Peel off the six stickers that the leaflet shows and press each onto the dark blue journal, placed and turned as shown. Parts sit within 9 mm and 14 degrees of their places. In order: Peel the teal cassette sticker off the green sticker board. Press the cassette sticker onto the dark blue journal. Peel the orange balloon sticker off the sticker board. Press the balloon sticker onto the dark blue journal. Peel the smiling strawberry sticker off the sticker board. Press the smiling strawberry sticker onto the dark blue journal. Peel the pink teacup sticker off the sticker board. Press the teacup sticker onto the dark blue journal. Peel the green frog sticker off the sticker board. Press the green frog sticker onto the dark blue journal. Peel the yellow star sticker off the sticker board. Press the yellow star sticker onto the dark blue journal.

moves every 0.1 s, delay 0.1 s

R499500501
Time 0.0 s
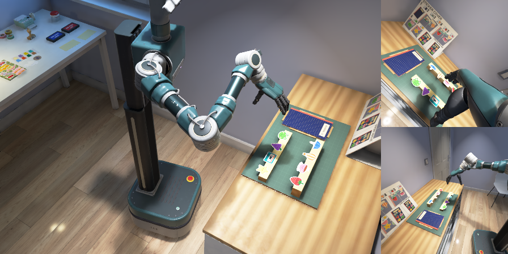C545 R576736509499600500594501467096t515488623i521606624m504606625r487607622l472604602e509714452

R499500502
R499501503502501500500
R498503505505502500500
R497505507508502501500e493502494
R496507509512504501500e491501493
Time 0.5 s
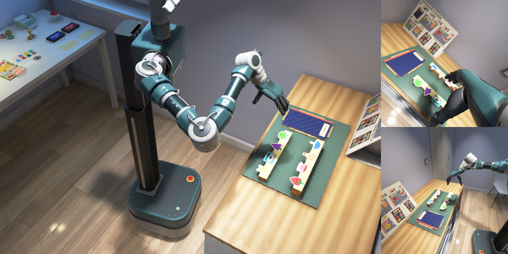C545 R575737511499600505594503466096t515488623i521606624m504606625r487607622l472604602e509715452

R496507511516506501500e490504494
R494509514520507502500e487507492
R493509515523509503500e484505490
R491508517526511505500e482506489
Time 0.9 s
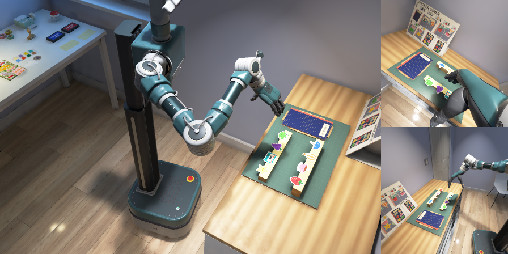C545 R573741516498595530590515459096t515488623i521606624m504606625r487607622l472604602e505716449

R490505518530513506500e480508490
R489502519533516508500e477510489
R488499518536519511500e476507489
R489495516538521514500e473507488
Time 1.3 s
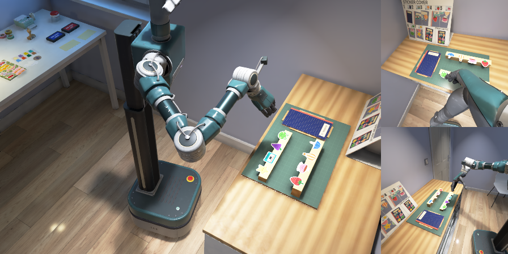C545 R569741525500572569577544454096t515488623i521606624m504606625r487607622l472604602e497719445

R490491513541523516500e471506489
R492487509543525519500e469505489
R494484504545527522500e467504489
R497481497547529525500e467503491
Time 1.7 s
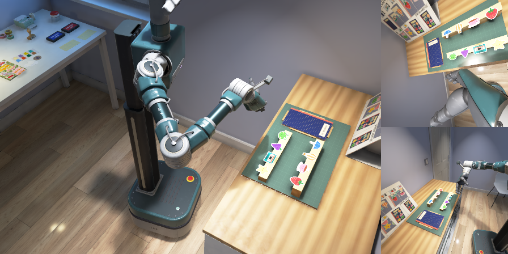C545 R566735531519522596546584472096t515488623i521606624m504606625r487607622l472604602e486722440

R499480490548530528500e466501492
R502481481549530530500e465499493
R504483474550530531500e465498494
R506487466552530532500e465496495
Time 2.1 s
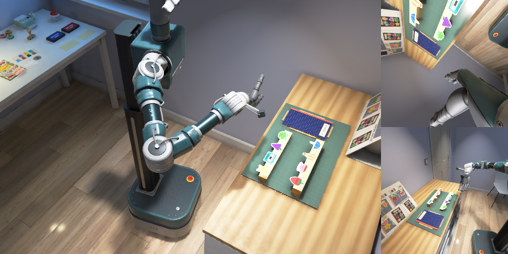C545 R569725524562475575505596529096t515488623i521606624m504606625r487607622l472604602e472722437

R506492459553531532500e464494496
R505497453553531531500
R502503449553530529500
R499508447553531527500
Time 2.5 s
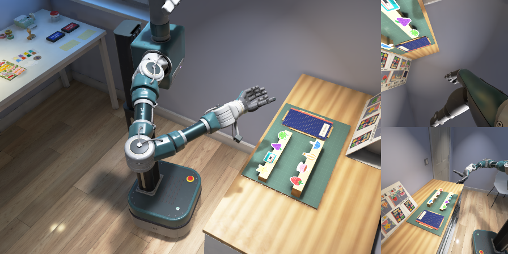C545 R572723502596478514497546589096t515488623i521606624m504606625r487607622l472604602e457719435

R495513446553531525500
R490517446551532521500e472490503
R486521446549532518500e473486503
R481521448546532514500
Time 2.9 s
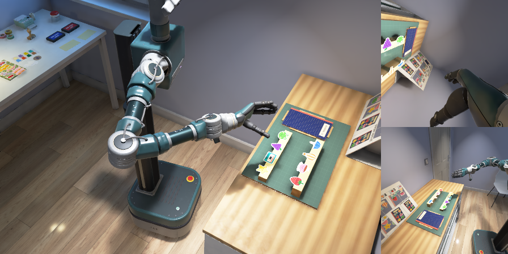C545 R569731476592522467538478590096t515488623i521606624m504606625r487607622l472604602e444714436

R477522451543532512500
R473522454540533509500
R471522458536532507500
R469521463531531505500
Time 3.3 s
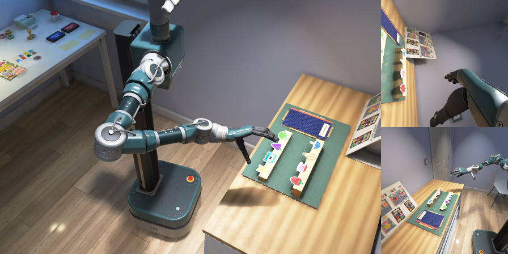C545 R558743454565561455576445535096t515488623i521606624m504606625r487607622l472604602e434707437

R468519467527530503500
R469516471523528501500
R470513476519525501500
R472512480515522501500
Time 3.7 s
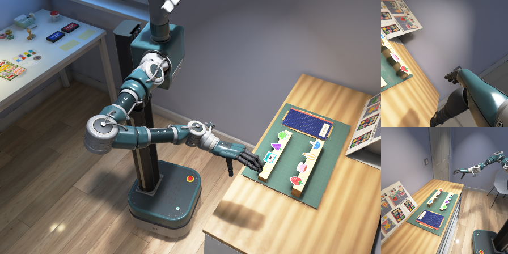C545 R544752440543581460581446478096t515488623i521606624m504606625r487607622l472604602e428700439

R476509484512519500500
R480507488509516500500
R484505492506513500500e498492502
R488503495504509500500
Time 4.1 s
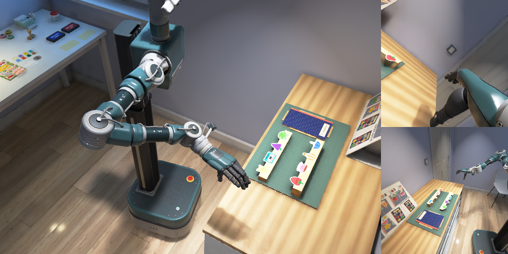C545 R534756433533587464571452449096t515488623i521606624m504606625r487607622l472604602e425697441

R493501498502504500500
R498499500501501500500
hold
hold
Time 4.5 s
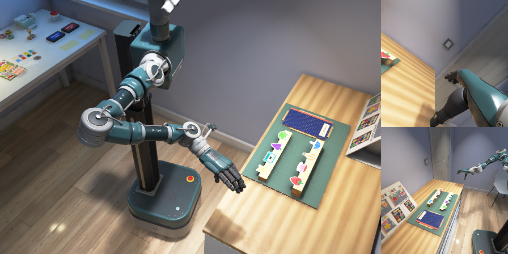C545 R531757431531588465568454443096t515488623i521606624m504606625r487607622l472604602e424695442

hold
hold
hold
R499499503
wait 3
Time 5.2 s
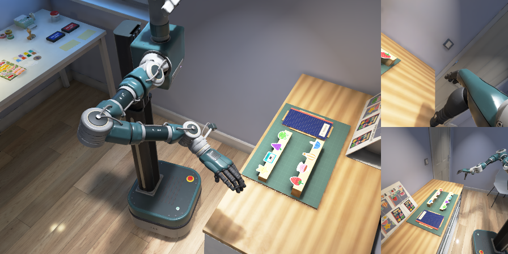C545 R531756432531588465568454443096t515488623i521606624m504606625r487607622l472604602e424695442

B500501502
B498508511
B495521528
B492535546
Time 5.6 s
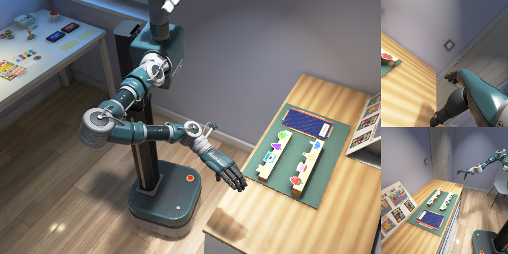C545 R533757434532589466569454444096t515488623i521606624m504606625r487607622l472604602e426695442

B489544559
B488548565
B488547563
B490541554
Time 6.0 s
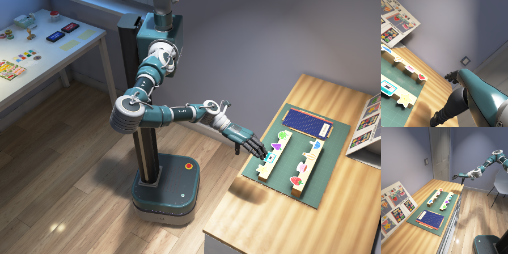C545 R556756471537588472578454458096t515488623i521606624m504606625r487607622l472604602e447695456

B492530540
B496516523
hold
hold
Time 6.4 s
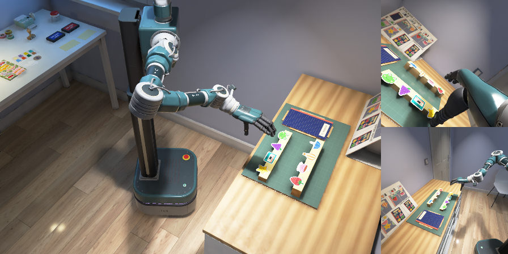C545 R566756493540588475582454466096t515488623i521606624m504606625r487607622l472604602e461694470

hold
hold
hold
hold
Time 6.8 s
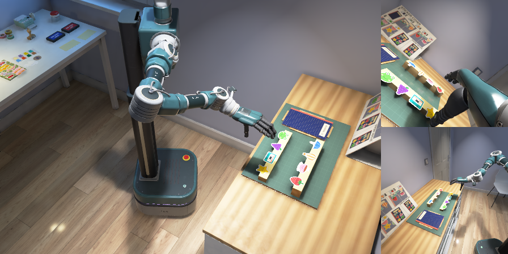C545 R566757491540588476582454465096t515488623i521606624m504606625r487607622l472604602e461695469

hold
hold
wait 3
Ri499500500m500493500r500499500
Ri497500500m500467494r500480501l501492504
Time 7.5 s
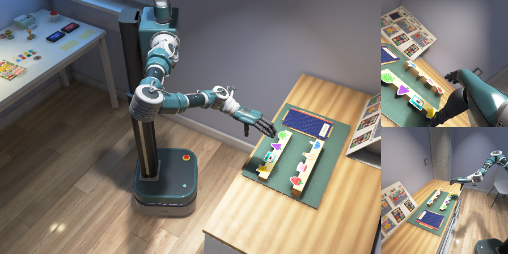C545 R566756491540588476582454465096t515488623i521606624m504606625r487607622l472604602e461695470

Ri495500500m501444473r501448487l503463506
Ri495500500m502448456r502436457l507439486
Rm502470459r502456447l507444458
Rm501491477r502484459l505471452
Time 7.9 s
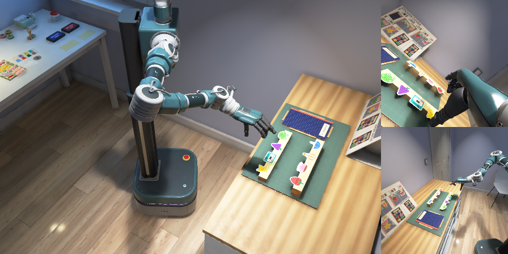C545 R566756491540588476582454465076t515488623i517605624m505553601r488556609l473568608e461695470

Rm501498492r501498485l501495470
Rm500499495r500500498l500501492
Rr500500498l501500498
Rm500500497r500501497l500500498
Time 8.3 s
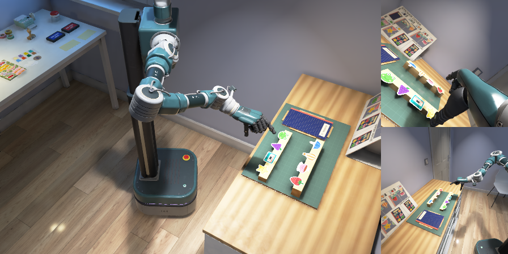C545 R566756491540588475582454465072t515488623i515605624m506544577r490540570l479539561e461695470

Rl500500498
Rt500501500i500495501r500500498
R499503502499500499500t500506502i500488502
R499507502499500498500t500511501i500483501
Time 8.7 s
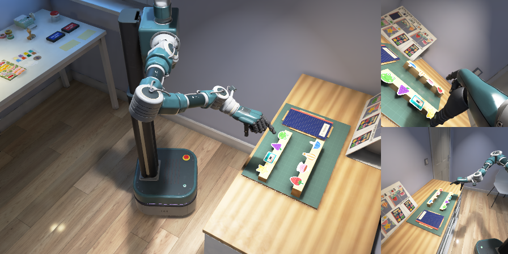C545 R566756491540588476582454466071t515488623i515604624m506544574r490540567l479539560e461695470

R499510502499500498500t500515501i500486501
R500510502499500498500t500512500i500488500
R500511502498500497500t500510500i500488500
R499511502498500497500t500511500i500489500
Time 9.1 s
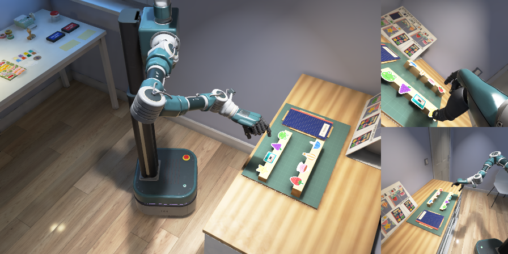C545 R566760492542587474580451466048t515503625i515586626m506544574r490540566l479539560e463697469

R499511503498499497500t500512500i500490500
R499509502498500497500t500510500i500495500
R499510502499500497500t500510500i500496500
R499511502499500497500t500504500i500493499m500500499l500501499
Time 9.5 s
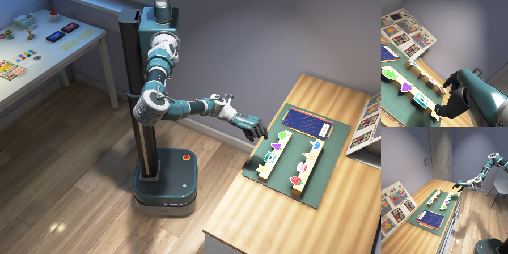C545 R566765492546584472578447468029t515515625i515574626m506544574r490540566l479539560e465700469

R499511502498500497500t500498500i500499500m499500500l500501500
R499510502497500497500t500502500m500500501
R499511503498500497500m500500501
R499511502498500497500
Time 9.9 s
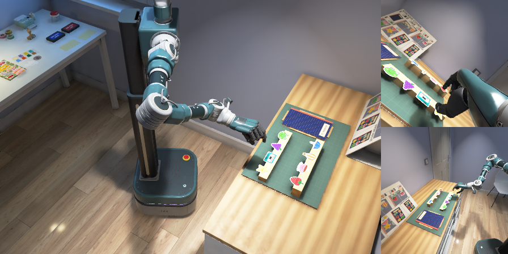C545 R566770492550581470576443470025t515518625i515571625m506543574r490540566l479539559e467703468

R499510502498500497500
R499510502498500497500
R499510502498500497500
R499510502497500497500
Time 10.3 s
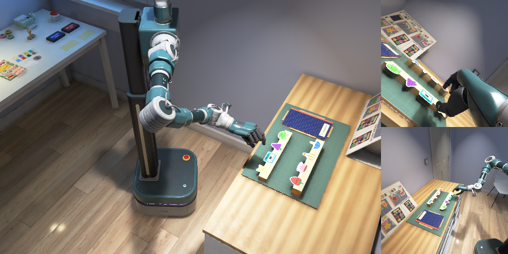C545 R566774493553578468573438471022t515521625i515572626m506543575r490540566l479540560e470708468

R499511502498500497500
R499511502498500497500
R500511501498500497500
R500511501498500497500
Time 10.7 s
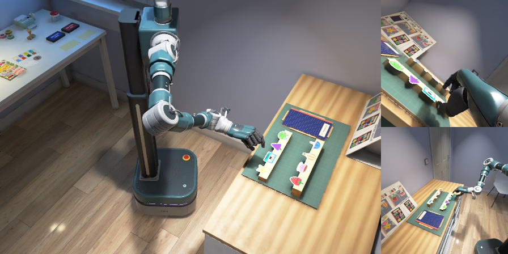C545 R566779493557575465571434473022t515521625i515572626m506543575r490540566l479540560e472712469

R500512500498501497500
R501513501498500497500
R501509500
R500504501499500499500
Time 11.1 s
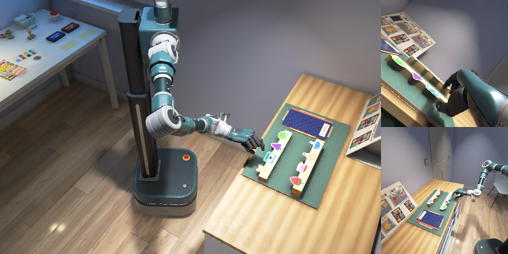C545 R567784493560571463568431475022t515521625i515572626m506543575r490540566l479540560e474718469

hold
hold
R505505495t500502500i500499500
R511512489t500506500i500495500
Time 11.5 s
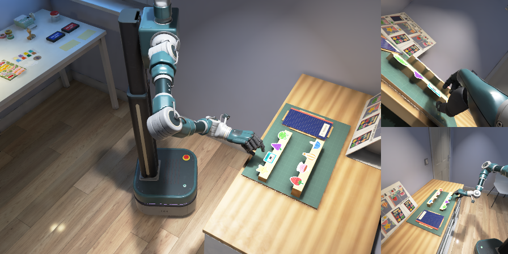C545 R567786493560571463567430475022t515521625i515572626m506543575r490540566l479540560e475719469

R514512488
R512507490t500506500i500495500
R509501493t500505500i500494500
R506498496t500505500
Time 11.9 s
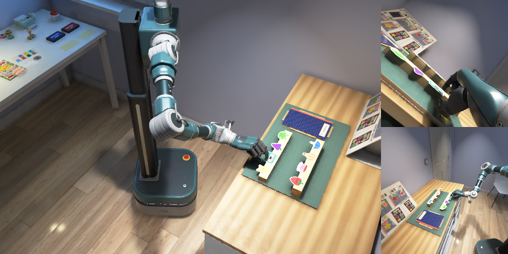C545 R573790488560571463567430475014t515527625i516568626m506543575r490540566l479540560e477722470

R503497498t500505500i500494500
R501498500t499505500i500494500
Rt499505500i500494500
Rt500505500i501494500
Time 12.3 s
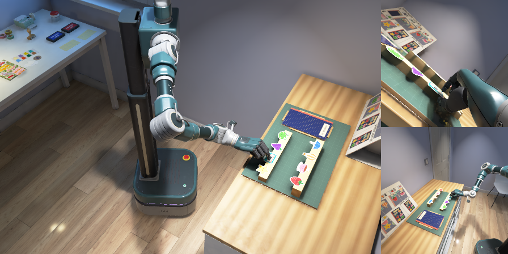C545 R575790486560571463567430475005t515533625i516561626m506543575r490540566l479540560e477722470

Rt500506500i501494500
R499498501t500506500i501494500
Rt500506499i500494499
Rt500505498i500494498m500500499
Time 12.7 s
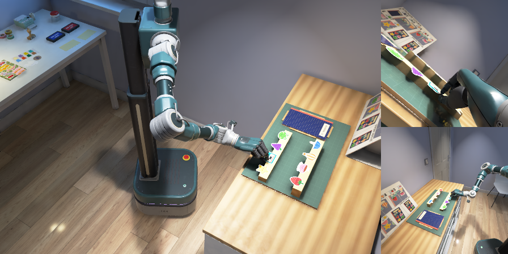C545 R575790486560571463567430475000t515539625i516555626m506543575r490540566l479540560e477722470

Rt501508497i502490497m500500497r500500498l500500498
Rt501512495i502487495r500500497
Rt501512496m500500497l501500497
R499498502499500501500t501512496i502487495m500500497r500500497
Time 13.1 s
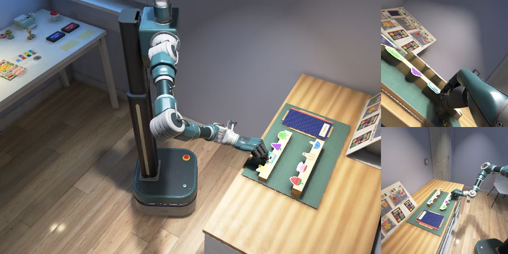C545 R575789486560571463567430475000t515541624i517553626m506544572r490540565l478540558e477722470

R500497503493500504500m500500497r500500497l501501498
R501496505487500508500m500500497l500500498
R501496506484500510500m500500497r500500497l500500498
R501496506483500510500m500500497l500500498
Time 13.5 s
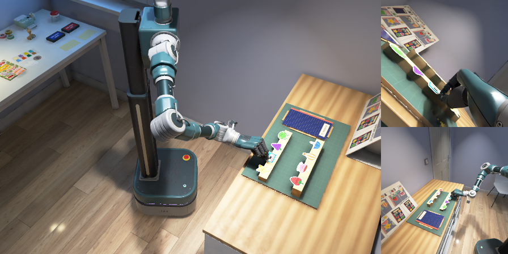C545 R575788487556570456571432482000t515542624i516553626m506544569r490540561l479540556e478722470

R502496506483500510500m500500497r500501497l500501498
R502496507483500510500
R502497507483500511500m500500497r500501498l500501498
R502498506483501510500
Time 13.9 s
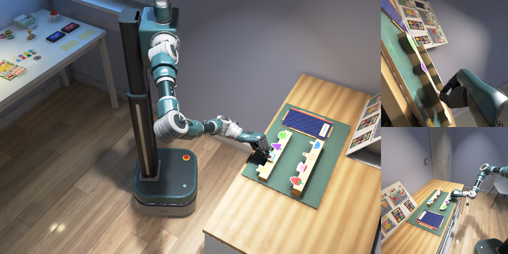C545 R576787488546565439581441498000t515542624i516552626m506544565r490541558l478541553e481725471

R502499505485501509500m500501498r500501498l500501498
R502500504488500508500e510504503
R501500503493500504500
R500499502497500501500r499502499
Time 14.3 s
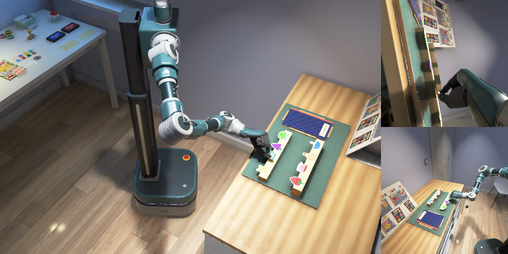C545 R577786489537556426588454509000t515542624i516552626m506544563r490542556l478542551e485728473

hold
hold
hold
hold
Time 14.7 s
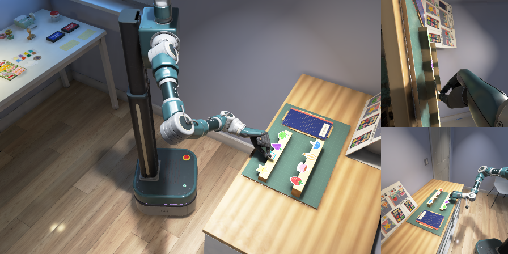C545 R577786490536554424589455511000t515542624i516552626m506545563r490543556l478542551e485729473

R499496501501500499500
R502491501503500498500
R511479499508500496500
R521470498514500493500
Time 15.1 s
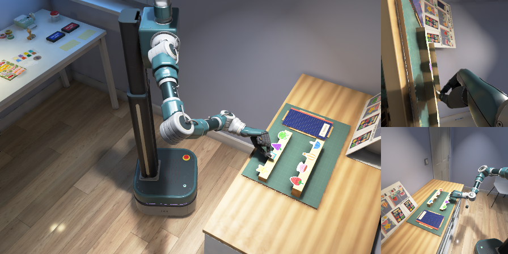C545 R577785490537555425588454510000t515542624i516552626m506545563r490543556l478542551e485728473

R528473498517500492500
R531484502518500493500
R536492510518500493500
R540496518517500493500
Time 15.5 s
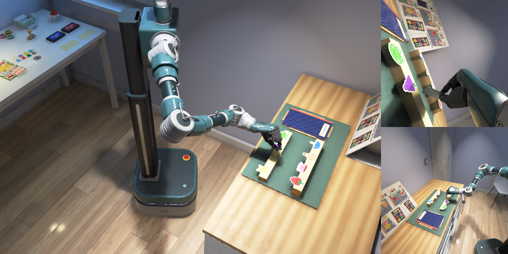C545 R589776489543567439583444497000t515542624i516552626m506545563r490543556l478542551e486725472

R543498525516500493500
R544498529516500493500e532518516
R543498531515499494500
R542498532513499496500
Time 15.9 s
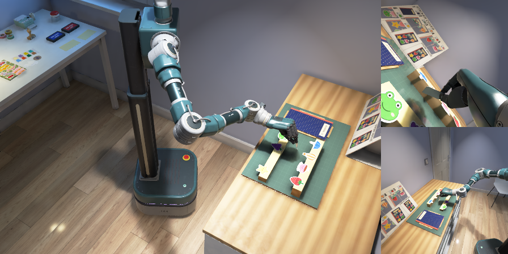C545 R607775499550575457577439482000t515542624i516552626m506545563r490543556l478542551e498733478

R541498533513499497500
R540498535512500497500
R540499536511500498500e535512529
R539499538510500500500e535508531
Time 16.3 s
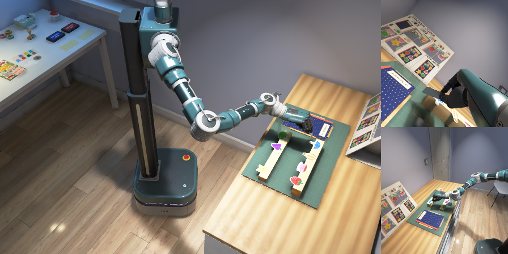C545 R626775514554580473575440471000t515542624i516552626m506545563r490543556l478542551e512740488

R537499539509500502500e536505534
R533502541508500505500e533503536
R521517537506500509500t502510497i502487495e528503534
R509530529505500513500
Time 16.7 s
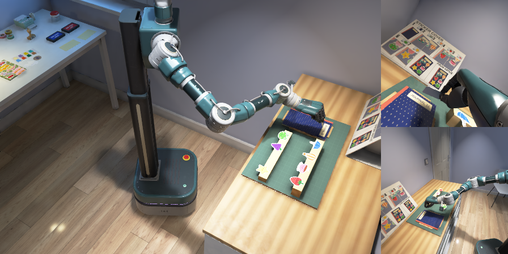C545 R642776530551585484576447463000t515542624i516552626m506545563r490543556l478542551e528743503

R500527516504500514500
R496515507504500514500
R495507502504500515500
R496506501505499515500
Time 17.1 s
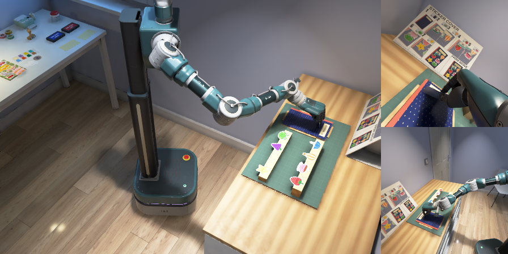C545 R644787539533594490585466460000t515542624i516552626m506545563r490543556l478542551e534743511

R499505501505499515500
R500505501504500515500
R501503501504500516500
R501503501504500515500
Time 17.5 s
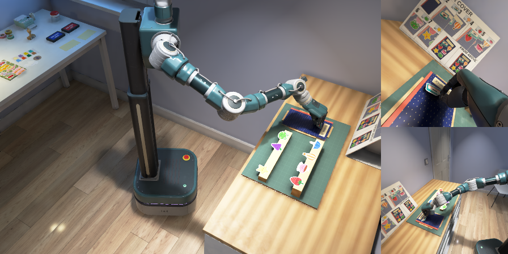C545 R642790539511599497590488459000t515542624i516552626m506545563r490543556l478542551e538740515

R500501501503500509500
hold
hold
R499499500
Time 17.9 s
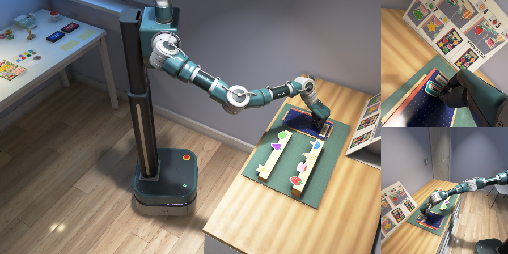C545 R643791539497600501591503459000t515542624i516552626m506545563r490543556l478542551e542737520

hold
R499500501500500501500
R499500501501500503500
R500501501501500504500
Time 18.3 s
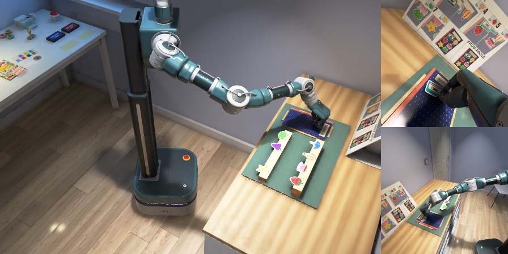C545 R642791539496600501591504459000t515542624i516552626m506545563r490543556l478542551e542737520

R500504501501500505500
R500507501501500505500
R499506500501500503500
hold
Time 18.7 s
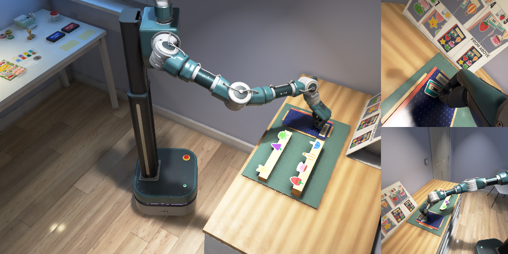C545 R643792539490599503590511459000t515541625i517551625m506545563r490543556l478542551e545735525

hold
Rt501497500i500502501
Rt501494501
Rt502492501
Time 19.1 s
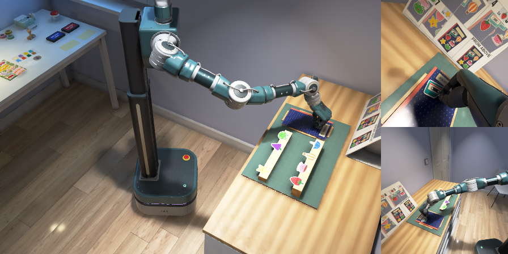C545 R643792539489599504590511459000t515540625i517551625m506545563r490543556l478542551e545735525

Rt502490502
Rt502489502i499502501
Rt502489501
Rt501491501
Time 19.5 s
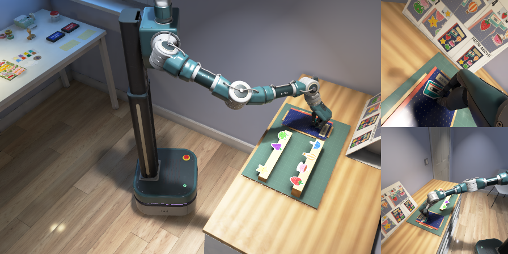C545 R643792539489599504590511459002t515530627i517549625m506545563r490543556l478542551e545735525

Ri500502501
hold
Rt501497500
Rt500498499i499502500
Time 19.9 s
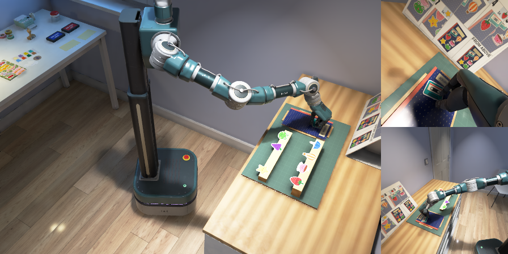C545 R643792539489599504590511459011t516522628i517549625m506545563r490543556l478542551e545735525

hold
Rt500497499
R497500501500497501500t499495499i499504501
R496496501500494501500t499494499i499504501
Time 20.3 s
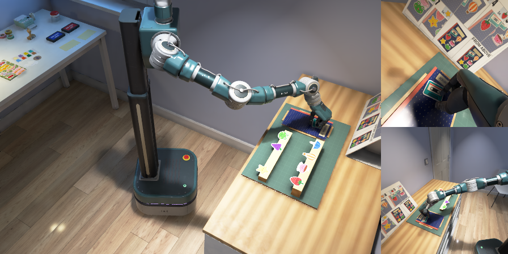C545 R643792539489599504590511459013t516520627i517550625m506545563r490543556l478542551e545735525

R494497501501493501500t499493500
R492499502501493501500t499495500i500502501
R493502502501494501500t500496499i501502500
R496503502501496500500t500498499i501502500
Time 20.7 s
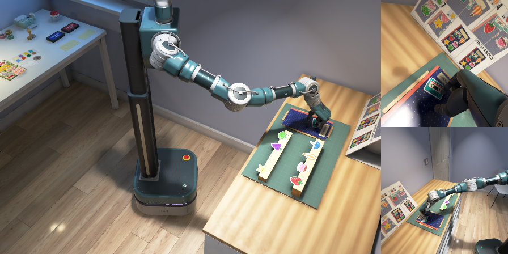C545 R641792539487599503594513468022t515512626i516554626m506545563r490543556l478542551e544736522

R500501503501497500500i501502500
R503497505t500500499i500503501
R507498510t500501500i500502501
R510500511
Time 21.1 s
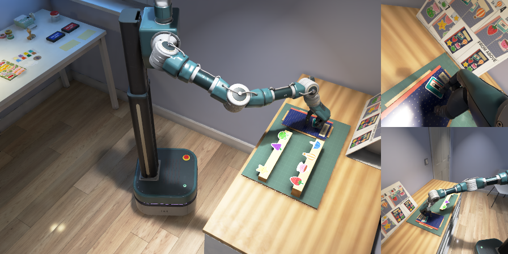C545 R642792540487599504595514472025t515511625i517556626m506545563r490543556l478542551e544736522

R508503509t500501500
R503505505
R499506502
R498505502i500502501
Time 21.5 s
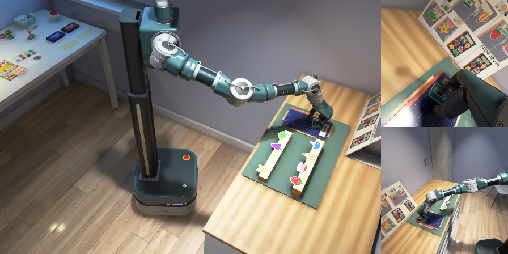C545 R645792543487599504595514472022t515512625i517553626m506545563r490543556l478542551e547734529

hold
R498504503
R500500508
R502497513
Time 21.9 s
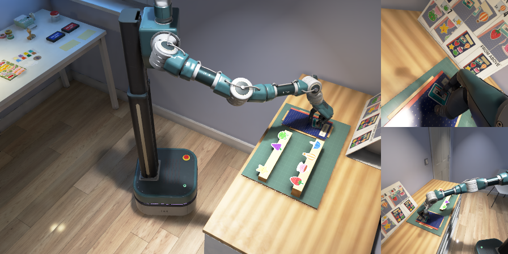C545 R646792543487599504595513472021t515512625i518552626m506545563r490543556l478542551e547734529

R502501513i500502500
R500505510
R498505505
hold
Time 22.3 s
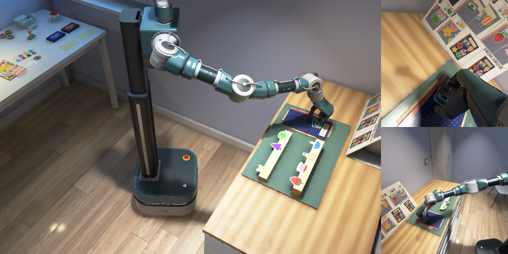C545 R647792547487599504595513472022t515512625i518553625m506545563r490543556l478542551e548733533

hold
R493495496498502496500t500517500i498514500m500499511r500497510l501497509e491503479
R486484489496504490500i497516500
R477474476496504487500i498512500l501498507
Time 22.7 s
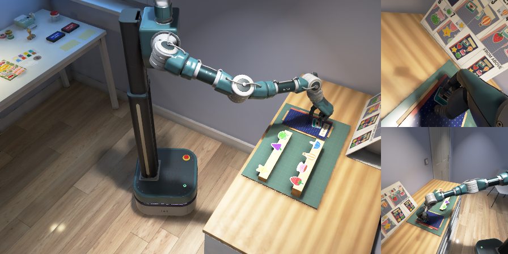C545 R647792547490599503595511471020t515514625i517555626m506544565r490542557l478541552e547733530

R471471468496504488500i499503500m500500502r500500502l500500502
R468477462495504487500m500500501r500500501
R468485461495505486500i500498500
R469493462494506486500
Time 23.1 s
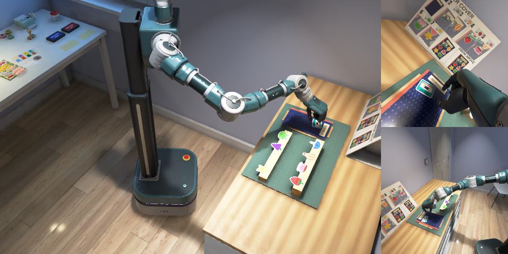C545 R637781534509600496593490465011t515529625i515566625m506543573r490540565l479539559e534736506

R470496465493506485500
R471499468493506484500e464503471
R472499469492506484500
R473500469492506485500
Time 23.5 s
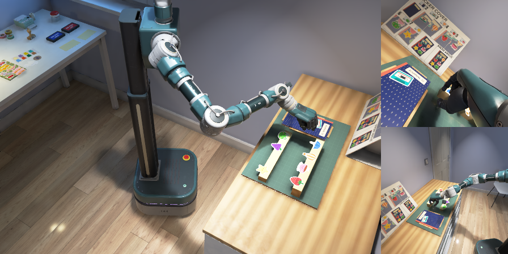C545 R625779518530594486585466459011t515529625i515565625m506543574r490540566l479539559e518739491

R474500470492506485500
R475500470491505484500
R476502470491504485500
R483507474492502488500
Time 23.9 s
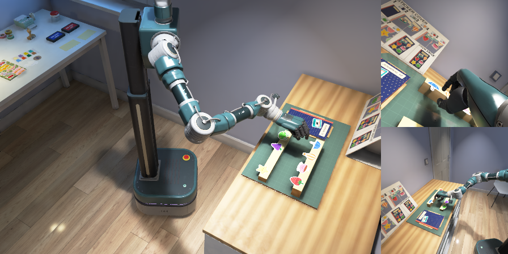C545 R615779504549582472571443458010t515529625i515565625m506543574r490540566l479539559e504740483

R492512478494501491500
R501515482496501495500e497503500
R506513484498501497500
R510507488499500498500
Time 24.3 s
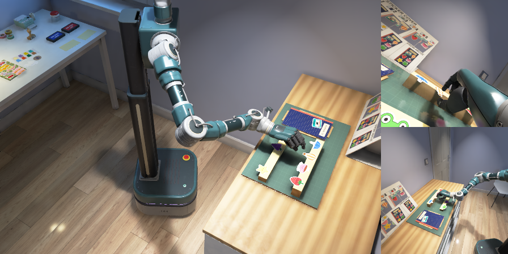C545 R611783493559572464562431462010t515529625i515565625m506543574r490540566l479539559e498741481

R510502492
R506499497
hold
R499499501
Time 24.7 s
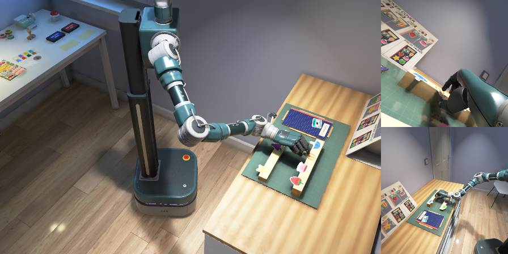C545 R615785489560571463560429463010t515529625i515565625m506543574r490540566l479539559e499742482

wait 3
R502499500t500506500i500495500
R504499499
Rt499506500i500495500
Rt500506500i501494500
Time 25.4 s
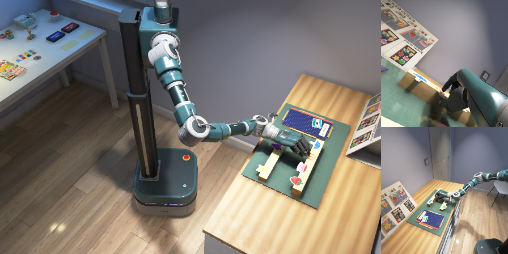C545 R616785489560571463560429463005t515533625i515562626m506543574r490540566l479539559e500742482

R499498501t500506500i501495500
Rt500506500i501494500
Rt500506500i501494500
Rt500503499i500495500
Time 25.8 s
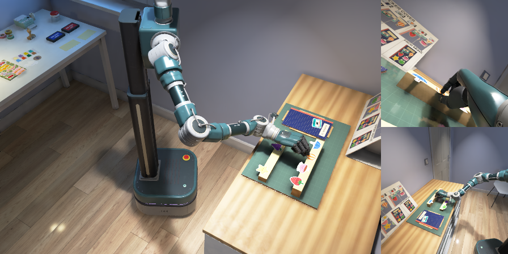C545 R616785489560571463560429463000t515539625i516556626m506544574r490540566l479539559e500742482

R499498501t500506498i500495498m500500499
Rt501510496i501491496m500500497r500500497l500501498
R499498501t501514495i502489495l501500497
R498497501m500500497l501501497
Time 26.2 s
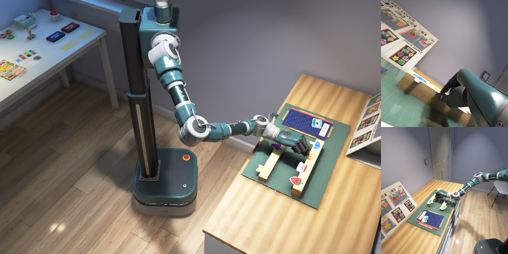C545 R617785489560571463560429463000t515541625i516554626m506544573r490540565l478539559e500742482

R498496501m500500497r500500497l501501498
R499496501t501511496m500500497l501501498
R500495500m500500497r500500497l500500498
R500494500m500500497r500500497l500500498
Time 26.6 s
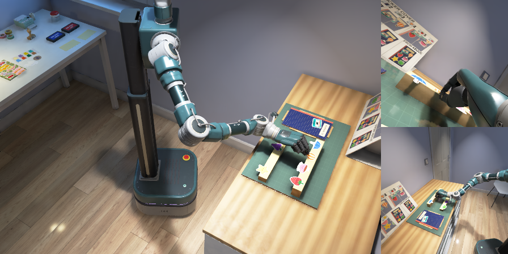C545 R616784489560571463560429463000t515543624i516554625m506544569r490540562l479540556e500741482

Rm500500497l500500498
Rm500500497r500501497l500501498
hold
Rm500501497l500501498
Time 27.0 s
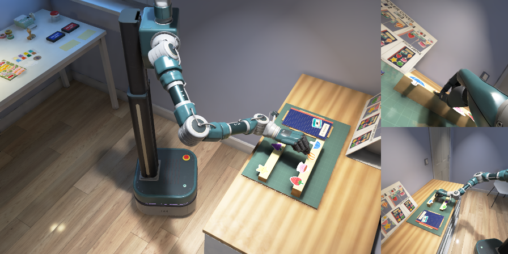C545 R617782488560571463560429463000t515543624i516554625m506544566r490540559l479541553e500741482

R499498502
R499493501r500501499
R501487503
R507479516503502502500
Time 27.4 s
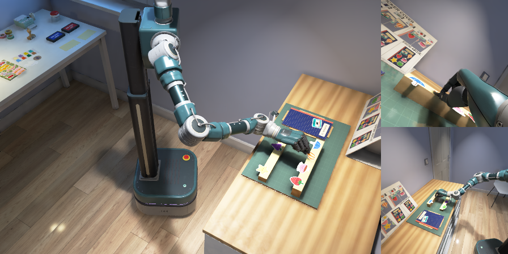C545 R617781489560571463560429463000t515543624i516554625m507545563r490541557l478541551e500741482

R513475531506503504500r500502499e521498509
R518483542507504504500e530504517
R521494545506504504500
R522500546506504504500
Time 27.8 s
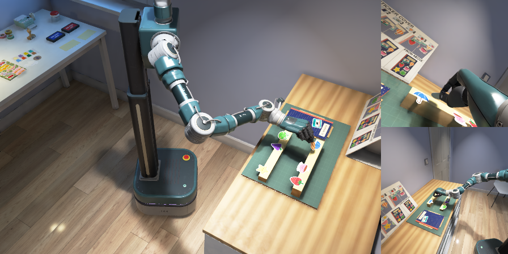C545 R622774499556576466562435456000t515543624i516554625m507545563r490543556l478542551e508741485

R522500546506504504500
R521503546506503505500
R521506545506503507500e533504537
R518516538507502510500e528502534
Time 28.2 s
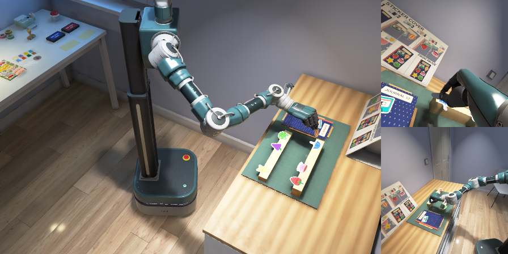C545 R631775519549582470563443447000t515543624i516554625m507545563r490543556l478542551e522746500

R513526529508500512500e521503529
R505526516508500513500e512502518
R498519507508500513500
R496513502508500513500
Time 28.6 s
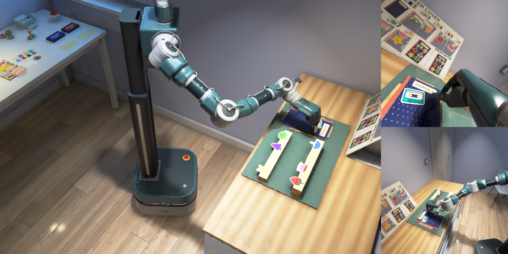C545 R637784532533592479570461440000t515543624i516554625m507545563r490543556l478542551e532747512

R497510502508500513500
R499507501508500513500
R501506500509500513500
R502505499509500514500
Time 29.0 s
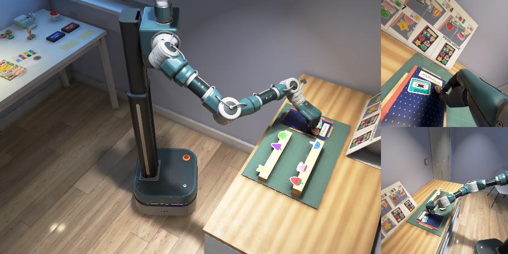C545 R635790532515598490576483437000t515543624i516553625m507545563r490543556l478542551e534746514

R503503498508500513500
R501501500505499508500
hold
hold
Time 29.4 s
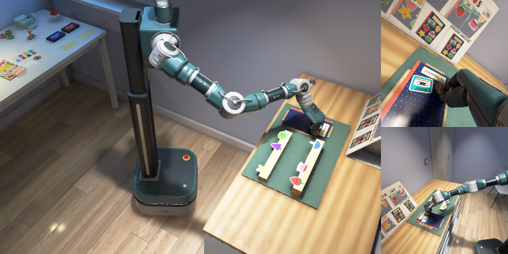C545 R636791532498600502577503436000t515543624i516553625m507545563r490543556l478542551e538742518

R497500503
R496501505
R497501504501500502500
R498502504503500505500
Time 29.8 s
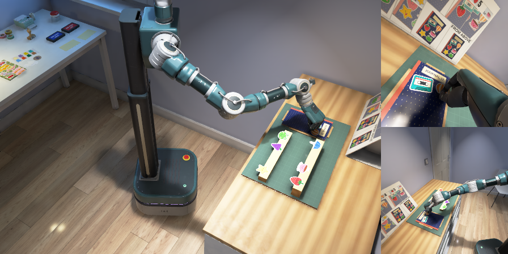C545 R635791533498600502577503436000t515543624i516554625m507545563r490543556l478542551e538743518

R498504503503500506500
R498506503503500505500
R498505501502500503500
R498505501501500502500
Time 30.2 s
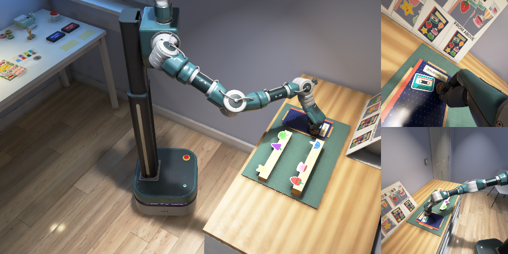C545 R635792533492600505577510437000t515542624i516553625m507545563r490543556l478542551e540741520

hold
hold
Rt500497500i500502500
Rt500494501
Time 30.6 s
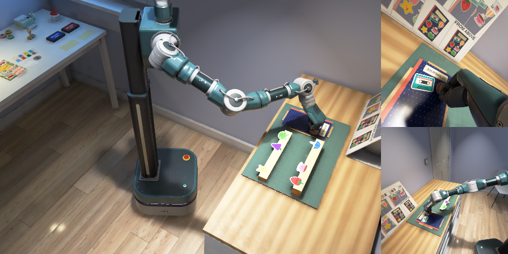C545 R635792533491599506577511437000t515542624i516553625m507545563r490543556l478542551e540741521

Rt501492501
Rt501490502i499504501
Rt501490502
Rt501490501i499503501
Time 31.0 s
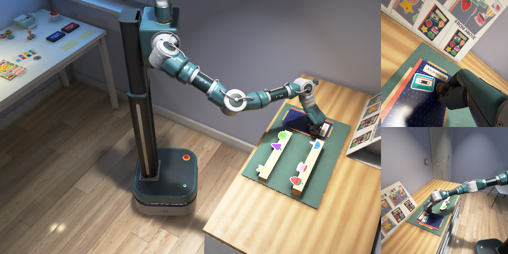C545 R635792533491599506577511437000t515535626i517553624m507545563r490543556l478542551e540741521

Rt501491501i500502501
Ri500501500
Rt499493500
Rt497496499i500499500
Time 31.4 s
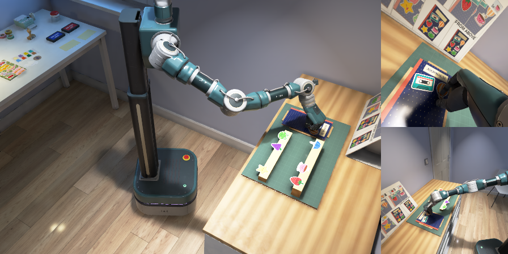C545 R635792533490599506577511437010t516524627i517554625m507545563r490543556l478542551e540741521

R498503502t497497499i500498500
Rt497495499
Rt498494500i500498500
R496500502500497500500t499494499i500499500
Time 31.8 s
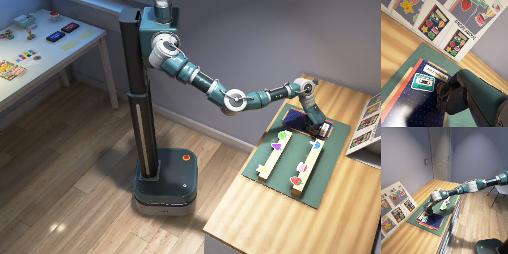C545 R635792533490599506577511437014t513520626i517553625m507545563r490543556l478542551e540741521

R494497502501494500500i500501501
R493497502501493501500i499504501
R492499503502493501500i500503501
R494503504502494501500t500499500i501502501
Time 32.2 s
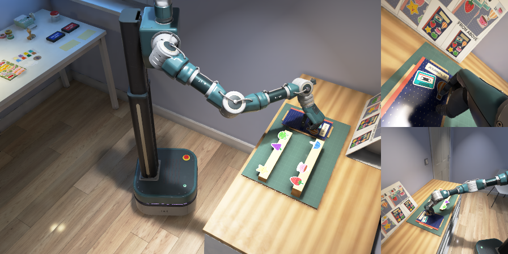C545 R634792534489599506581512442020t512514625i517553625m507545563r490543556l478542551e539742518

R496506502501496500500t500498499i501503500
R498506502500497500500
R498506502i500502500
R498506502500500501500t500501500
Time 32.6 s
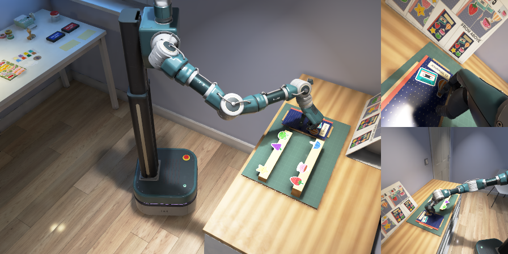C545 R632792534489599507584513448022t512513625i517555625m507545563r490543556l478542551e537743516

R498505502t500501500
R500500501
R505496498
R513496493i500501500
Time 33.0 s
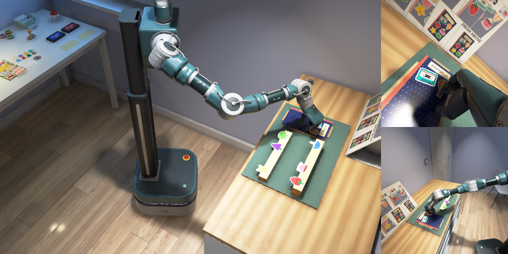C545 R633792534488599507584514448022t512513624i517554625m507545563r490543556l478542551e538742517

R518499489
R513503492
R505506497t500499500
R500505500
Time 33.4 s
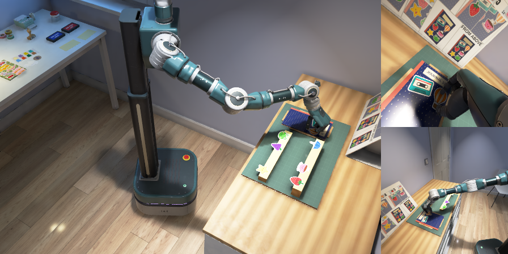C545 R639792530488599507584514448020t512513624i518552624m507545563r490543556l478542551e542739521

Ri500502501
hold
hold
R491494494497500496500t503508500i497514502m500499511r500497510l501498509e490503482
R483484485494500491500t503514500
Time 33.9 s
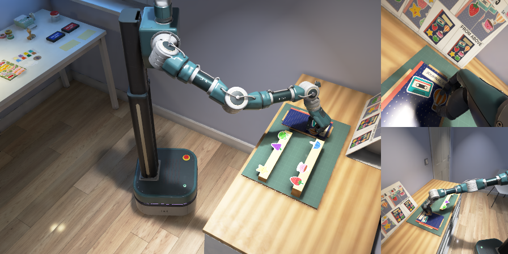C545 R640793530489599507584513448020t512513624i518550623m507545563r490543556l478542551e542739522

R476476474493500489500t503506500i498509501
R472474470494500491500t502506499i500498499m500500502r500500502l500500501
R470478466495500492500t501505500i500502500m500500501r500500501l500499500
R469483464495500492500i500499499
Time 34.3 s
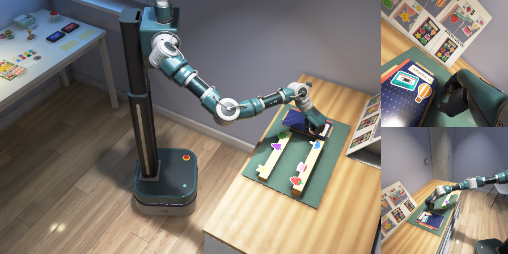C545 R632784520502600498585497448016t515522624i516563625m507544573r490540565l479539560e530741505

R468490463494500491500t500508499i500497499m500500499r500500499l500500499
R467495462493500489500t500510497i501491497m500500497r500500497l501500497e456494464
R467499462493500488500t500501500i500503501m499500500r500500501l500501500
R466499462493500488500i499506502r500500502l500500501
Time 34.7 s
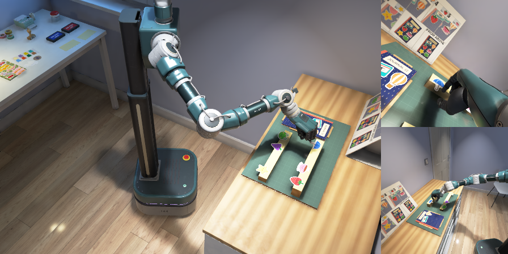C545 R619780503516598490584481449006t515531623i516559624m507544573r490540565l479539558e513740488

R466499462492500487500i499508502m500500502r500500502
R467499462491500486500m500500501l500500501
R467500463491500486500
R467500463491500486500
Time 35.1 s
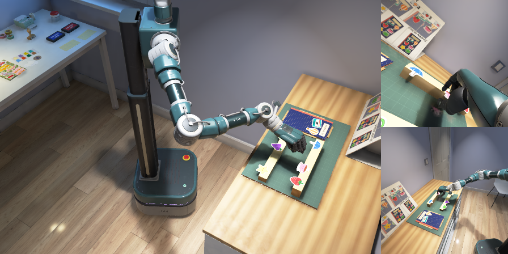C545 R606779486535591478578459452010t515529624i515564625m506544574r490540566l479539559e492735477

R467501463491500486500
R470502464491500486500
R481506470493500488500
R492511477495500491500e497501500
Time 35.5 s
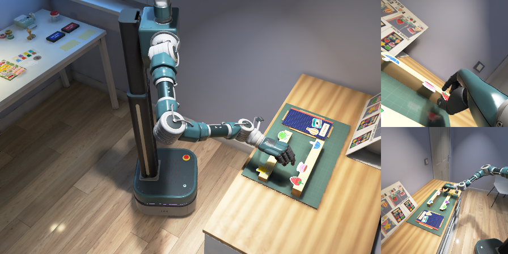C545 R593779469553578467567438459011t515529624i515565625m506544574r490540566l479539560e477725471

R501514482497500494500
R506513485498500496500
R509508488
R510502492
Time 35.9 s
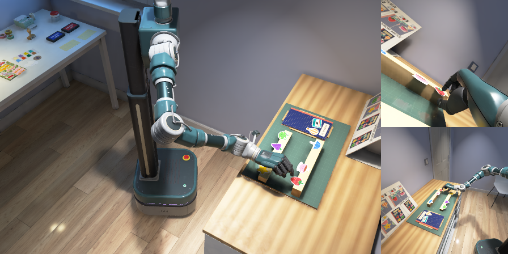C545 R593785460560571464561430463011t515529624i515565625m506544574r490540566l479539560e477728472

R506499497
hold
R499498501
hold
hold
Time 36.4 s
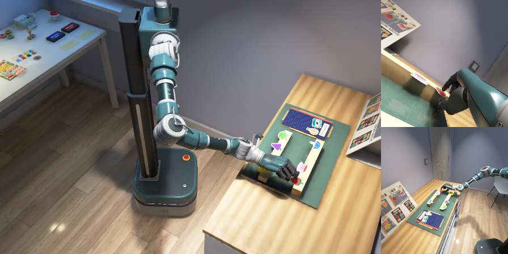C545 R595785458560571463560429463011t515529624i515565625m506544574r490540566l479539560e479730472

hold
R502499499t500505500i500496500
R504498497
Rt500505500i500496500
Rt500504500i501495500
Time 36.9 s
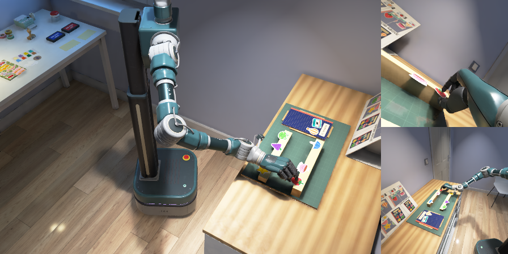C545 R597785457560571463560429463005t515533624i516561625m506544574r490540566l479539560e479731473

Rt500504500
Rt500504500i501495500
R499498501t500504500i500495500
Rt500504500i500495500
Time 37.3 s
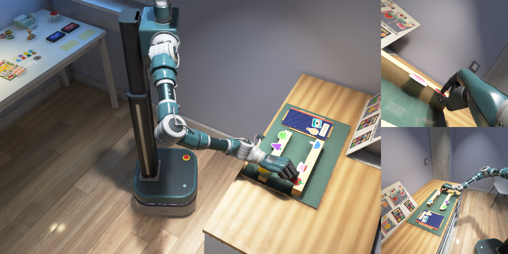C545 R597785457560571463560429463000t515537624i517557626m506544574r490540566l479539560e479731473

Rt499504500i500495500
R499498501t499505500
Rt500503499i501496499
R499498501t500506497i501492497m500500498r500500498l500500498
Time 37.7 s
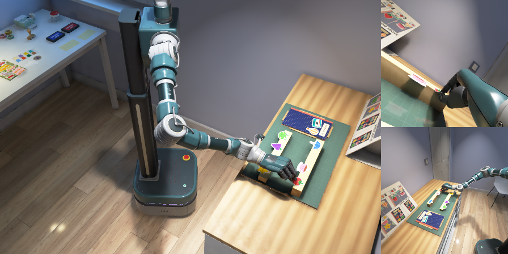C545 R597784457560571463560429463000t515540625i516554626m506544574r490540566l479539560e479731473

R500497500t501510495i502488495m500500497r500500497l501500497
R500495501m500500497
R499494501t501512496m500500497r500500497l501501497
R499494501m500500497r500500497
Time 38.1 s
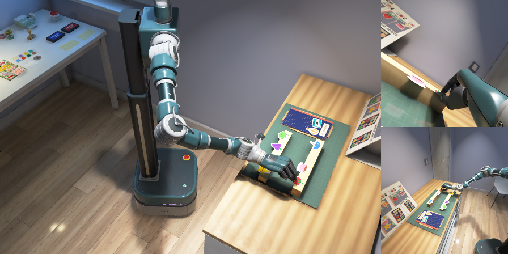C545 R597784456560571463560429463000t515541624i517551625m506544571r490540563l479539557e479730472

Rm500500497l500500498
Rt501510497m500500497r500500497l500500498
R499498501i502489496m500500497l500500498
hold
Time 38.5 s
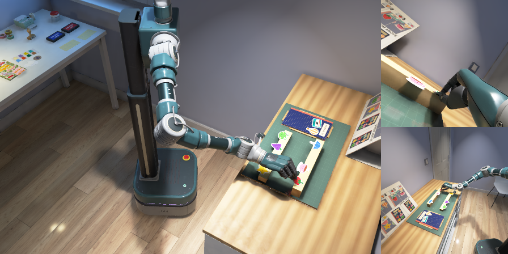C545 R597783456560571463560429463000t515541624i517552625m506544568r491540560l479540554e479729472

R499498501m500500497r499501497l500501498
R500493501
R500487504
R502479519502496502500m500501498r500501499l500501499
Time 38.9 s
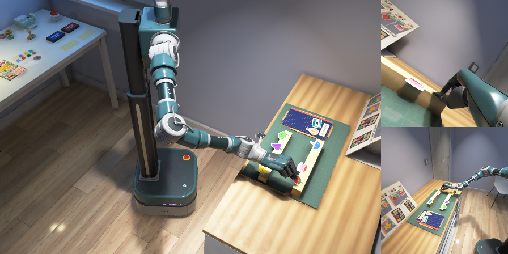C545 R597781456560571463560429463000t515541624i517552625m506544565r490541557l479541552e479729472

R505476538505493504500
R510482549506492505500
R516493553505493504500r500502499
R521499554503494503500
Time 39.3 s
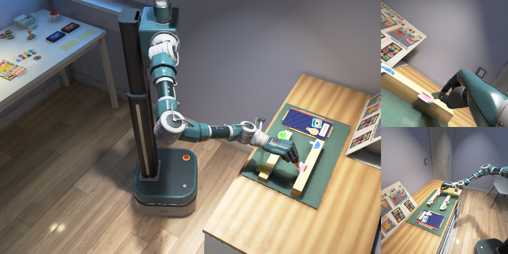C545 R600773473559576474567435464000t515541624i517552625m506545563r490542557l478542551e479725471

R523500554502495502500e525524511
R524499553502496501500e528522513
R524498552502496501500
R524500552502496501500
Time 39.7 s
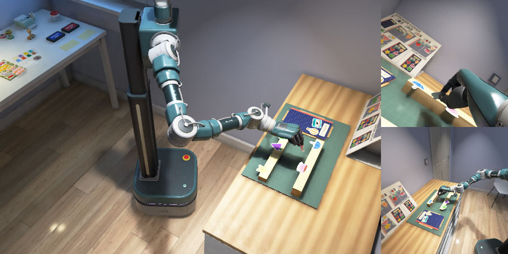C545 R611774495558579480572439467000t515541624i517552625m506545563r490543556l478542551e489735476

R525500552502497501500
R525500552502497501500
R525500552501497501500e535517528
R524501552501498502500e535514530
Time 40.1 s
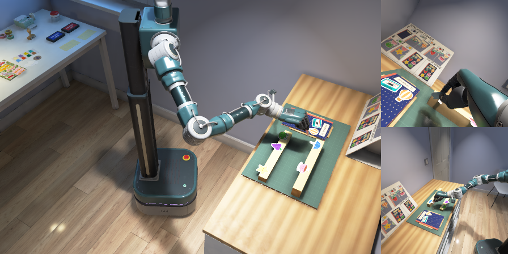C545 R622774518558580486574441469000t515541624i517552625m506545563r490543556l478542551e503746486

R523500552501498502500e535513532
R522501553502498504500e534511535
R520504553502499506500e534507537
R514514547502499510500
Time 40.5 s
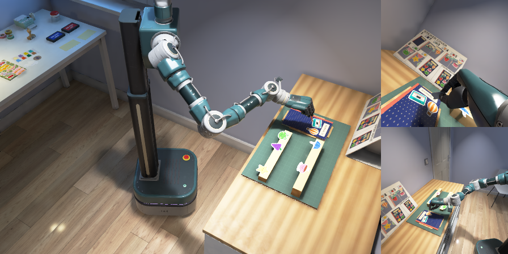C545 R632775540554584489578446469000t515541624i517552625m506545563r490543556l478542551e518751500

R507525538503500514500
R500525522503500515500
R495520509503500515500
R495514501503500515500
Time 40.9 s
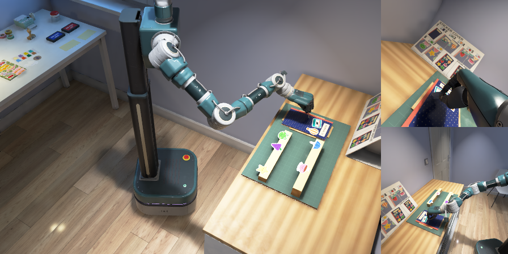C545 R634785553536593492587463468000t515541624i517552625m506545563r490543556l478542551e528753513

R497511499503500515500t502510496
R500508500503500516500
R501506501504500516500
R502505501504500516500e516486512
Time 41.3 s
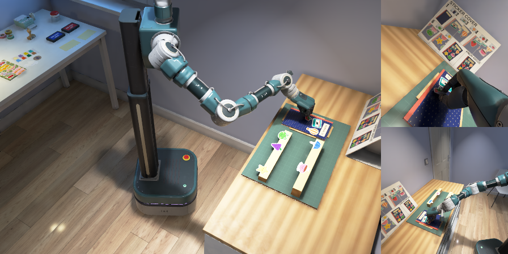C545 R633790553514599497593486466000t515540624i517551625m506545563r490543556l478542551e532750516

R503503500503500515500
R502501500502500509500
hold
hold
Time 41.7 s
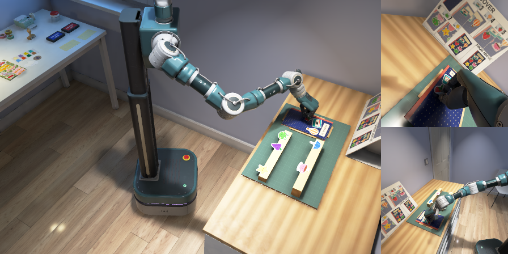C545 R633791553497600501594503466000t515541624i517551625m506545563r490543556l478542551e538746520

R498501500500500503500
R498502499500500505500
R499504500501500506500
R499506500501500506500
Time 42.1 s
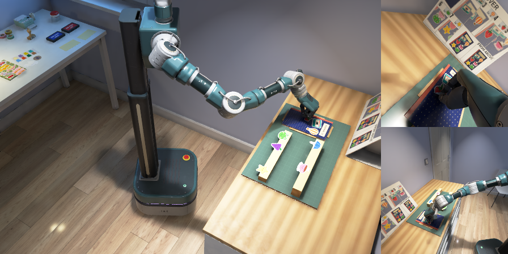C545 R633792553493600501594507466000t515540624i517551625m506545563r490543556l478542551e539745521

Rt502512496i501492497
hold
R497505501
Rt503514495
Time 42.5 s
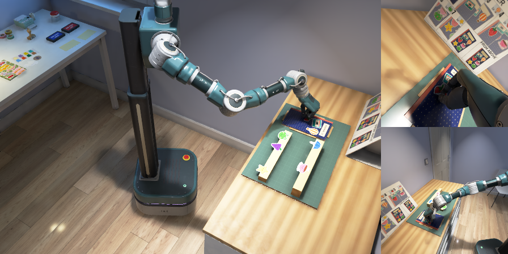C545 R633792553489599503594511467000t515539624i517550625m506545563r490543556l478542551e540744523

Rt500497500i500502501l501500500
Rt500494501
Rt501493501
Rt501491501
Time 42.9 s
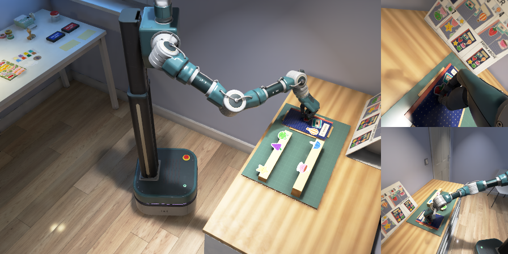C545 R633792553489599503594511467000t515535625i517549625m506545563r490543556l479542551e540744523

Rt502491501
Rt502490501
Rt501490501
Rt501490501
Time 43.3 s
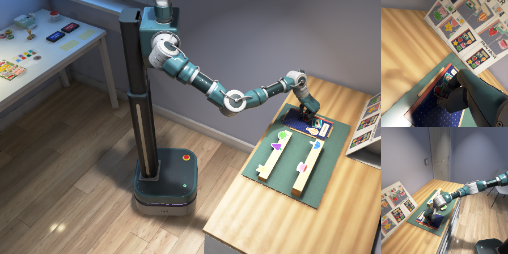C545 R633792553489599503594511466005t515527626i517548625m506545563r490543556l479542551e540744523

Rt500491500i500502500
Rt498495499i500501500
Rt497496499
Rt497495499
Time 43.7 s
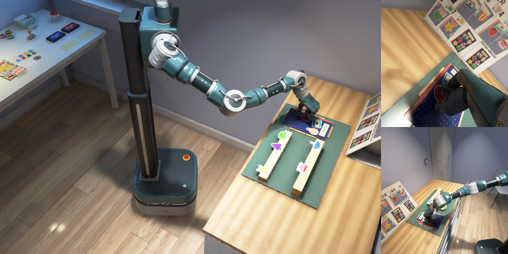C545 R633792553489599502594511466015t515518626i517550625m506545563r490543556l479542551e540744523

Rt497494499
R497503501500499501500t498495499
R496500501500497501500
R495498502500495500500
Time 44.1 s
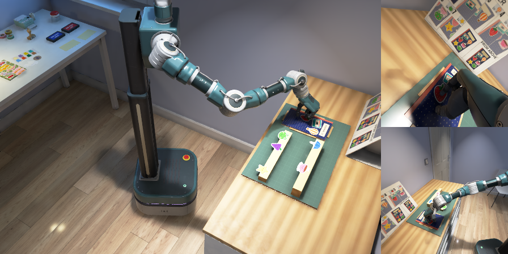C545 R633792553488599503594512468021t512512625i517550625m506545563r490543556l479542551e540744523

R492498502501493500500
R491500502501493501500t500501500
R493503502501494501500
R496505502501495501500
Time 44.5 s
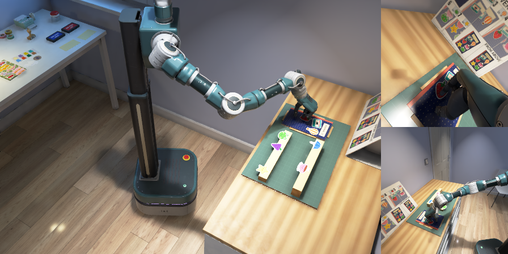C545 R630792553487599502596513477022t512511625i517550625m506545563r490543556l479542551e538745520

R498506501
hold
hold
hold
R500500500
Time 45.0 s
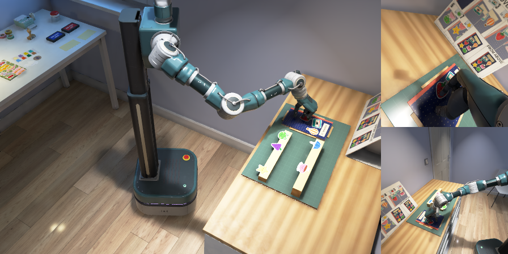C545 R630792553487599503597513480020t512512625i517549625m506545563r490543556l479542551e538745519

R505496500
R515496498
R522498497
R516504498
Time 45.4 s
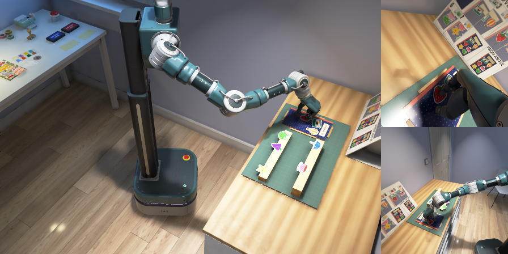C545 R635792552486599503597514480021t512512625i517550625m506545563r490543556l479542551e540743522

R507506499
R500505499
Ri500502501
hold
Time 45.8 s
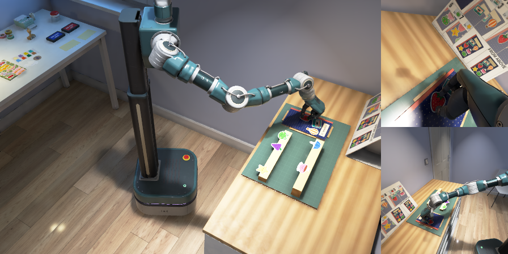C545 R638793552487599503597514480019t512512625i518546624m506545563r490543556l479542551e543741526

R498504501
R497503499499500499500t503517500i498515502m500499508r500498507l500498506
R492494492498501495500i496527502
R486484482497503490500i496528500r500498506
R480476471497503488500i496519499m500500505
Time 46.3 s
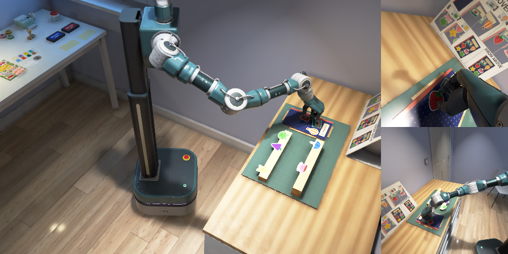C545 R637791549491600501597509479013t514526625i516562625m506544570r490541562l479540556e541742523

R476474464498503489500i499500500r500500502l500500502e471500454
R474478460498502491500i500494501r500500502
R474483458497502491500i501492501m500500502
R473490457496503490500i501495500m500500501r500500502l500500501
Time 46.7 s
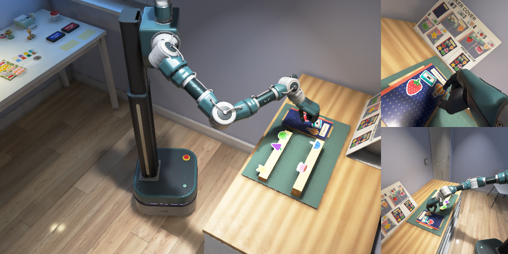C545 R628782533507600498596492475012t515529625i514569625m506543573r490541564l478540558e528743504

R473495456495504488500
R472499456495504487500r500499501
R472499456494504487500l501499501
R471499456493504487500e456490472
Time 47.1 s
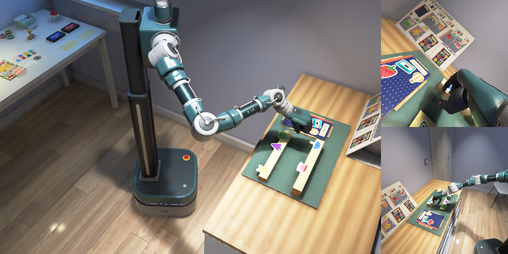C545 R617780513525596490592473471011t515529625i515566625m506543574r490540566l478540559e510743489

R472500457492505486500e457487475
R472500457492505486500
R473500457491505486500
R475501456490504485500
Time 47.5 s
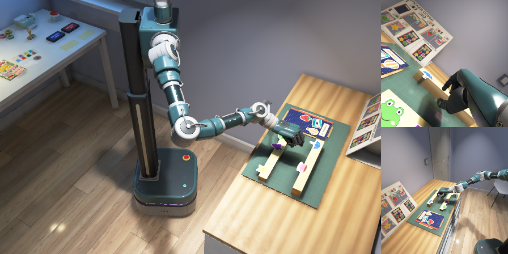C545 R606779494543587477582452469011t515529625i515566625m506543574r490540566l479539560e492739478

R478502457490503486500
R485507465492502489500
R494512474494501492500
R501514482496500494500
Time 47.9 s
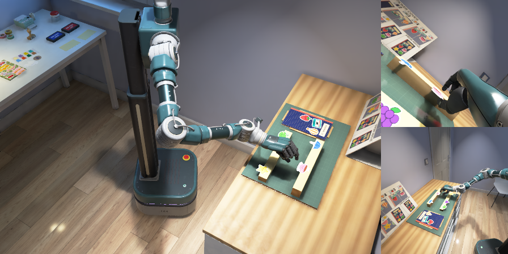C545 R599781476557575465570434473011t515529625i515566625m506543574r490540566l479539560e480735474

R505513486498500496500
R508508489
R510502492
R507498496
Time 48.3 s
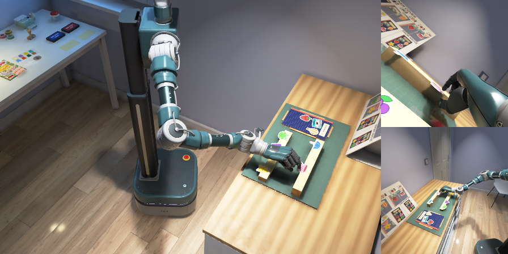C545 R602786470560571463567430475011t515529625i515566625m506543574r490540566l479539560e480740476

hold
hold
hold
hold
R501499499t500504500i500498500
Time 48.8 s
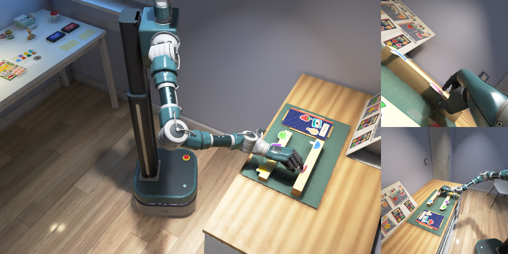C545 R604785469560571463567430475011t515529625i515566625m506543574r490540566l479539560e481740476

R503498498t500506500i500496500
Ri500496500
Rt500506500i500495500
Rt500505500i500495500
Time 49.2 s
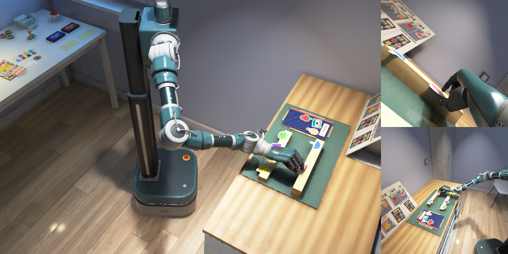C545 R605785469560571463567430475004t515534625i516562625m506543574r490540566l479539560e482741477

R499498501t500505500i500495500
Rt500505500i501495500
Rt500505500i501495500
Ri501495500
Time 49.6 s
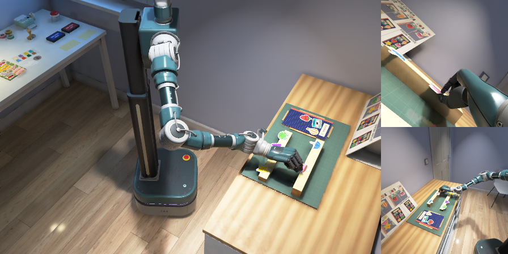C545 R605785469560571463567430475000t515540625i516556626m506543574r490540566l479539560e482741477

R499498501i500495500
Rt500505498i500495498l500500499
R499498501498500500500t501510496i501492496m500500497r500500497l500500498
R500497502493500504500t501513495i502489495l501500497
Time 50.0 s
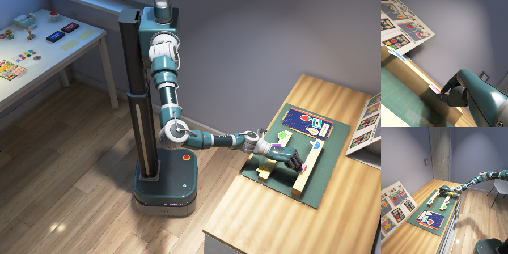C545 R605785469560571463567430475000t515541625i516554626m506543574r490540566l479539559e482741477

R501496504487501508500m500500497r500500497
R501495506483501510500m500500497r500500497l501501497e510495500
R501495506483500510500m500500497r500500497
R501495506483500510500m500500497r500500497l500500498
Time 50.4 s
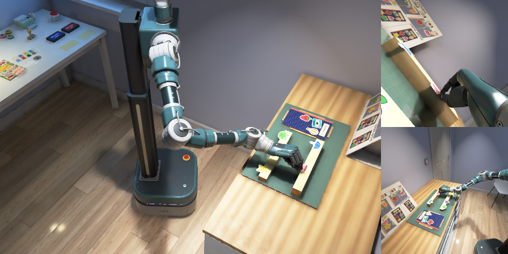C545 R605784469552569449575435488000t515543624i516554625m506543570r490540562l479539556e484740477

R501496506483500510500m500500497r500500497l500500498
R502495507483500510500m500500497l500500498
R502495507484500510500
R500495505490500506500m500500497r500501498l500501498
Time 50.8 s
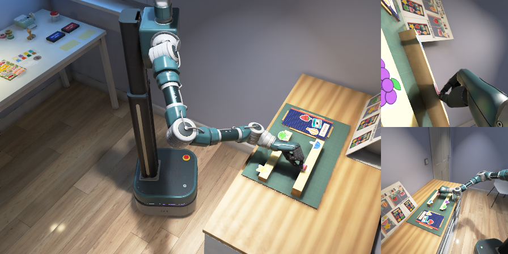C545 R606783470542561433584446503000t516542625i517553625m506544566r491540559l479540553e488740478

R499497503
hold
Rm500501498r499501499l500501499
hold
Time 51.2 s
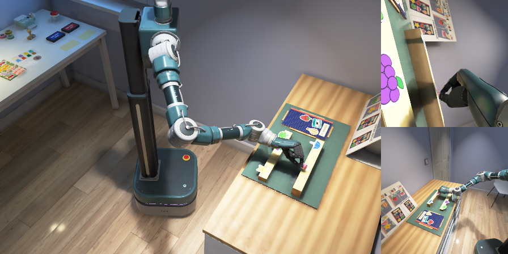C545 R606782471540559429586449506000t515542624i516553625m506544564r491540557l479541552e490740478

hold
R499496502r500502499
R500491503502500499500
R498482508507502496500
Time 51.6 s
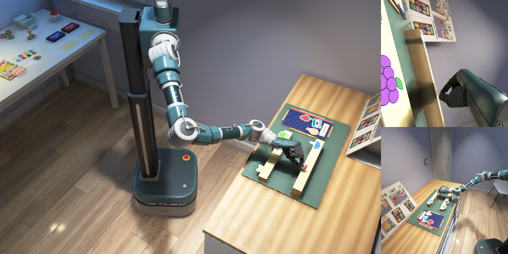C545 R606781471540559430586449506000t515542624i516553625m506545563r490542556l478541551e490740478

R495477515513505494500
R495481521515506493500
R498489526515506493500
R502495532516506493500e510512508
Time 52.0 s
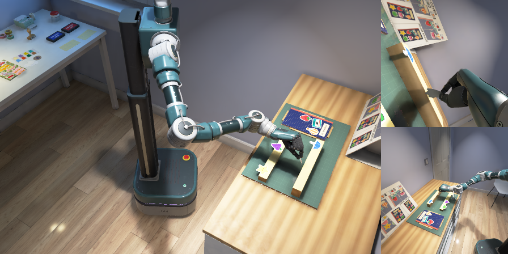C545 R605774478541568439581442490000t515542624i516553625m506545563r490543556l478541551e489739478

R506497537516506492500e515516512
R510499542515506492500
R512500546515505493500
R514500548515505494500
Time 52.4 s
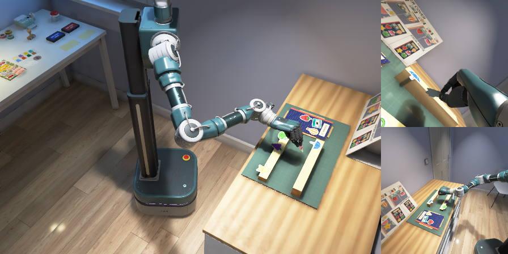C545 R609774495544576452573438469000t515542624i516553625m506545563r490543556l478541551e495746483

R514500549514505494500
R515500549513505495500e528521532
R516501549512504497500e529517534
R518502549510503500500e530514536
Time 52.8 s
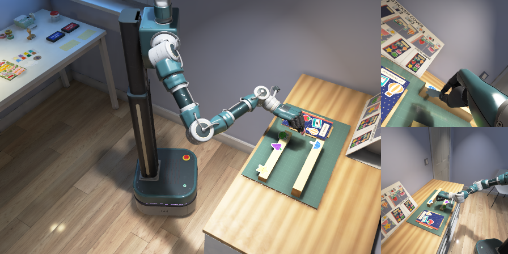C545 R615774516547581465565441452000t515542624i516553625m506545563r490543556l478541551e506757496

R517506547509502503500e529511537
R515519538509501507500e523508532
R511531527508500511500e517505526
R504528515508500513500
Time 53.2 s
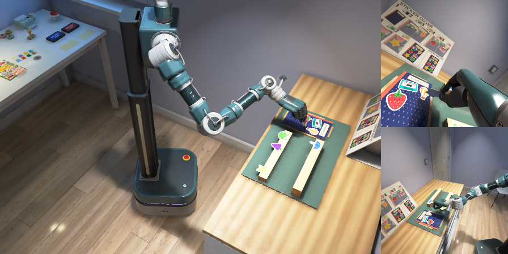C545 R622781534540588475567454443000t515542624i516553625m506545563r490543556l478541551e518762511

R498517507508500513500
R496510502508500512500t503512496
R497507501508500513500
R499506501508500513500
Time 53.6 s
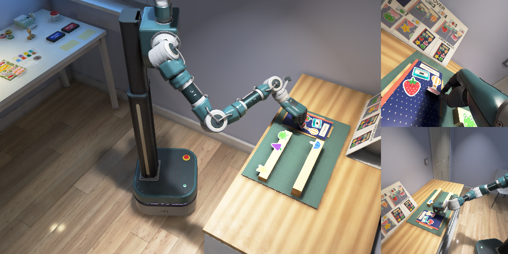C545 R622789537522596486574474438000t515543624i516553625m506545563r490543556l478541551e521763516

R500505501508500514500
R501504500509500514500
R501503500509500513500
R500501500505500508500
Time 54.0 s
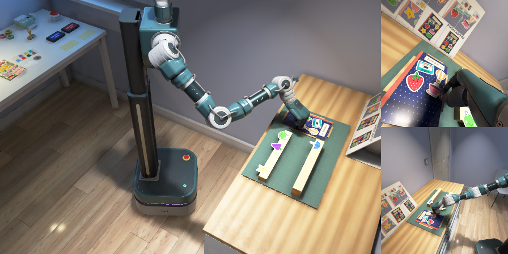C545 R622791537502600499577498436000t515543624i516553625m506545563r490543556l478541551e526760518

hold
Rt501508497i501494498
R499500501500500500500t501505498i500497499m500500501r500500501
Rm500500502r500500502l500500501
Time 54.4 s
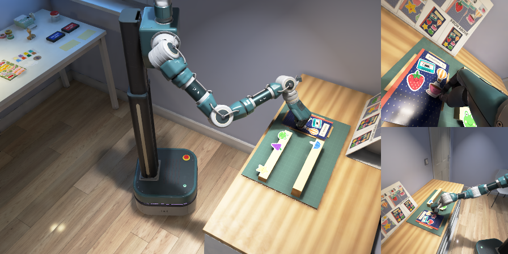C545 R621791537497600502577503436000t515543624i516553625m506545563r490543556l478541551e528758520

Rm500499503r500499502l500499502
R500500502501500502500r500499502
R500501503502500504500
R500504503503500505500
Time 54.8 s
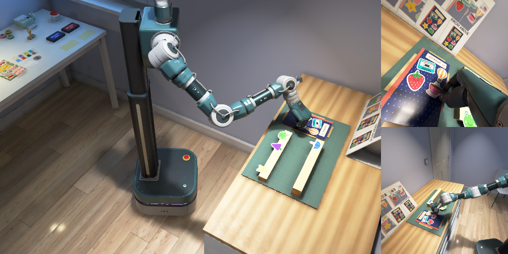C545 R622792537495600503577506436000t515542624i516553625m506544566r490542558l478540553e528758520

R500506502503500505500t502507498i501496499m500500501
Rt502509497i501495498m500501500
Rt503510497i501494498m500501499r500501499l501501499
Rt502512496i501493498m500501498r500501498
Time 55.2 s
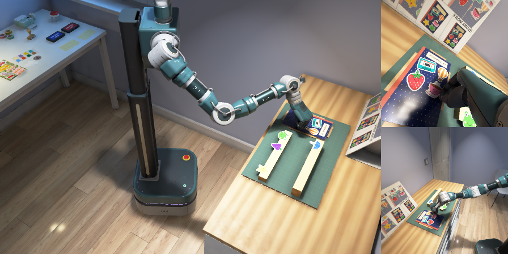C545 R622792537491599506576511436000t515541625i517553625m506544566r490542559l478540553e530757521

Rt502513495i501492497m500500498l500501498
Rt501497500i500502500m500500498
Rt501494501
Rt502491501
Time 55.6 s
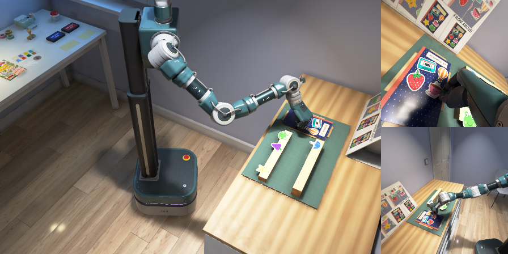C545 R622792537491599506576511436000t515540624i517553625m506545564r490542557l478542551e530757521

Rt502489502i499503501
Rt502489502i499505502
Rt502489501
Rt501489501
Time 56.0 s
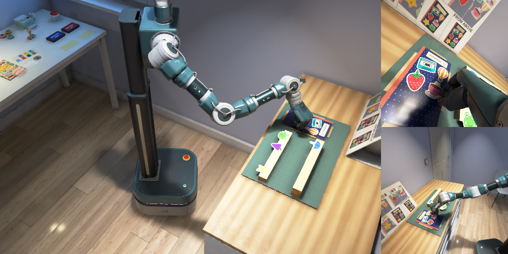C545 R622792537490599506576511436003t515531626i517552624m506545563r490542557l478542551e530757521

R498504504t501490501
Rt498491500i499504501
Rt497494499
Rt497496499
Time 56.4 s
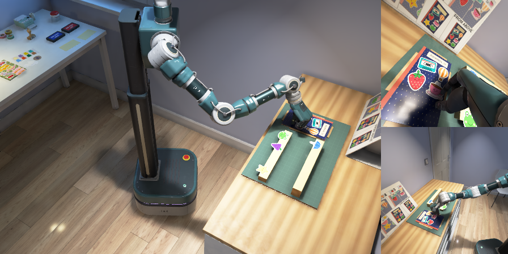C545 R622792538490599506576511436015t515520627i516554625m507545563r490542557l478542551e531757521

Rt498495499i500502500
Rt499495499
R498503502501499501500
R498500502501497501500t499499500
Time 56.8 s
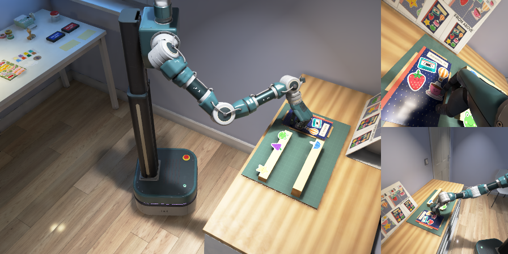C545 R622792538490599506576511436020t513514626i517553624m507545563r490542557l478542551e531757521

R497497502501494500500i500500501
R494498503501493500500i500498500
R492499503501493501500
R494502503501494501500t500499499i501500500
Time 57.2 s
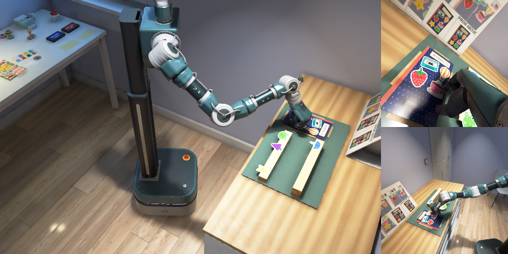C545 R621792538489599507581513443021t512513626i516554625m507545563r490542557l478542551e529757520

R497503502501495500500i501502500
R500501502
R504497503
R510497505i501505502
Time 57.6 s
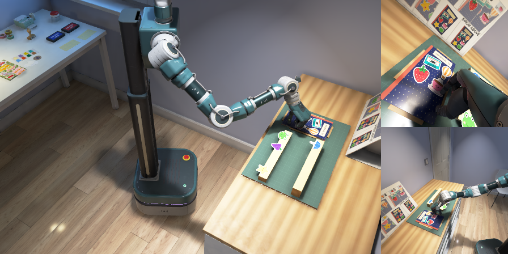C545 R620792539488599507584514448022t512513625i518553624m506545563r490542557l478542551e528757518

R514499506i501503501
R510503505i501501501
R505505503i501499500
R500505502
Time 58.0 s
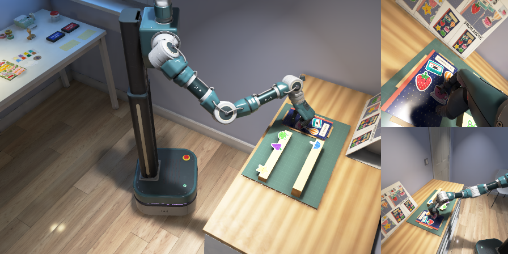C545 R625792540488599507584514448022t512513625i519554625m506545563r490542557l478542551e532755522

R499505502
hold
R499504503
R501500508i500503501
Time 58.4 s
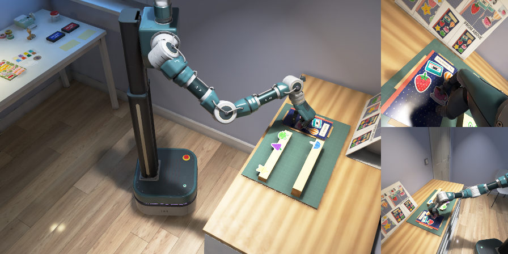C545 R625792540489599507584513448021t512513625i519552624m506545563r490542557l478542551e532755522

R504497512
R505500511i500501500
R503504507
R500505505
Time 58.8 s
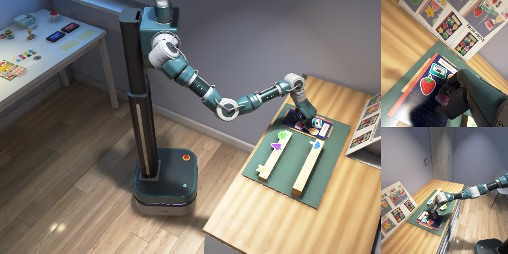C545 R628792544488599507584514448021t512513625i519553624m506545563r490542557l478542551e534754525

R499504503i500502501
hold
Ri500502501
R497502502500499499500t503509500i496514502m500499511r500498509l501498509e499500496
R493494500497499495500t503514500
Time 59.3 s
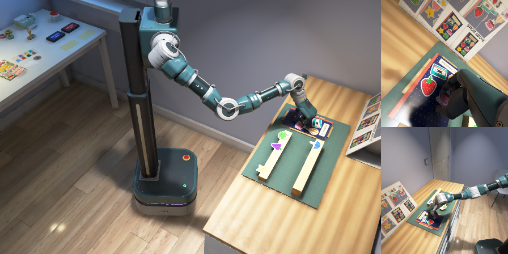C545 R628793544488599507584514448020t512513625i519551624m506545563r490542557l478542551e535754526

R486483497494498491500t503508499i497511501l501498507
R476473491493498489500t501510499i498506500m500500502l500500502
R467469488492498488500m500500501
R464478486492498487500t500505500
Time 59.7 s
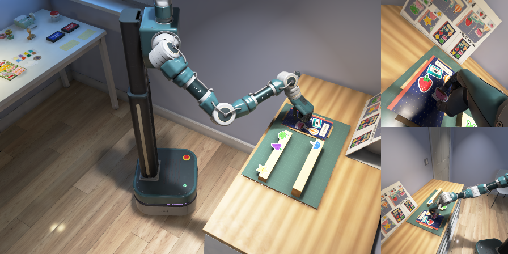C545 R623786542499600500586501450015t515524624i516563625m507544574r490540566l479539560e529757518

R464489488491497487500
R466497490490497487500
R467500492490497486500e463504473
R469502493490497486500
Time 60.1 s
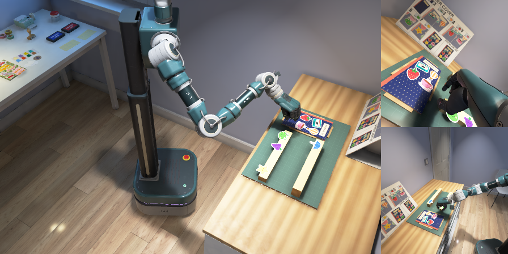C545 R609780536519597488586477454011t515529624i515565625m507544574r490540566l479539560e514761505

R470503494490497487500
R471504495490497487500
R472504494490497486500
R474505492490498486500
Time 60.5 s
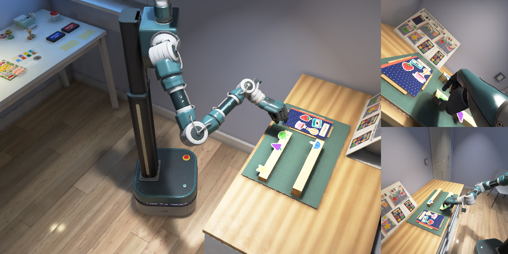C545 R597781532539589475581454463011t515529624i515565625m507544574r490540566l479539560e498762496

R477507489490499487500
R485512487492499489500e478495488
R495517486495499492500e485496492
R503519485497500495500e492498497
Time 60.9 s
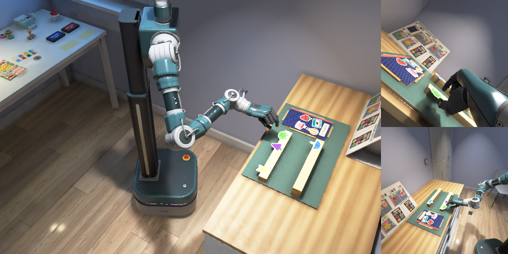C545 R589784527556575466571435473011t515529624i515565625m507544574r490540566l479539560e486761491

R507517486498500496500
R510510489498500498500
R511503492
R507499497
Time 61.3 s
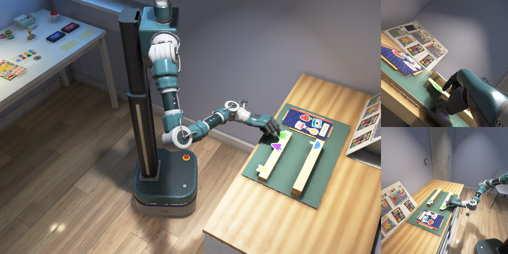C545 R592790521560571463567430475011t515529624i515565625m507544574r490540566l479539560e484761490

hold
R499499501
hold
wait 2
R501498500t500504500i500496500
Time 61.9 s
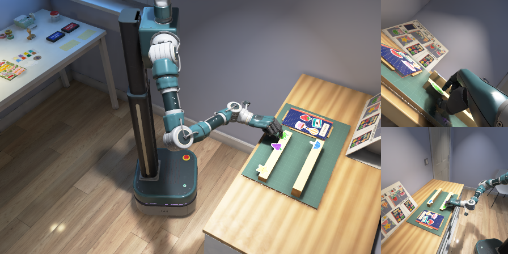C545 R594790520560571463567430476011t515529624i515565625m507544574r490540566l479539560e485761490

R502497499
Rt500504500
R500498501t500504500i501496500
Rt500504500i501496500
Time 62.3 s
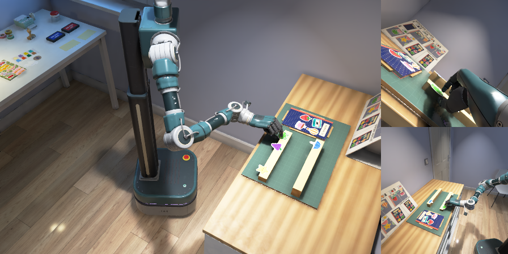C545 R594790519560571463567430476005t515533624i515561625m507544574r490540566l479539560e485761490

hold
R499499501t500504500i500496500
Rt500504500i500496500
Rt500504500
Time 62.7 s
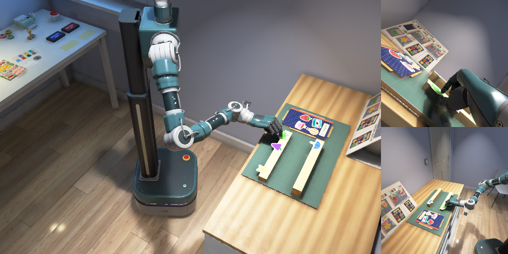C545 R594790520560571463567430476000t515537624i516557625m507544574r490540566l479539560e485761490

Rt500504500i501496500
R499499501t500504500i501496500
Rt500501499i500498499
R499498501t500505498i500494498m500500498r500500499l500500499
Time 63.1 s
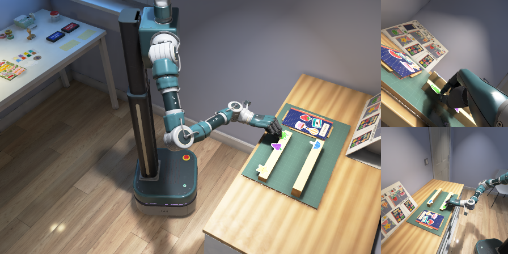C545 R594789520560571463567430476000t515540625i517554626m507544574r490540566l479539560e485761490

R500498501499500500500t500510496i501491496m500500497r500500497l500500497
R500497502493500504500t501510496i502490496l501500497
R500497504487500508500t501510497i502490496m500500497r500500497
R501497506484501510500m500500497r500500497l501501498
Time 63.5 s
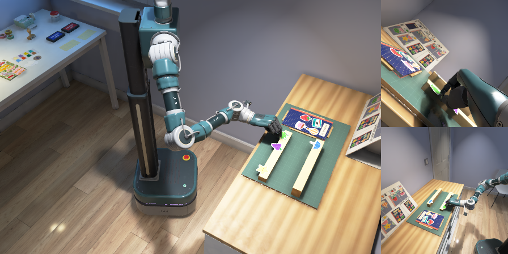C545 R595789520557570458570431480000t516542624i517553625m507544572r490540563l479539557e486761490

R501497506483500511500m500500497l500500498
R501497506483500511500m500500497r500500497l500500498e516499504
R501496506483500510500m500500497r500500497l500500498
R502496506483500510500
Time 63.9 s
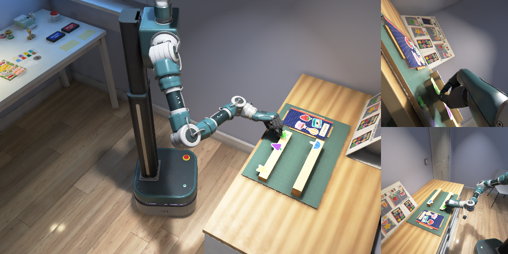C545 R595788521546566441580440496000t516542624i517553625m507544568r491540560l479540555e492761493

R501497507483500510500t500510496i501490496m500500497r499501498l500501498
R501497507485500509500
R501497506488500507500
R500497505493500504500t500511496m500501498r500501498l500501498
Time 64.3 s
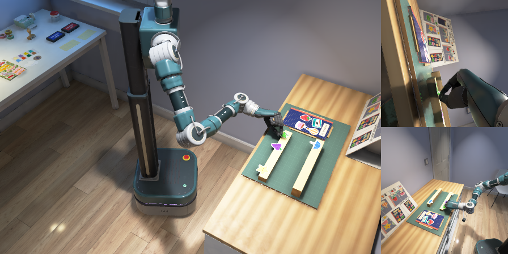C545 R596788522538557427588453509000t516541624i517552625m507544565r490541558l478541552e498762496

hold
hold
Rr500502499
hold
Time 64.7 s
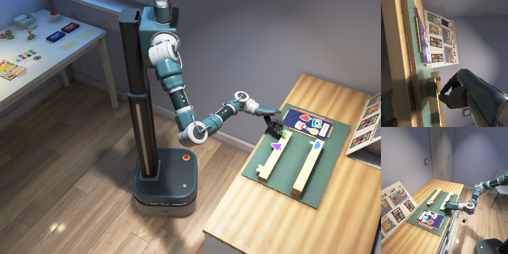C545 R596787523537554424589455511000t515541624i517552625m507545563r490542556l478542551e499762497

hold
hold
R499500500
hold
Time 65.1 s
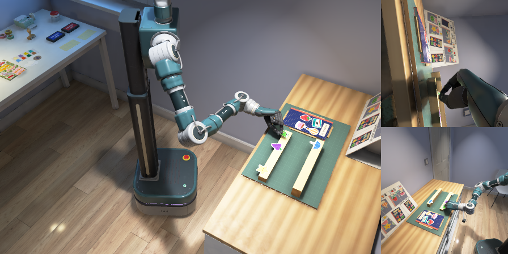C545 R596787523537554424589455511000t515541624i517552625m507545563r490543555l478542551e499762497

hold
hold
R500496501501500499500
R501491502502500498500
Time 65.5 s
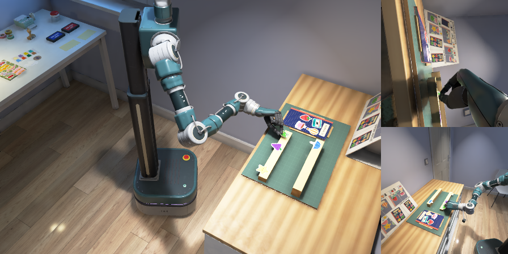C545 R596787522537554425589455511000t515541624i517552625m507545563r490543555l478542551e499762497

R504483504507502496500
R506478507512504494500e508499504
R507481508515506493500e509501507
R507487509515506492500
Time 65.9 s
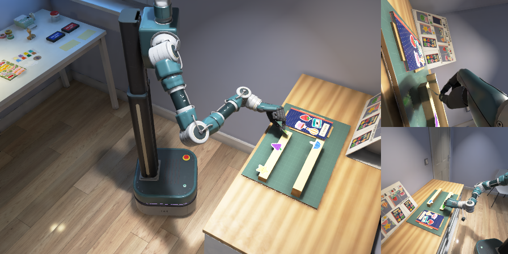C545 R599780524538561430586448501000t515541624i517552625m507545563r490543555l478542551e501762497

R507493508515506492500
R507496507515505492500
R506498506514505492500
R506499506514505492500
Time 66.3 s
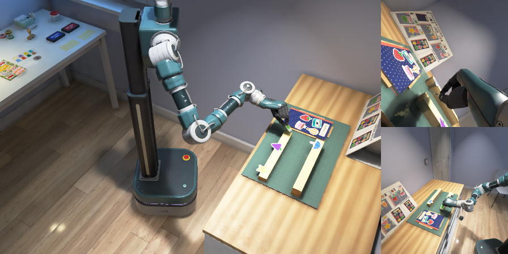C545 R602778527540571442579441481000t515541624i517552625m507545563r490543555l478542551e503765502

R506499507515504492500
R506499507515504492500
R507499508515505493500
R508499510516505494500e507506512
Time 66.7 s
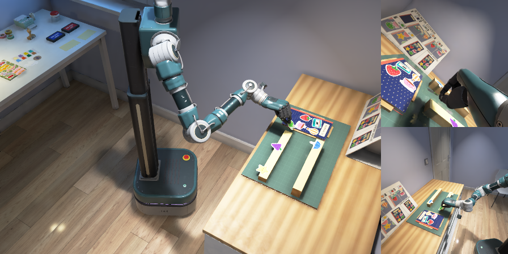C545 R605779530545578456570439463000t515541624i517552625m507545563r490543555l478542551e503768506

R511499514516505496500e511505515
R514501518515504499500e515505520
R515511524513502506500e518504525
R513521525510501512500e519502525
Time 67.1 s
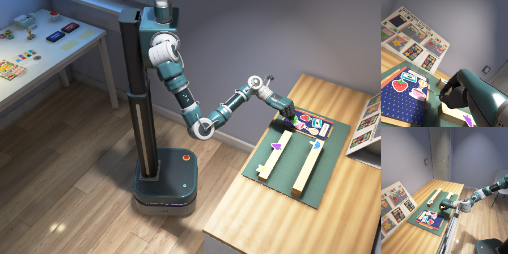C545 R611780537545585472565448445000t515541624i517552625m507545563r490543555l478542551e508771513

R506520518509500514500
R499514509508500513500
R495509503508500513500
R496507501508500513500
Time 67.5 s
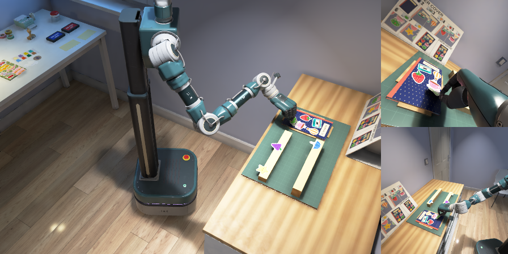C545 R612788544527595483573469439000t515542624i517552625m507545563r490543555l478542551e514771521

R499505501508500513500t502511496m500500499
R501504500508500513500
R501504500509500514500
R501503500508500513500
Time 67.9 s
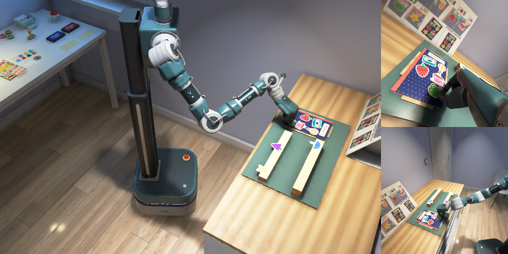C545 R612791544507600495577491436000t515542624i517552625m507545563r490543555l478542551e518770524

R500501500505500508500
hold
R499499501
hold
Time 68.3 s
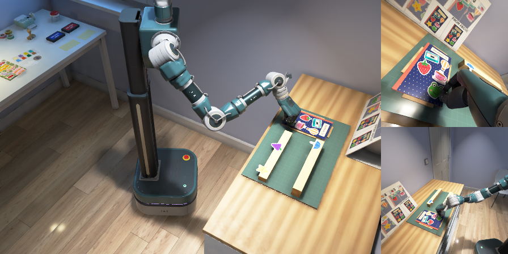C545 R612792544497600502577503436000t516542624i517552625m507545563r490543555l478542551e521768525

hold
hold
R500501502501500502500
R501502503502500504500
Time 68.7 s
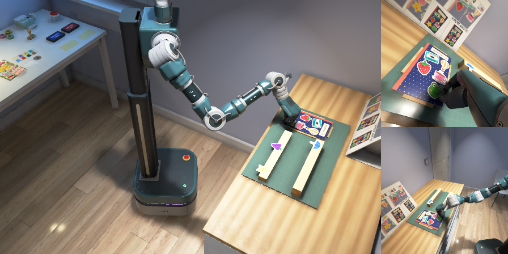C545 R612792544497600502577503436000t515542624i517552625m507545563r490543555l478542551e521768526

R501503502503499505500
R500505501503499505500
R499505502502500504500
R499505502
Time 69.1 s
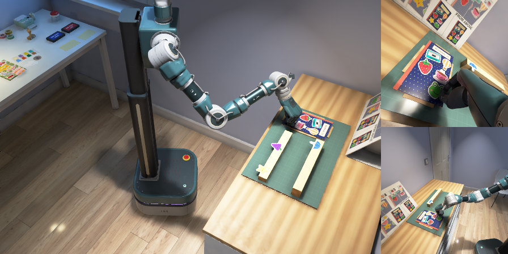C545 R612792544491599506577511437000t515542624i517552625m507545563r490543555l478542551e524766527

hold
hold
Rt502496500i500502500
Rt501492501
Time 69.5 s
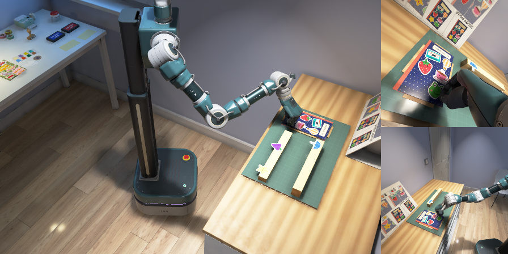C545 R612792544490599506576512436000t515542624i517552625m507545563r490543555l478542551e524766527

Rt502490502
Rt503489502i499504501
Rt503489502
Rt503489501i500503501
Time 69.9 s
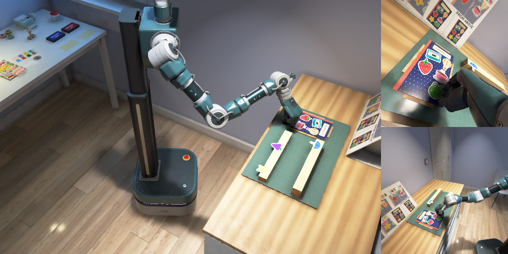C545 R612792544490599506576512436001t514532625i517552624m507545562r490543555l478542551e524766527

Rt502489501i499502501
hold
R497503504t501491501i499501501
Rt500492500i499502501
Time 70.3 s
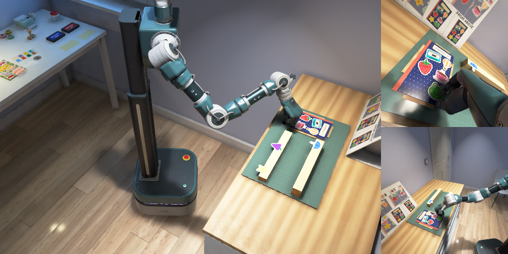C545 R612792544490599506576512437011t515523626i517551624m507545562r490543555l478542551e524766527

Rt499493499i499503501
Rt499494499i499505501
Rt499494499
R497500502500497500500
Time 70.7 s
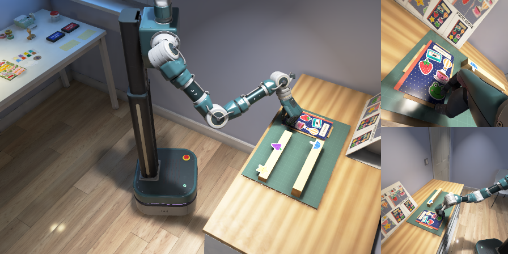C545 R612792545490599506576512437019t515515625i517552624m507545562r490543555l478542551e524766527

R496498502501494500500i500503501
R494498502501493500500i500501501
R493500503501493501500i500498500
R494503503501494501500
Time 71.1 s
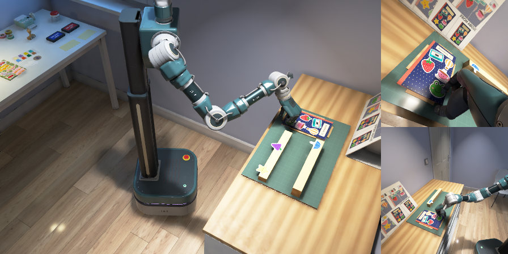C545 R611792545489599506581513443023t514512625i517555625m507545562r490543555l478542551e523767525

R497504502501495500500t500501500i500497500
R500501502i500498500
R503499503i500499500
R508499505i500502501
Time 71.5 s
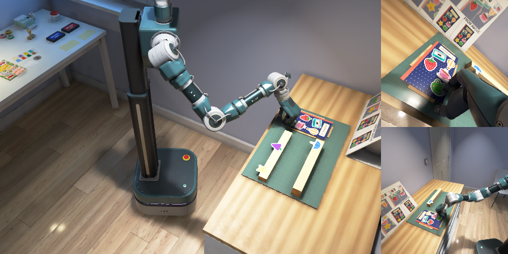C545 R610792546489599507584513448021t514512625i517551625m507545562r490543555l478542551e522767524

R512500506i499502501
R509502505i500502501
R504505502500500500500
R501505501
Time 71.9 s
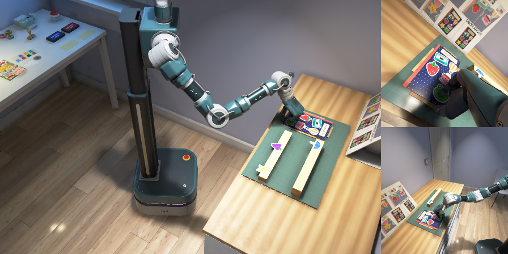C545 R614792547488599507584513448020t514513625i517550625m507545562r490543555l478542551e525765527

Ri500502501
Ri500502501
R499503503
R502500507t500499500i500502501
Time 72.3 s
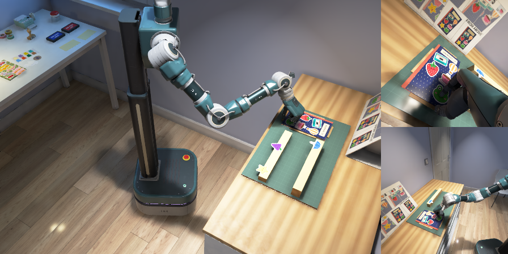C545 R615792547489599507584513448019t514513625i518547624m507545562r490543555l478542551e525765527

R504498511
R505500511i500502501
R503504508i500502501
hold
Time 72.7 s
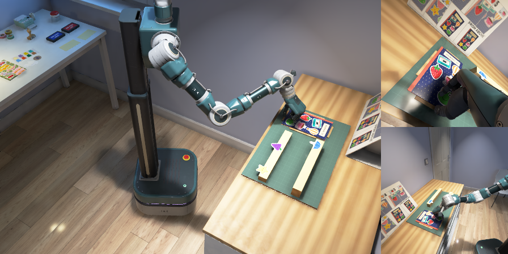C545 R617792551488599507584514448020t514512625i518548625m507545562r490543555l478542551e527764529

R499504502
Ri500502501
hold
R497502501t501517500i499513502m500499508r500497507l501498506e499500495
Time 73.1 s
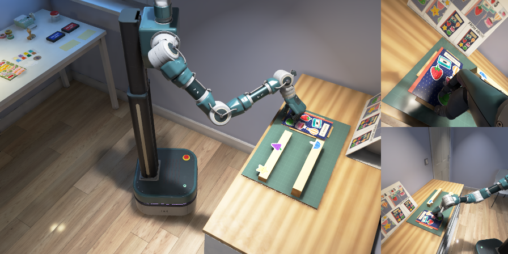C545 R617792551489599507584513448019t514512625i518547624m507545562r490543555l478542551e528764530

R490494494497499496500i496525501
R482484485494498491500i496528500
R473476473494498489500t500506499i495528497m500500506r500500503
R467474464494498490500i499504499m500499504r500500502l500500502
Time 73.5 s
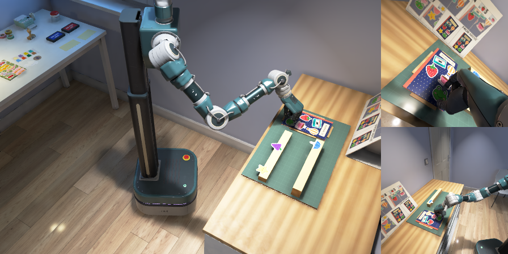C545 R613788546497600502586504449014t515528625i515569625m507544570r490540562l479539556e524766525

R464479460494498492500i501493501r500500502
R464485460495498492500i502487501m499500501r500500502l500500502
R463493459494498491500i501492500r500500502l500500502
R461498458493498490500e442493458
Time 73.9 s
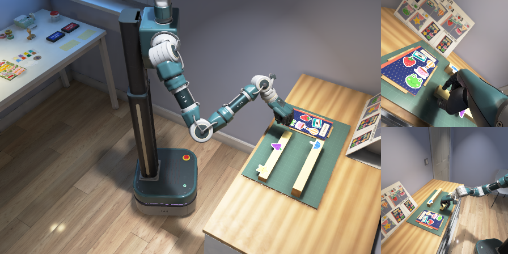C545 R599780529511599494587488452011t515529624i515567626m506543574r490540565l479539558e508768508

R460501458492498489500e436486459
R461502459491498488500
R462503460491498488500
R462503461491497488500e433465470
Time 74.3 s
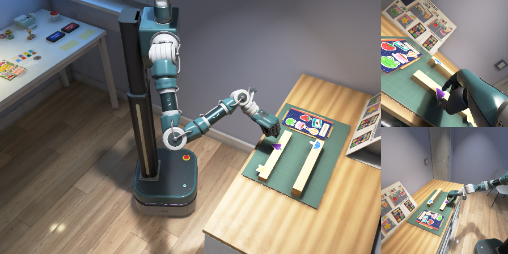C545 R583781510527595483584468457011t515529624i515565625m506543574r490540566l478539560e481763491

R464504463491497488500e437464478
R466504466491497488500e438479496
R466506464491498488500e436497515
R463509460490499486500e434509531
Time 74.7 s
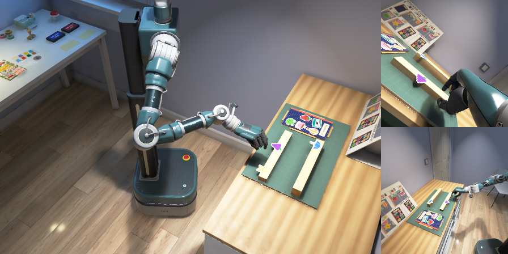C545 R569782493545585474579448466011t515529624i515565625m506543574r490540566l478539560e454751483

R469513462490500488500
R482517470493501491500
R496517478495501494500
R505516482497500496500
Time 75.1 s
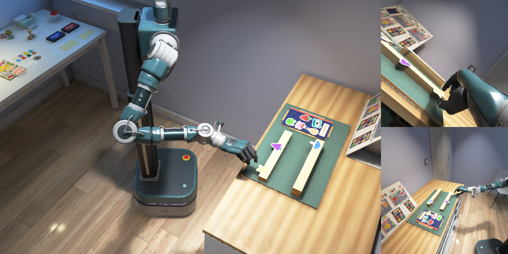C545 R559786478558573465569433474011t515529624i515565625m506543574r490540566l478539560e433756496

R509511486498500497500
R511505490
R509501495
hold
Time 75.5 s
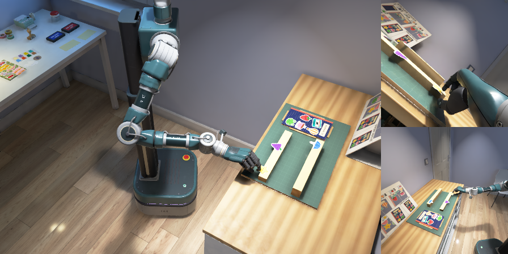C545 R563790473561570463567430476011t515529624i515565625m506543574r490540566l478539560e435764502

hold
hold
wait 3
R501499502
hold
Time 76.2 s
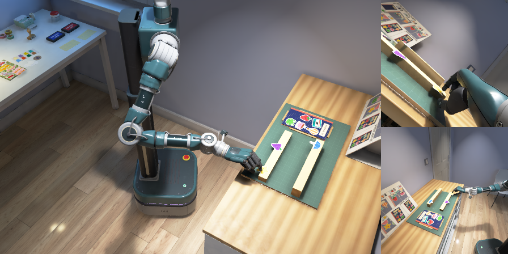C545 R564790472560570463567430476011t515529624i515565625m506543574r490540566l478539560e436764501

R500499501
hold
Rt500499500
R501500500t500504500i500495500
R504499499
R504498499i500495500
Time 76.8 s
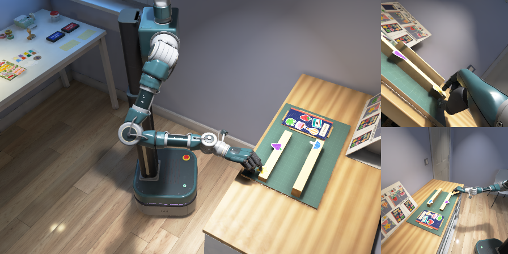C545 R564790472560570463567430475010t515529624i515564625m506543574r490540566l478539560e437764501

Rt500504500i501495500
Rt500504500i501495500
Rt500504500i501495500
R500499501t500504500i500495500
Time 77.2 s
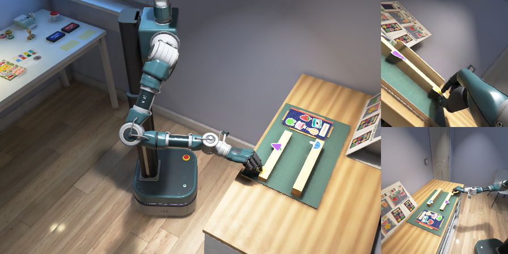C545 R565790472560570463567430476001t515534624i516558626m506543574r490540566l478539560e438764500

Rt500504500i500495500
R500499501t500504500i500495500
Rt500504500i500499500
R500499501t500501500i501496499
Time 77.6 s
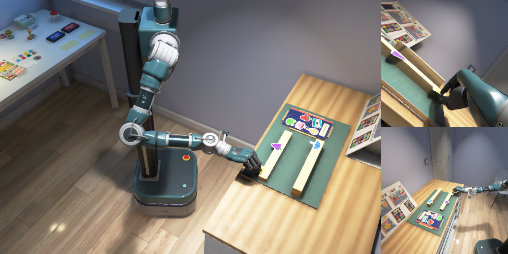C545 R565790472560570463567430476000t515538625i516554626m506543574r490540566l478539560e438764500

R500499501t500505498i501492497m501500499r500500499l500500499
R500499501t501509496i502487495m501500497r500500497l501500497
Rt501511496i502486495
R500498502496500503500i502487495m500500497r500500497
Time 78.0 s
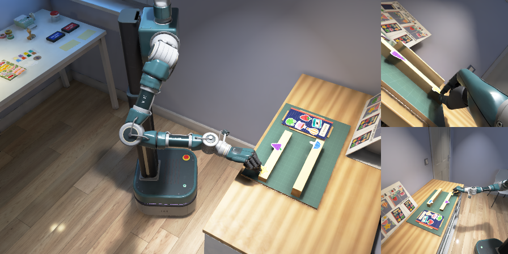C545 R565789472560570463567430476000t515539624i516552626m506543573r490541565l479539559e438763500

R501497504489500507500m500500497r500500497l501500498e505487484
R501498505484500510500m500500497l500500498e508484481
R501498506483500510500m500500497r500500497l500500498e509485482
R501497506483500510500m500500497r500500497l500500498e511487484
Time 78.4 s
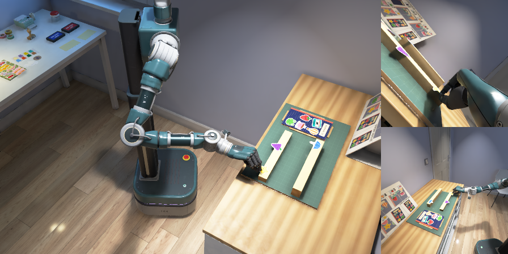C545 R566789472554570453573433485000t515540624i517552626m507543569r490540561l479539556e440759495

R502497507483500511500m500500497l500501498
R502497507483500511500m500500497r500501497l500501498
R502497507483500510500
R501497507484500509500m500501498l500501498
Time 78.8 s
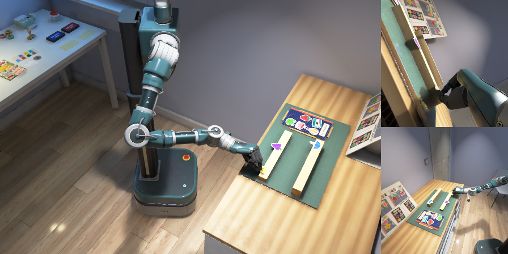C545 R566788473544564436582443500000t515540624i517551625m507544565r491540558l479540553e445755488

R502497507486500508500
R501497507491500506500i502489496m500501498r499501499
hold
R500497505499499501500
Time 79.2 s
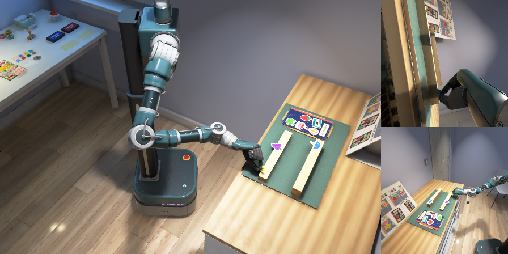C545 R567788474536555424589455510000t515539624i517550625m507545563r490541556l478541551e449754486

hold
hold
R500495505501500499500
R501492506502500498500
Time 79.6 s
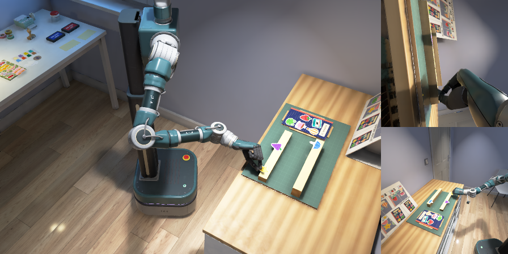C545 R567788474536554424589456510000t515539624i517550625m507545562r490542556l478541551e450753486

R503485508505502496500e503499498
R504477510509506494500i501492497r500501500l500501500e507503500
R505477510512510493500e510511506
R506483509513511493500e512518511
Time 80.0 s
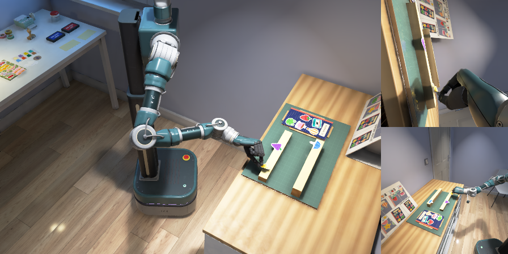C545 R568783476535558427587451503000t515539624i517549625m507545562r490542556l478541551e451754486

R509489513513511492500t501512496e517525516
R513494521513511492500e523531522
R518496529513511491500e530536530
R522498536512511491500e536537537
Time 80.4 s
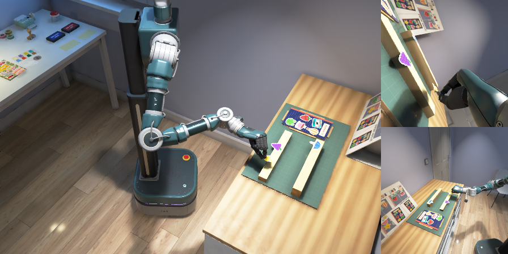C545 R572778482531568434580443479000t515539624i517550625m507545562r490543556l478542551e459764493

R525499542511510491500e541535542
R527498545510509491500e542529544
R527498546510509491500e542523546
R527498546509509492500e541517546
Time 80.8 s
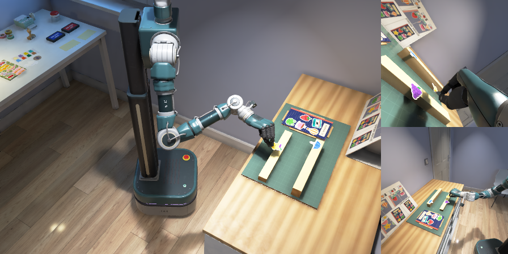C545 R583778499531575441567439458000t515539624i517550625m507545562r490543556l478542551e476779510

R527498546509508493500e539512545
R527498546508507493500e537507544
R527499546508506493500e536502539
R527499547508506494500e539493526
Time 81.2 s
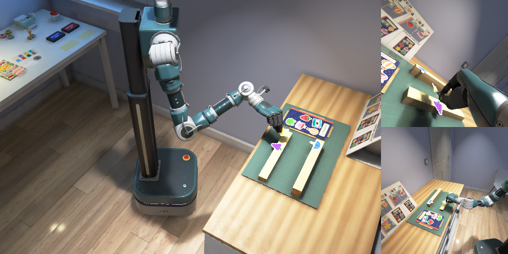C545 R595778519533579447554439442000t515539624i517550625m507545562r490543556l478542551e493784530

R527499546507506495500e542486517
R527498545507505496500e539486524
R527499545507504498500e534488535
R527499546507503499500e532486540
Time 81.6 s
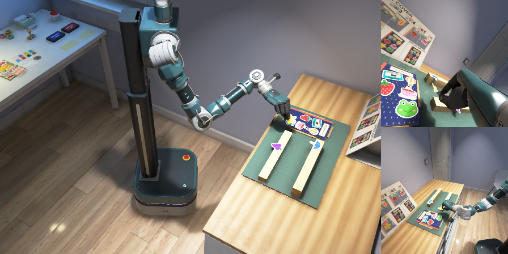C545 R607778538534581453544442431000t515539624i517550625m507545562r490543556l478542551e510780541

R526506541509502503500
R524518531512501507500e526482524
R516523519513500509500e520484510
R506519509512499510500e512490501
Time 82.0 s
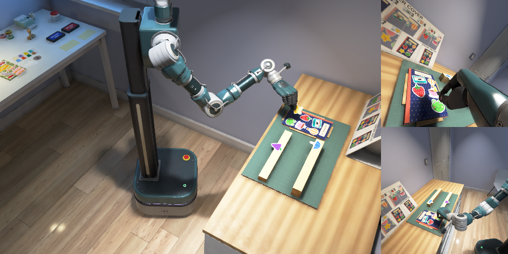C545 R618781556529588463543454423000t515539624i517550625m507545562r490543556l478542551e522774556

R498512505513499509500e508493495
R495509503513500509500e507494495
R497507501512500509500
R499507500512500510500
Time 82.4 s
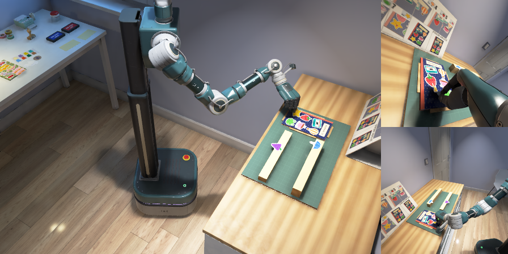C545 R619788559516597480548475416000t515539624i517550625m507545562r490543556l478542551e526770555

R501505500513500510500e511491499
R501503499513500511500e513488493
R500502498510500508500
hold
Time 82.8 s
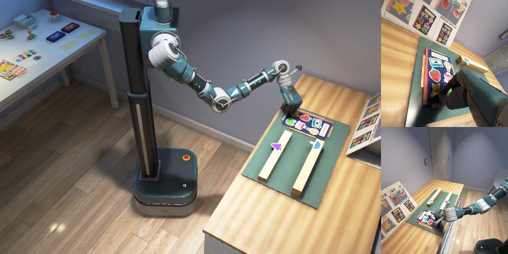C545 R619791559501600499550498414000t515540624i517550625m507545562r490543556l478542551e530767554

hold
hold
R499499501500500500500
R500500499502500502500
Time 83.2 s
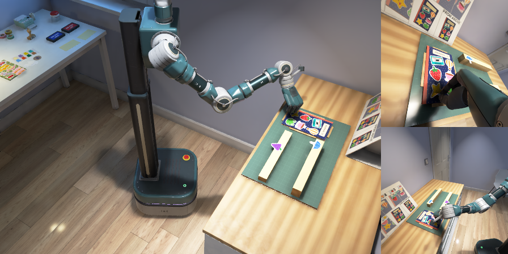C545 R619792559498600503550503414000t515540624i517550625m507545562r490543556l478542551e531766554

R500501498503500503500t502512496
R500502499504500503500
R499503500504500503500
R499503500503500502500
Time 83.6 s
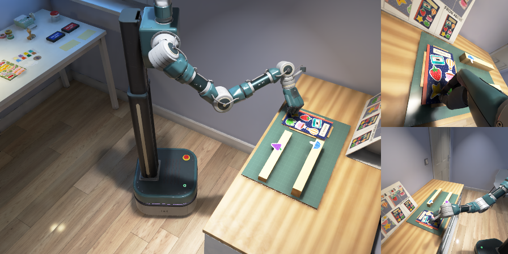C545 R619792559495600507550509414000t515540624i517550625m507545562r490543556l478542551e532765553

hold
hold
Rt501496500i500502501
Rt501493501
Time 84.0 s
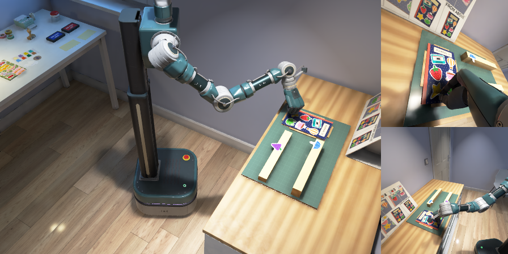C545 R619792559493599510550512414000t515540624i517550625m507545562r490543556l478542551e532764553

Rt502492502
Rt502490502
Rt502490502i501502501
Rt502491501
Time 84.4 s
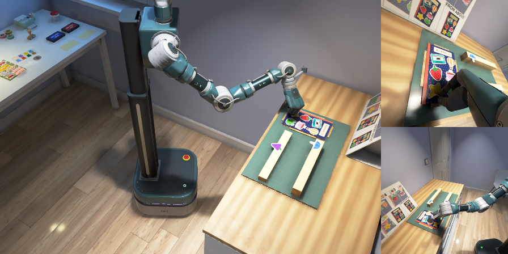C545 R619792558493599510550512414000t515532626i517550625m507545562r490543556l478542551e532764553

Rt501492501
hold
hold
Rt501498499i499502501
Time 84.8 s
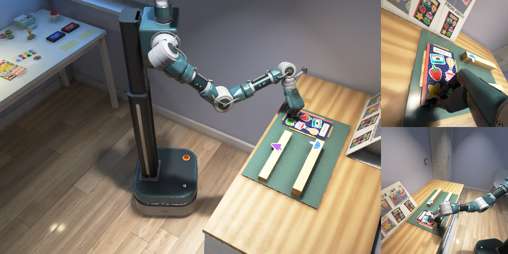C545 R619792558493599509550512414007t516525627i518548625m507545562r490543556l478542551e532764553

hold
Rt501498499i499502501
Rt500495500i499502501
Rt499494500
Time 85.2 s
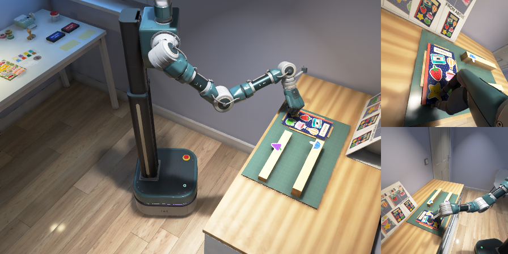C545 R619792558493599510550512414010t517523626i517549625m507545562r490543556l478542551e532764553

R498500502500498500500t499494500
R497497503500496500500t499494499
R496496505500494500500t499494499i500502501
R495497507501493500500t499495499
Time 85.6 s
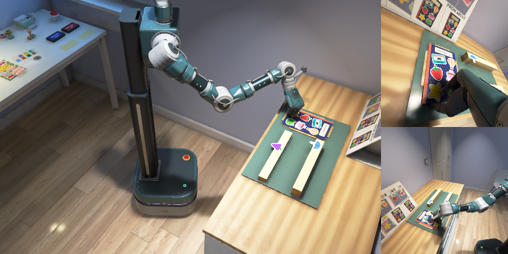C545 R618792559493599510552512416017t516516626i517549625m507545562r490543556l478542551e532765553

R495501507502493500500i500502501
R496504504502494500500i501502501
R499502502501496500500i501502501
R501498501i500503501
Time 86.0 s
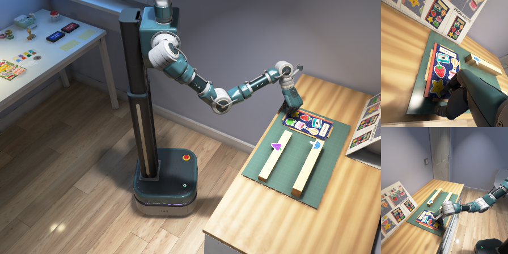C545 R617792561492599511560514421022t515511625i517552626m507545562r490543556l478542551e530767552

R506497500i500502501
R512498498t500501500
R512501498
R507503500
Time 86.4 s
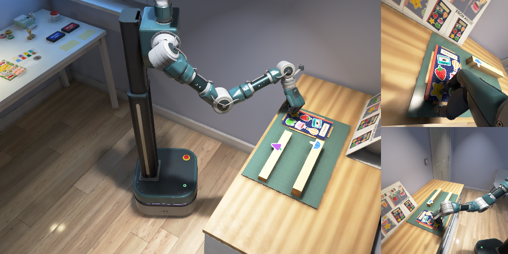C545 R620791560491599511561514422023t515511625i518554626m507545562r490543556l478542551e532765552

R502504501
R500504501
Ri500502501e501499497
hold
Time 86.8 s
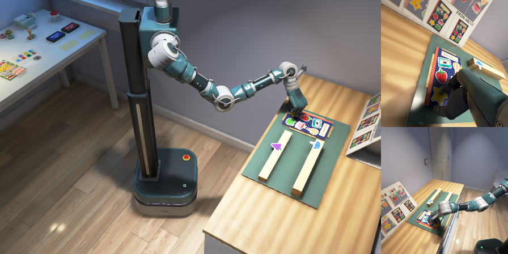C545 R622792560492599511561514422021t515512625i518551625m507545562r490543556l478542551e533763553

R501502504
R505498507
R508497508
R507501507
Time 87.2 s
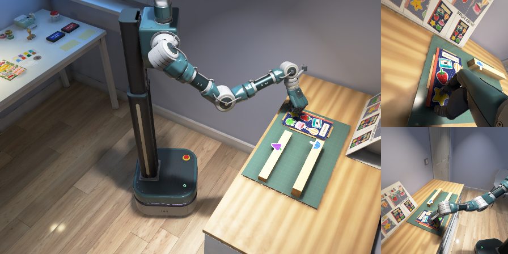C545 R623792561491599511561514422021t515512625i518551626m507545562r490543556l478542551e534762553

R503504505
hold
Ri500501501
hold
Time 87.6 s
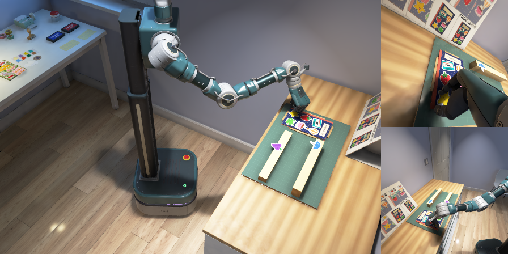C545 R626792563492599511561514422021t515512625i518551626m507545562r490543556l478542551e536760554

hold
R497493500499499500500t500514500i497518500m500499508r500498507l501498505
R495482497498497499500t500508500i496532499
R491473489497494497500t500503499i497527498
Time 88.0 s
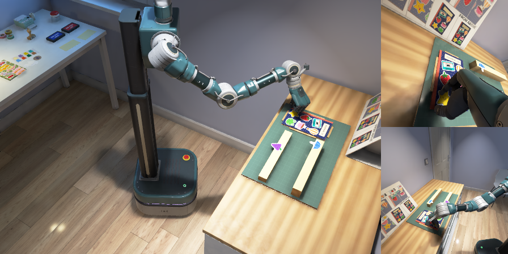C545 R626791562492599511562513422021t515514625i518554626m507544564r490542557l478542552e536760554

R486471483495492496500i499513499
R483472480494491495500i500500501m500500504r500500502l500500502
R482474479494490495500i500497501r500500502
R482476478494489494500r500500502e487507468
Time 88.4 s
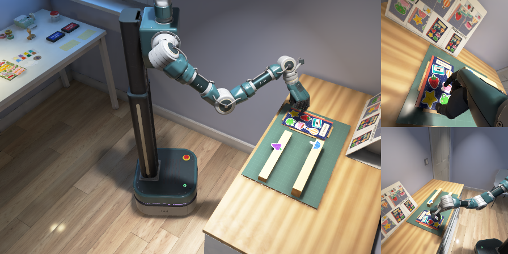C545 R621780556497600503570505429029t515517624i515579625m507544571r490541563l479540557e533764547

R483478478494489494500r500500502l500500501e486505464
R484481480495490494500e486504469
R485484482496491495500
R488487485497493495500l500499501
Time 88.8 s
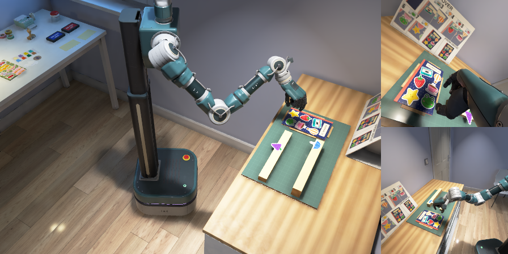C545 R614771546506600495580492441028t515517624i515577625m507544574r490541566l478540558e526767533

R490491489498495496500
R494496495499497498500
Rl501500501
hold
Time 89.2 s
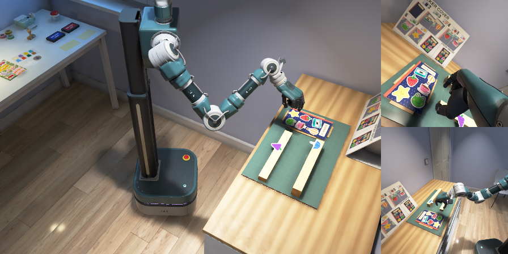C545 R611767540512599493584486448028t515517624i515576625m507544574r490541566l478539559e522768527

R499499501
hold
hold
hold
hold
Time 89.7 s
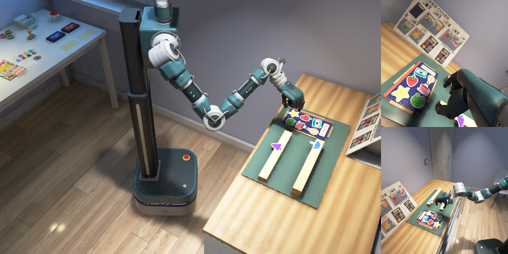C545 R611767540512599493584486448028t515517624i515576625m507544574r490541566l479539560e522768527

R498499500
hold
hold
hold
hold
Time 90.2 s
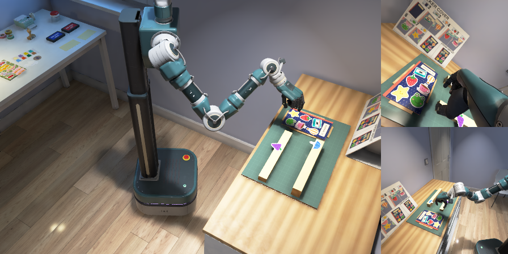C545 R611767540512599493584486448028t515517624i515576625m507544574r490541566l479539560e521768526

hold
hold
hold
hold
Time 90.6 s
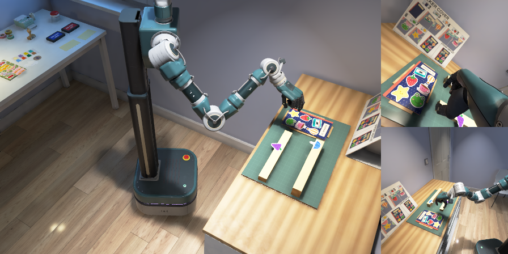C545 R611767540512599493584486448028t515517624i515576625m507544574r490541566l479539560e521768526

hold
hold
hold
hold
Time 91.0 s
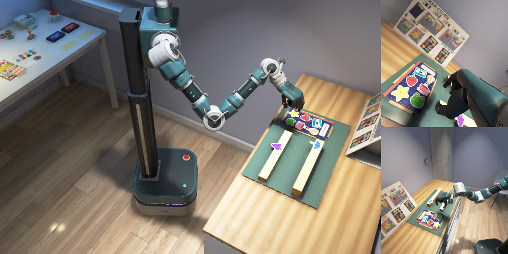C545 R611767540512599493584486448028t515517624i515576625m507544574r490541566l479539560e521768526

done
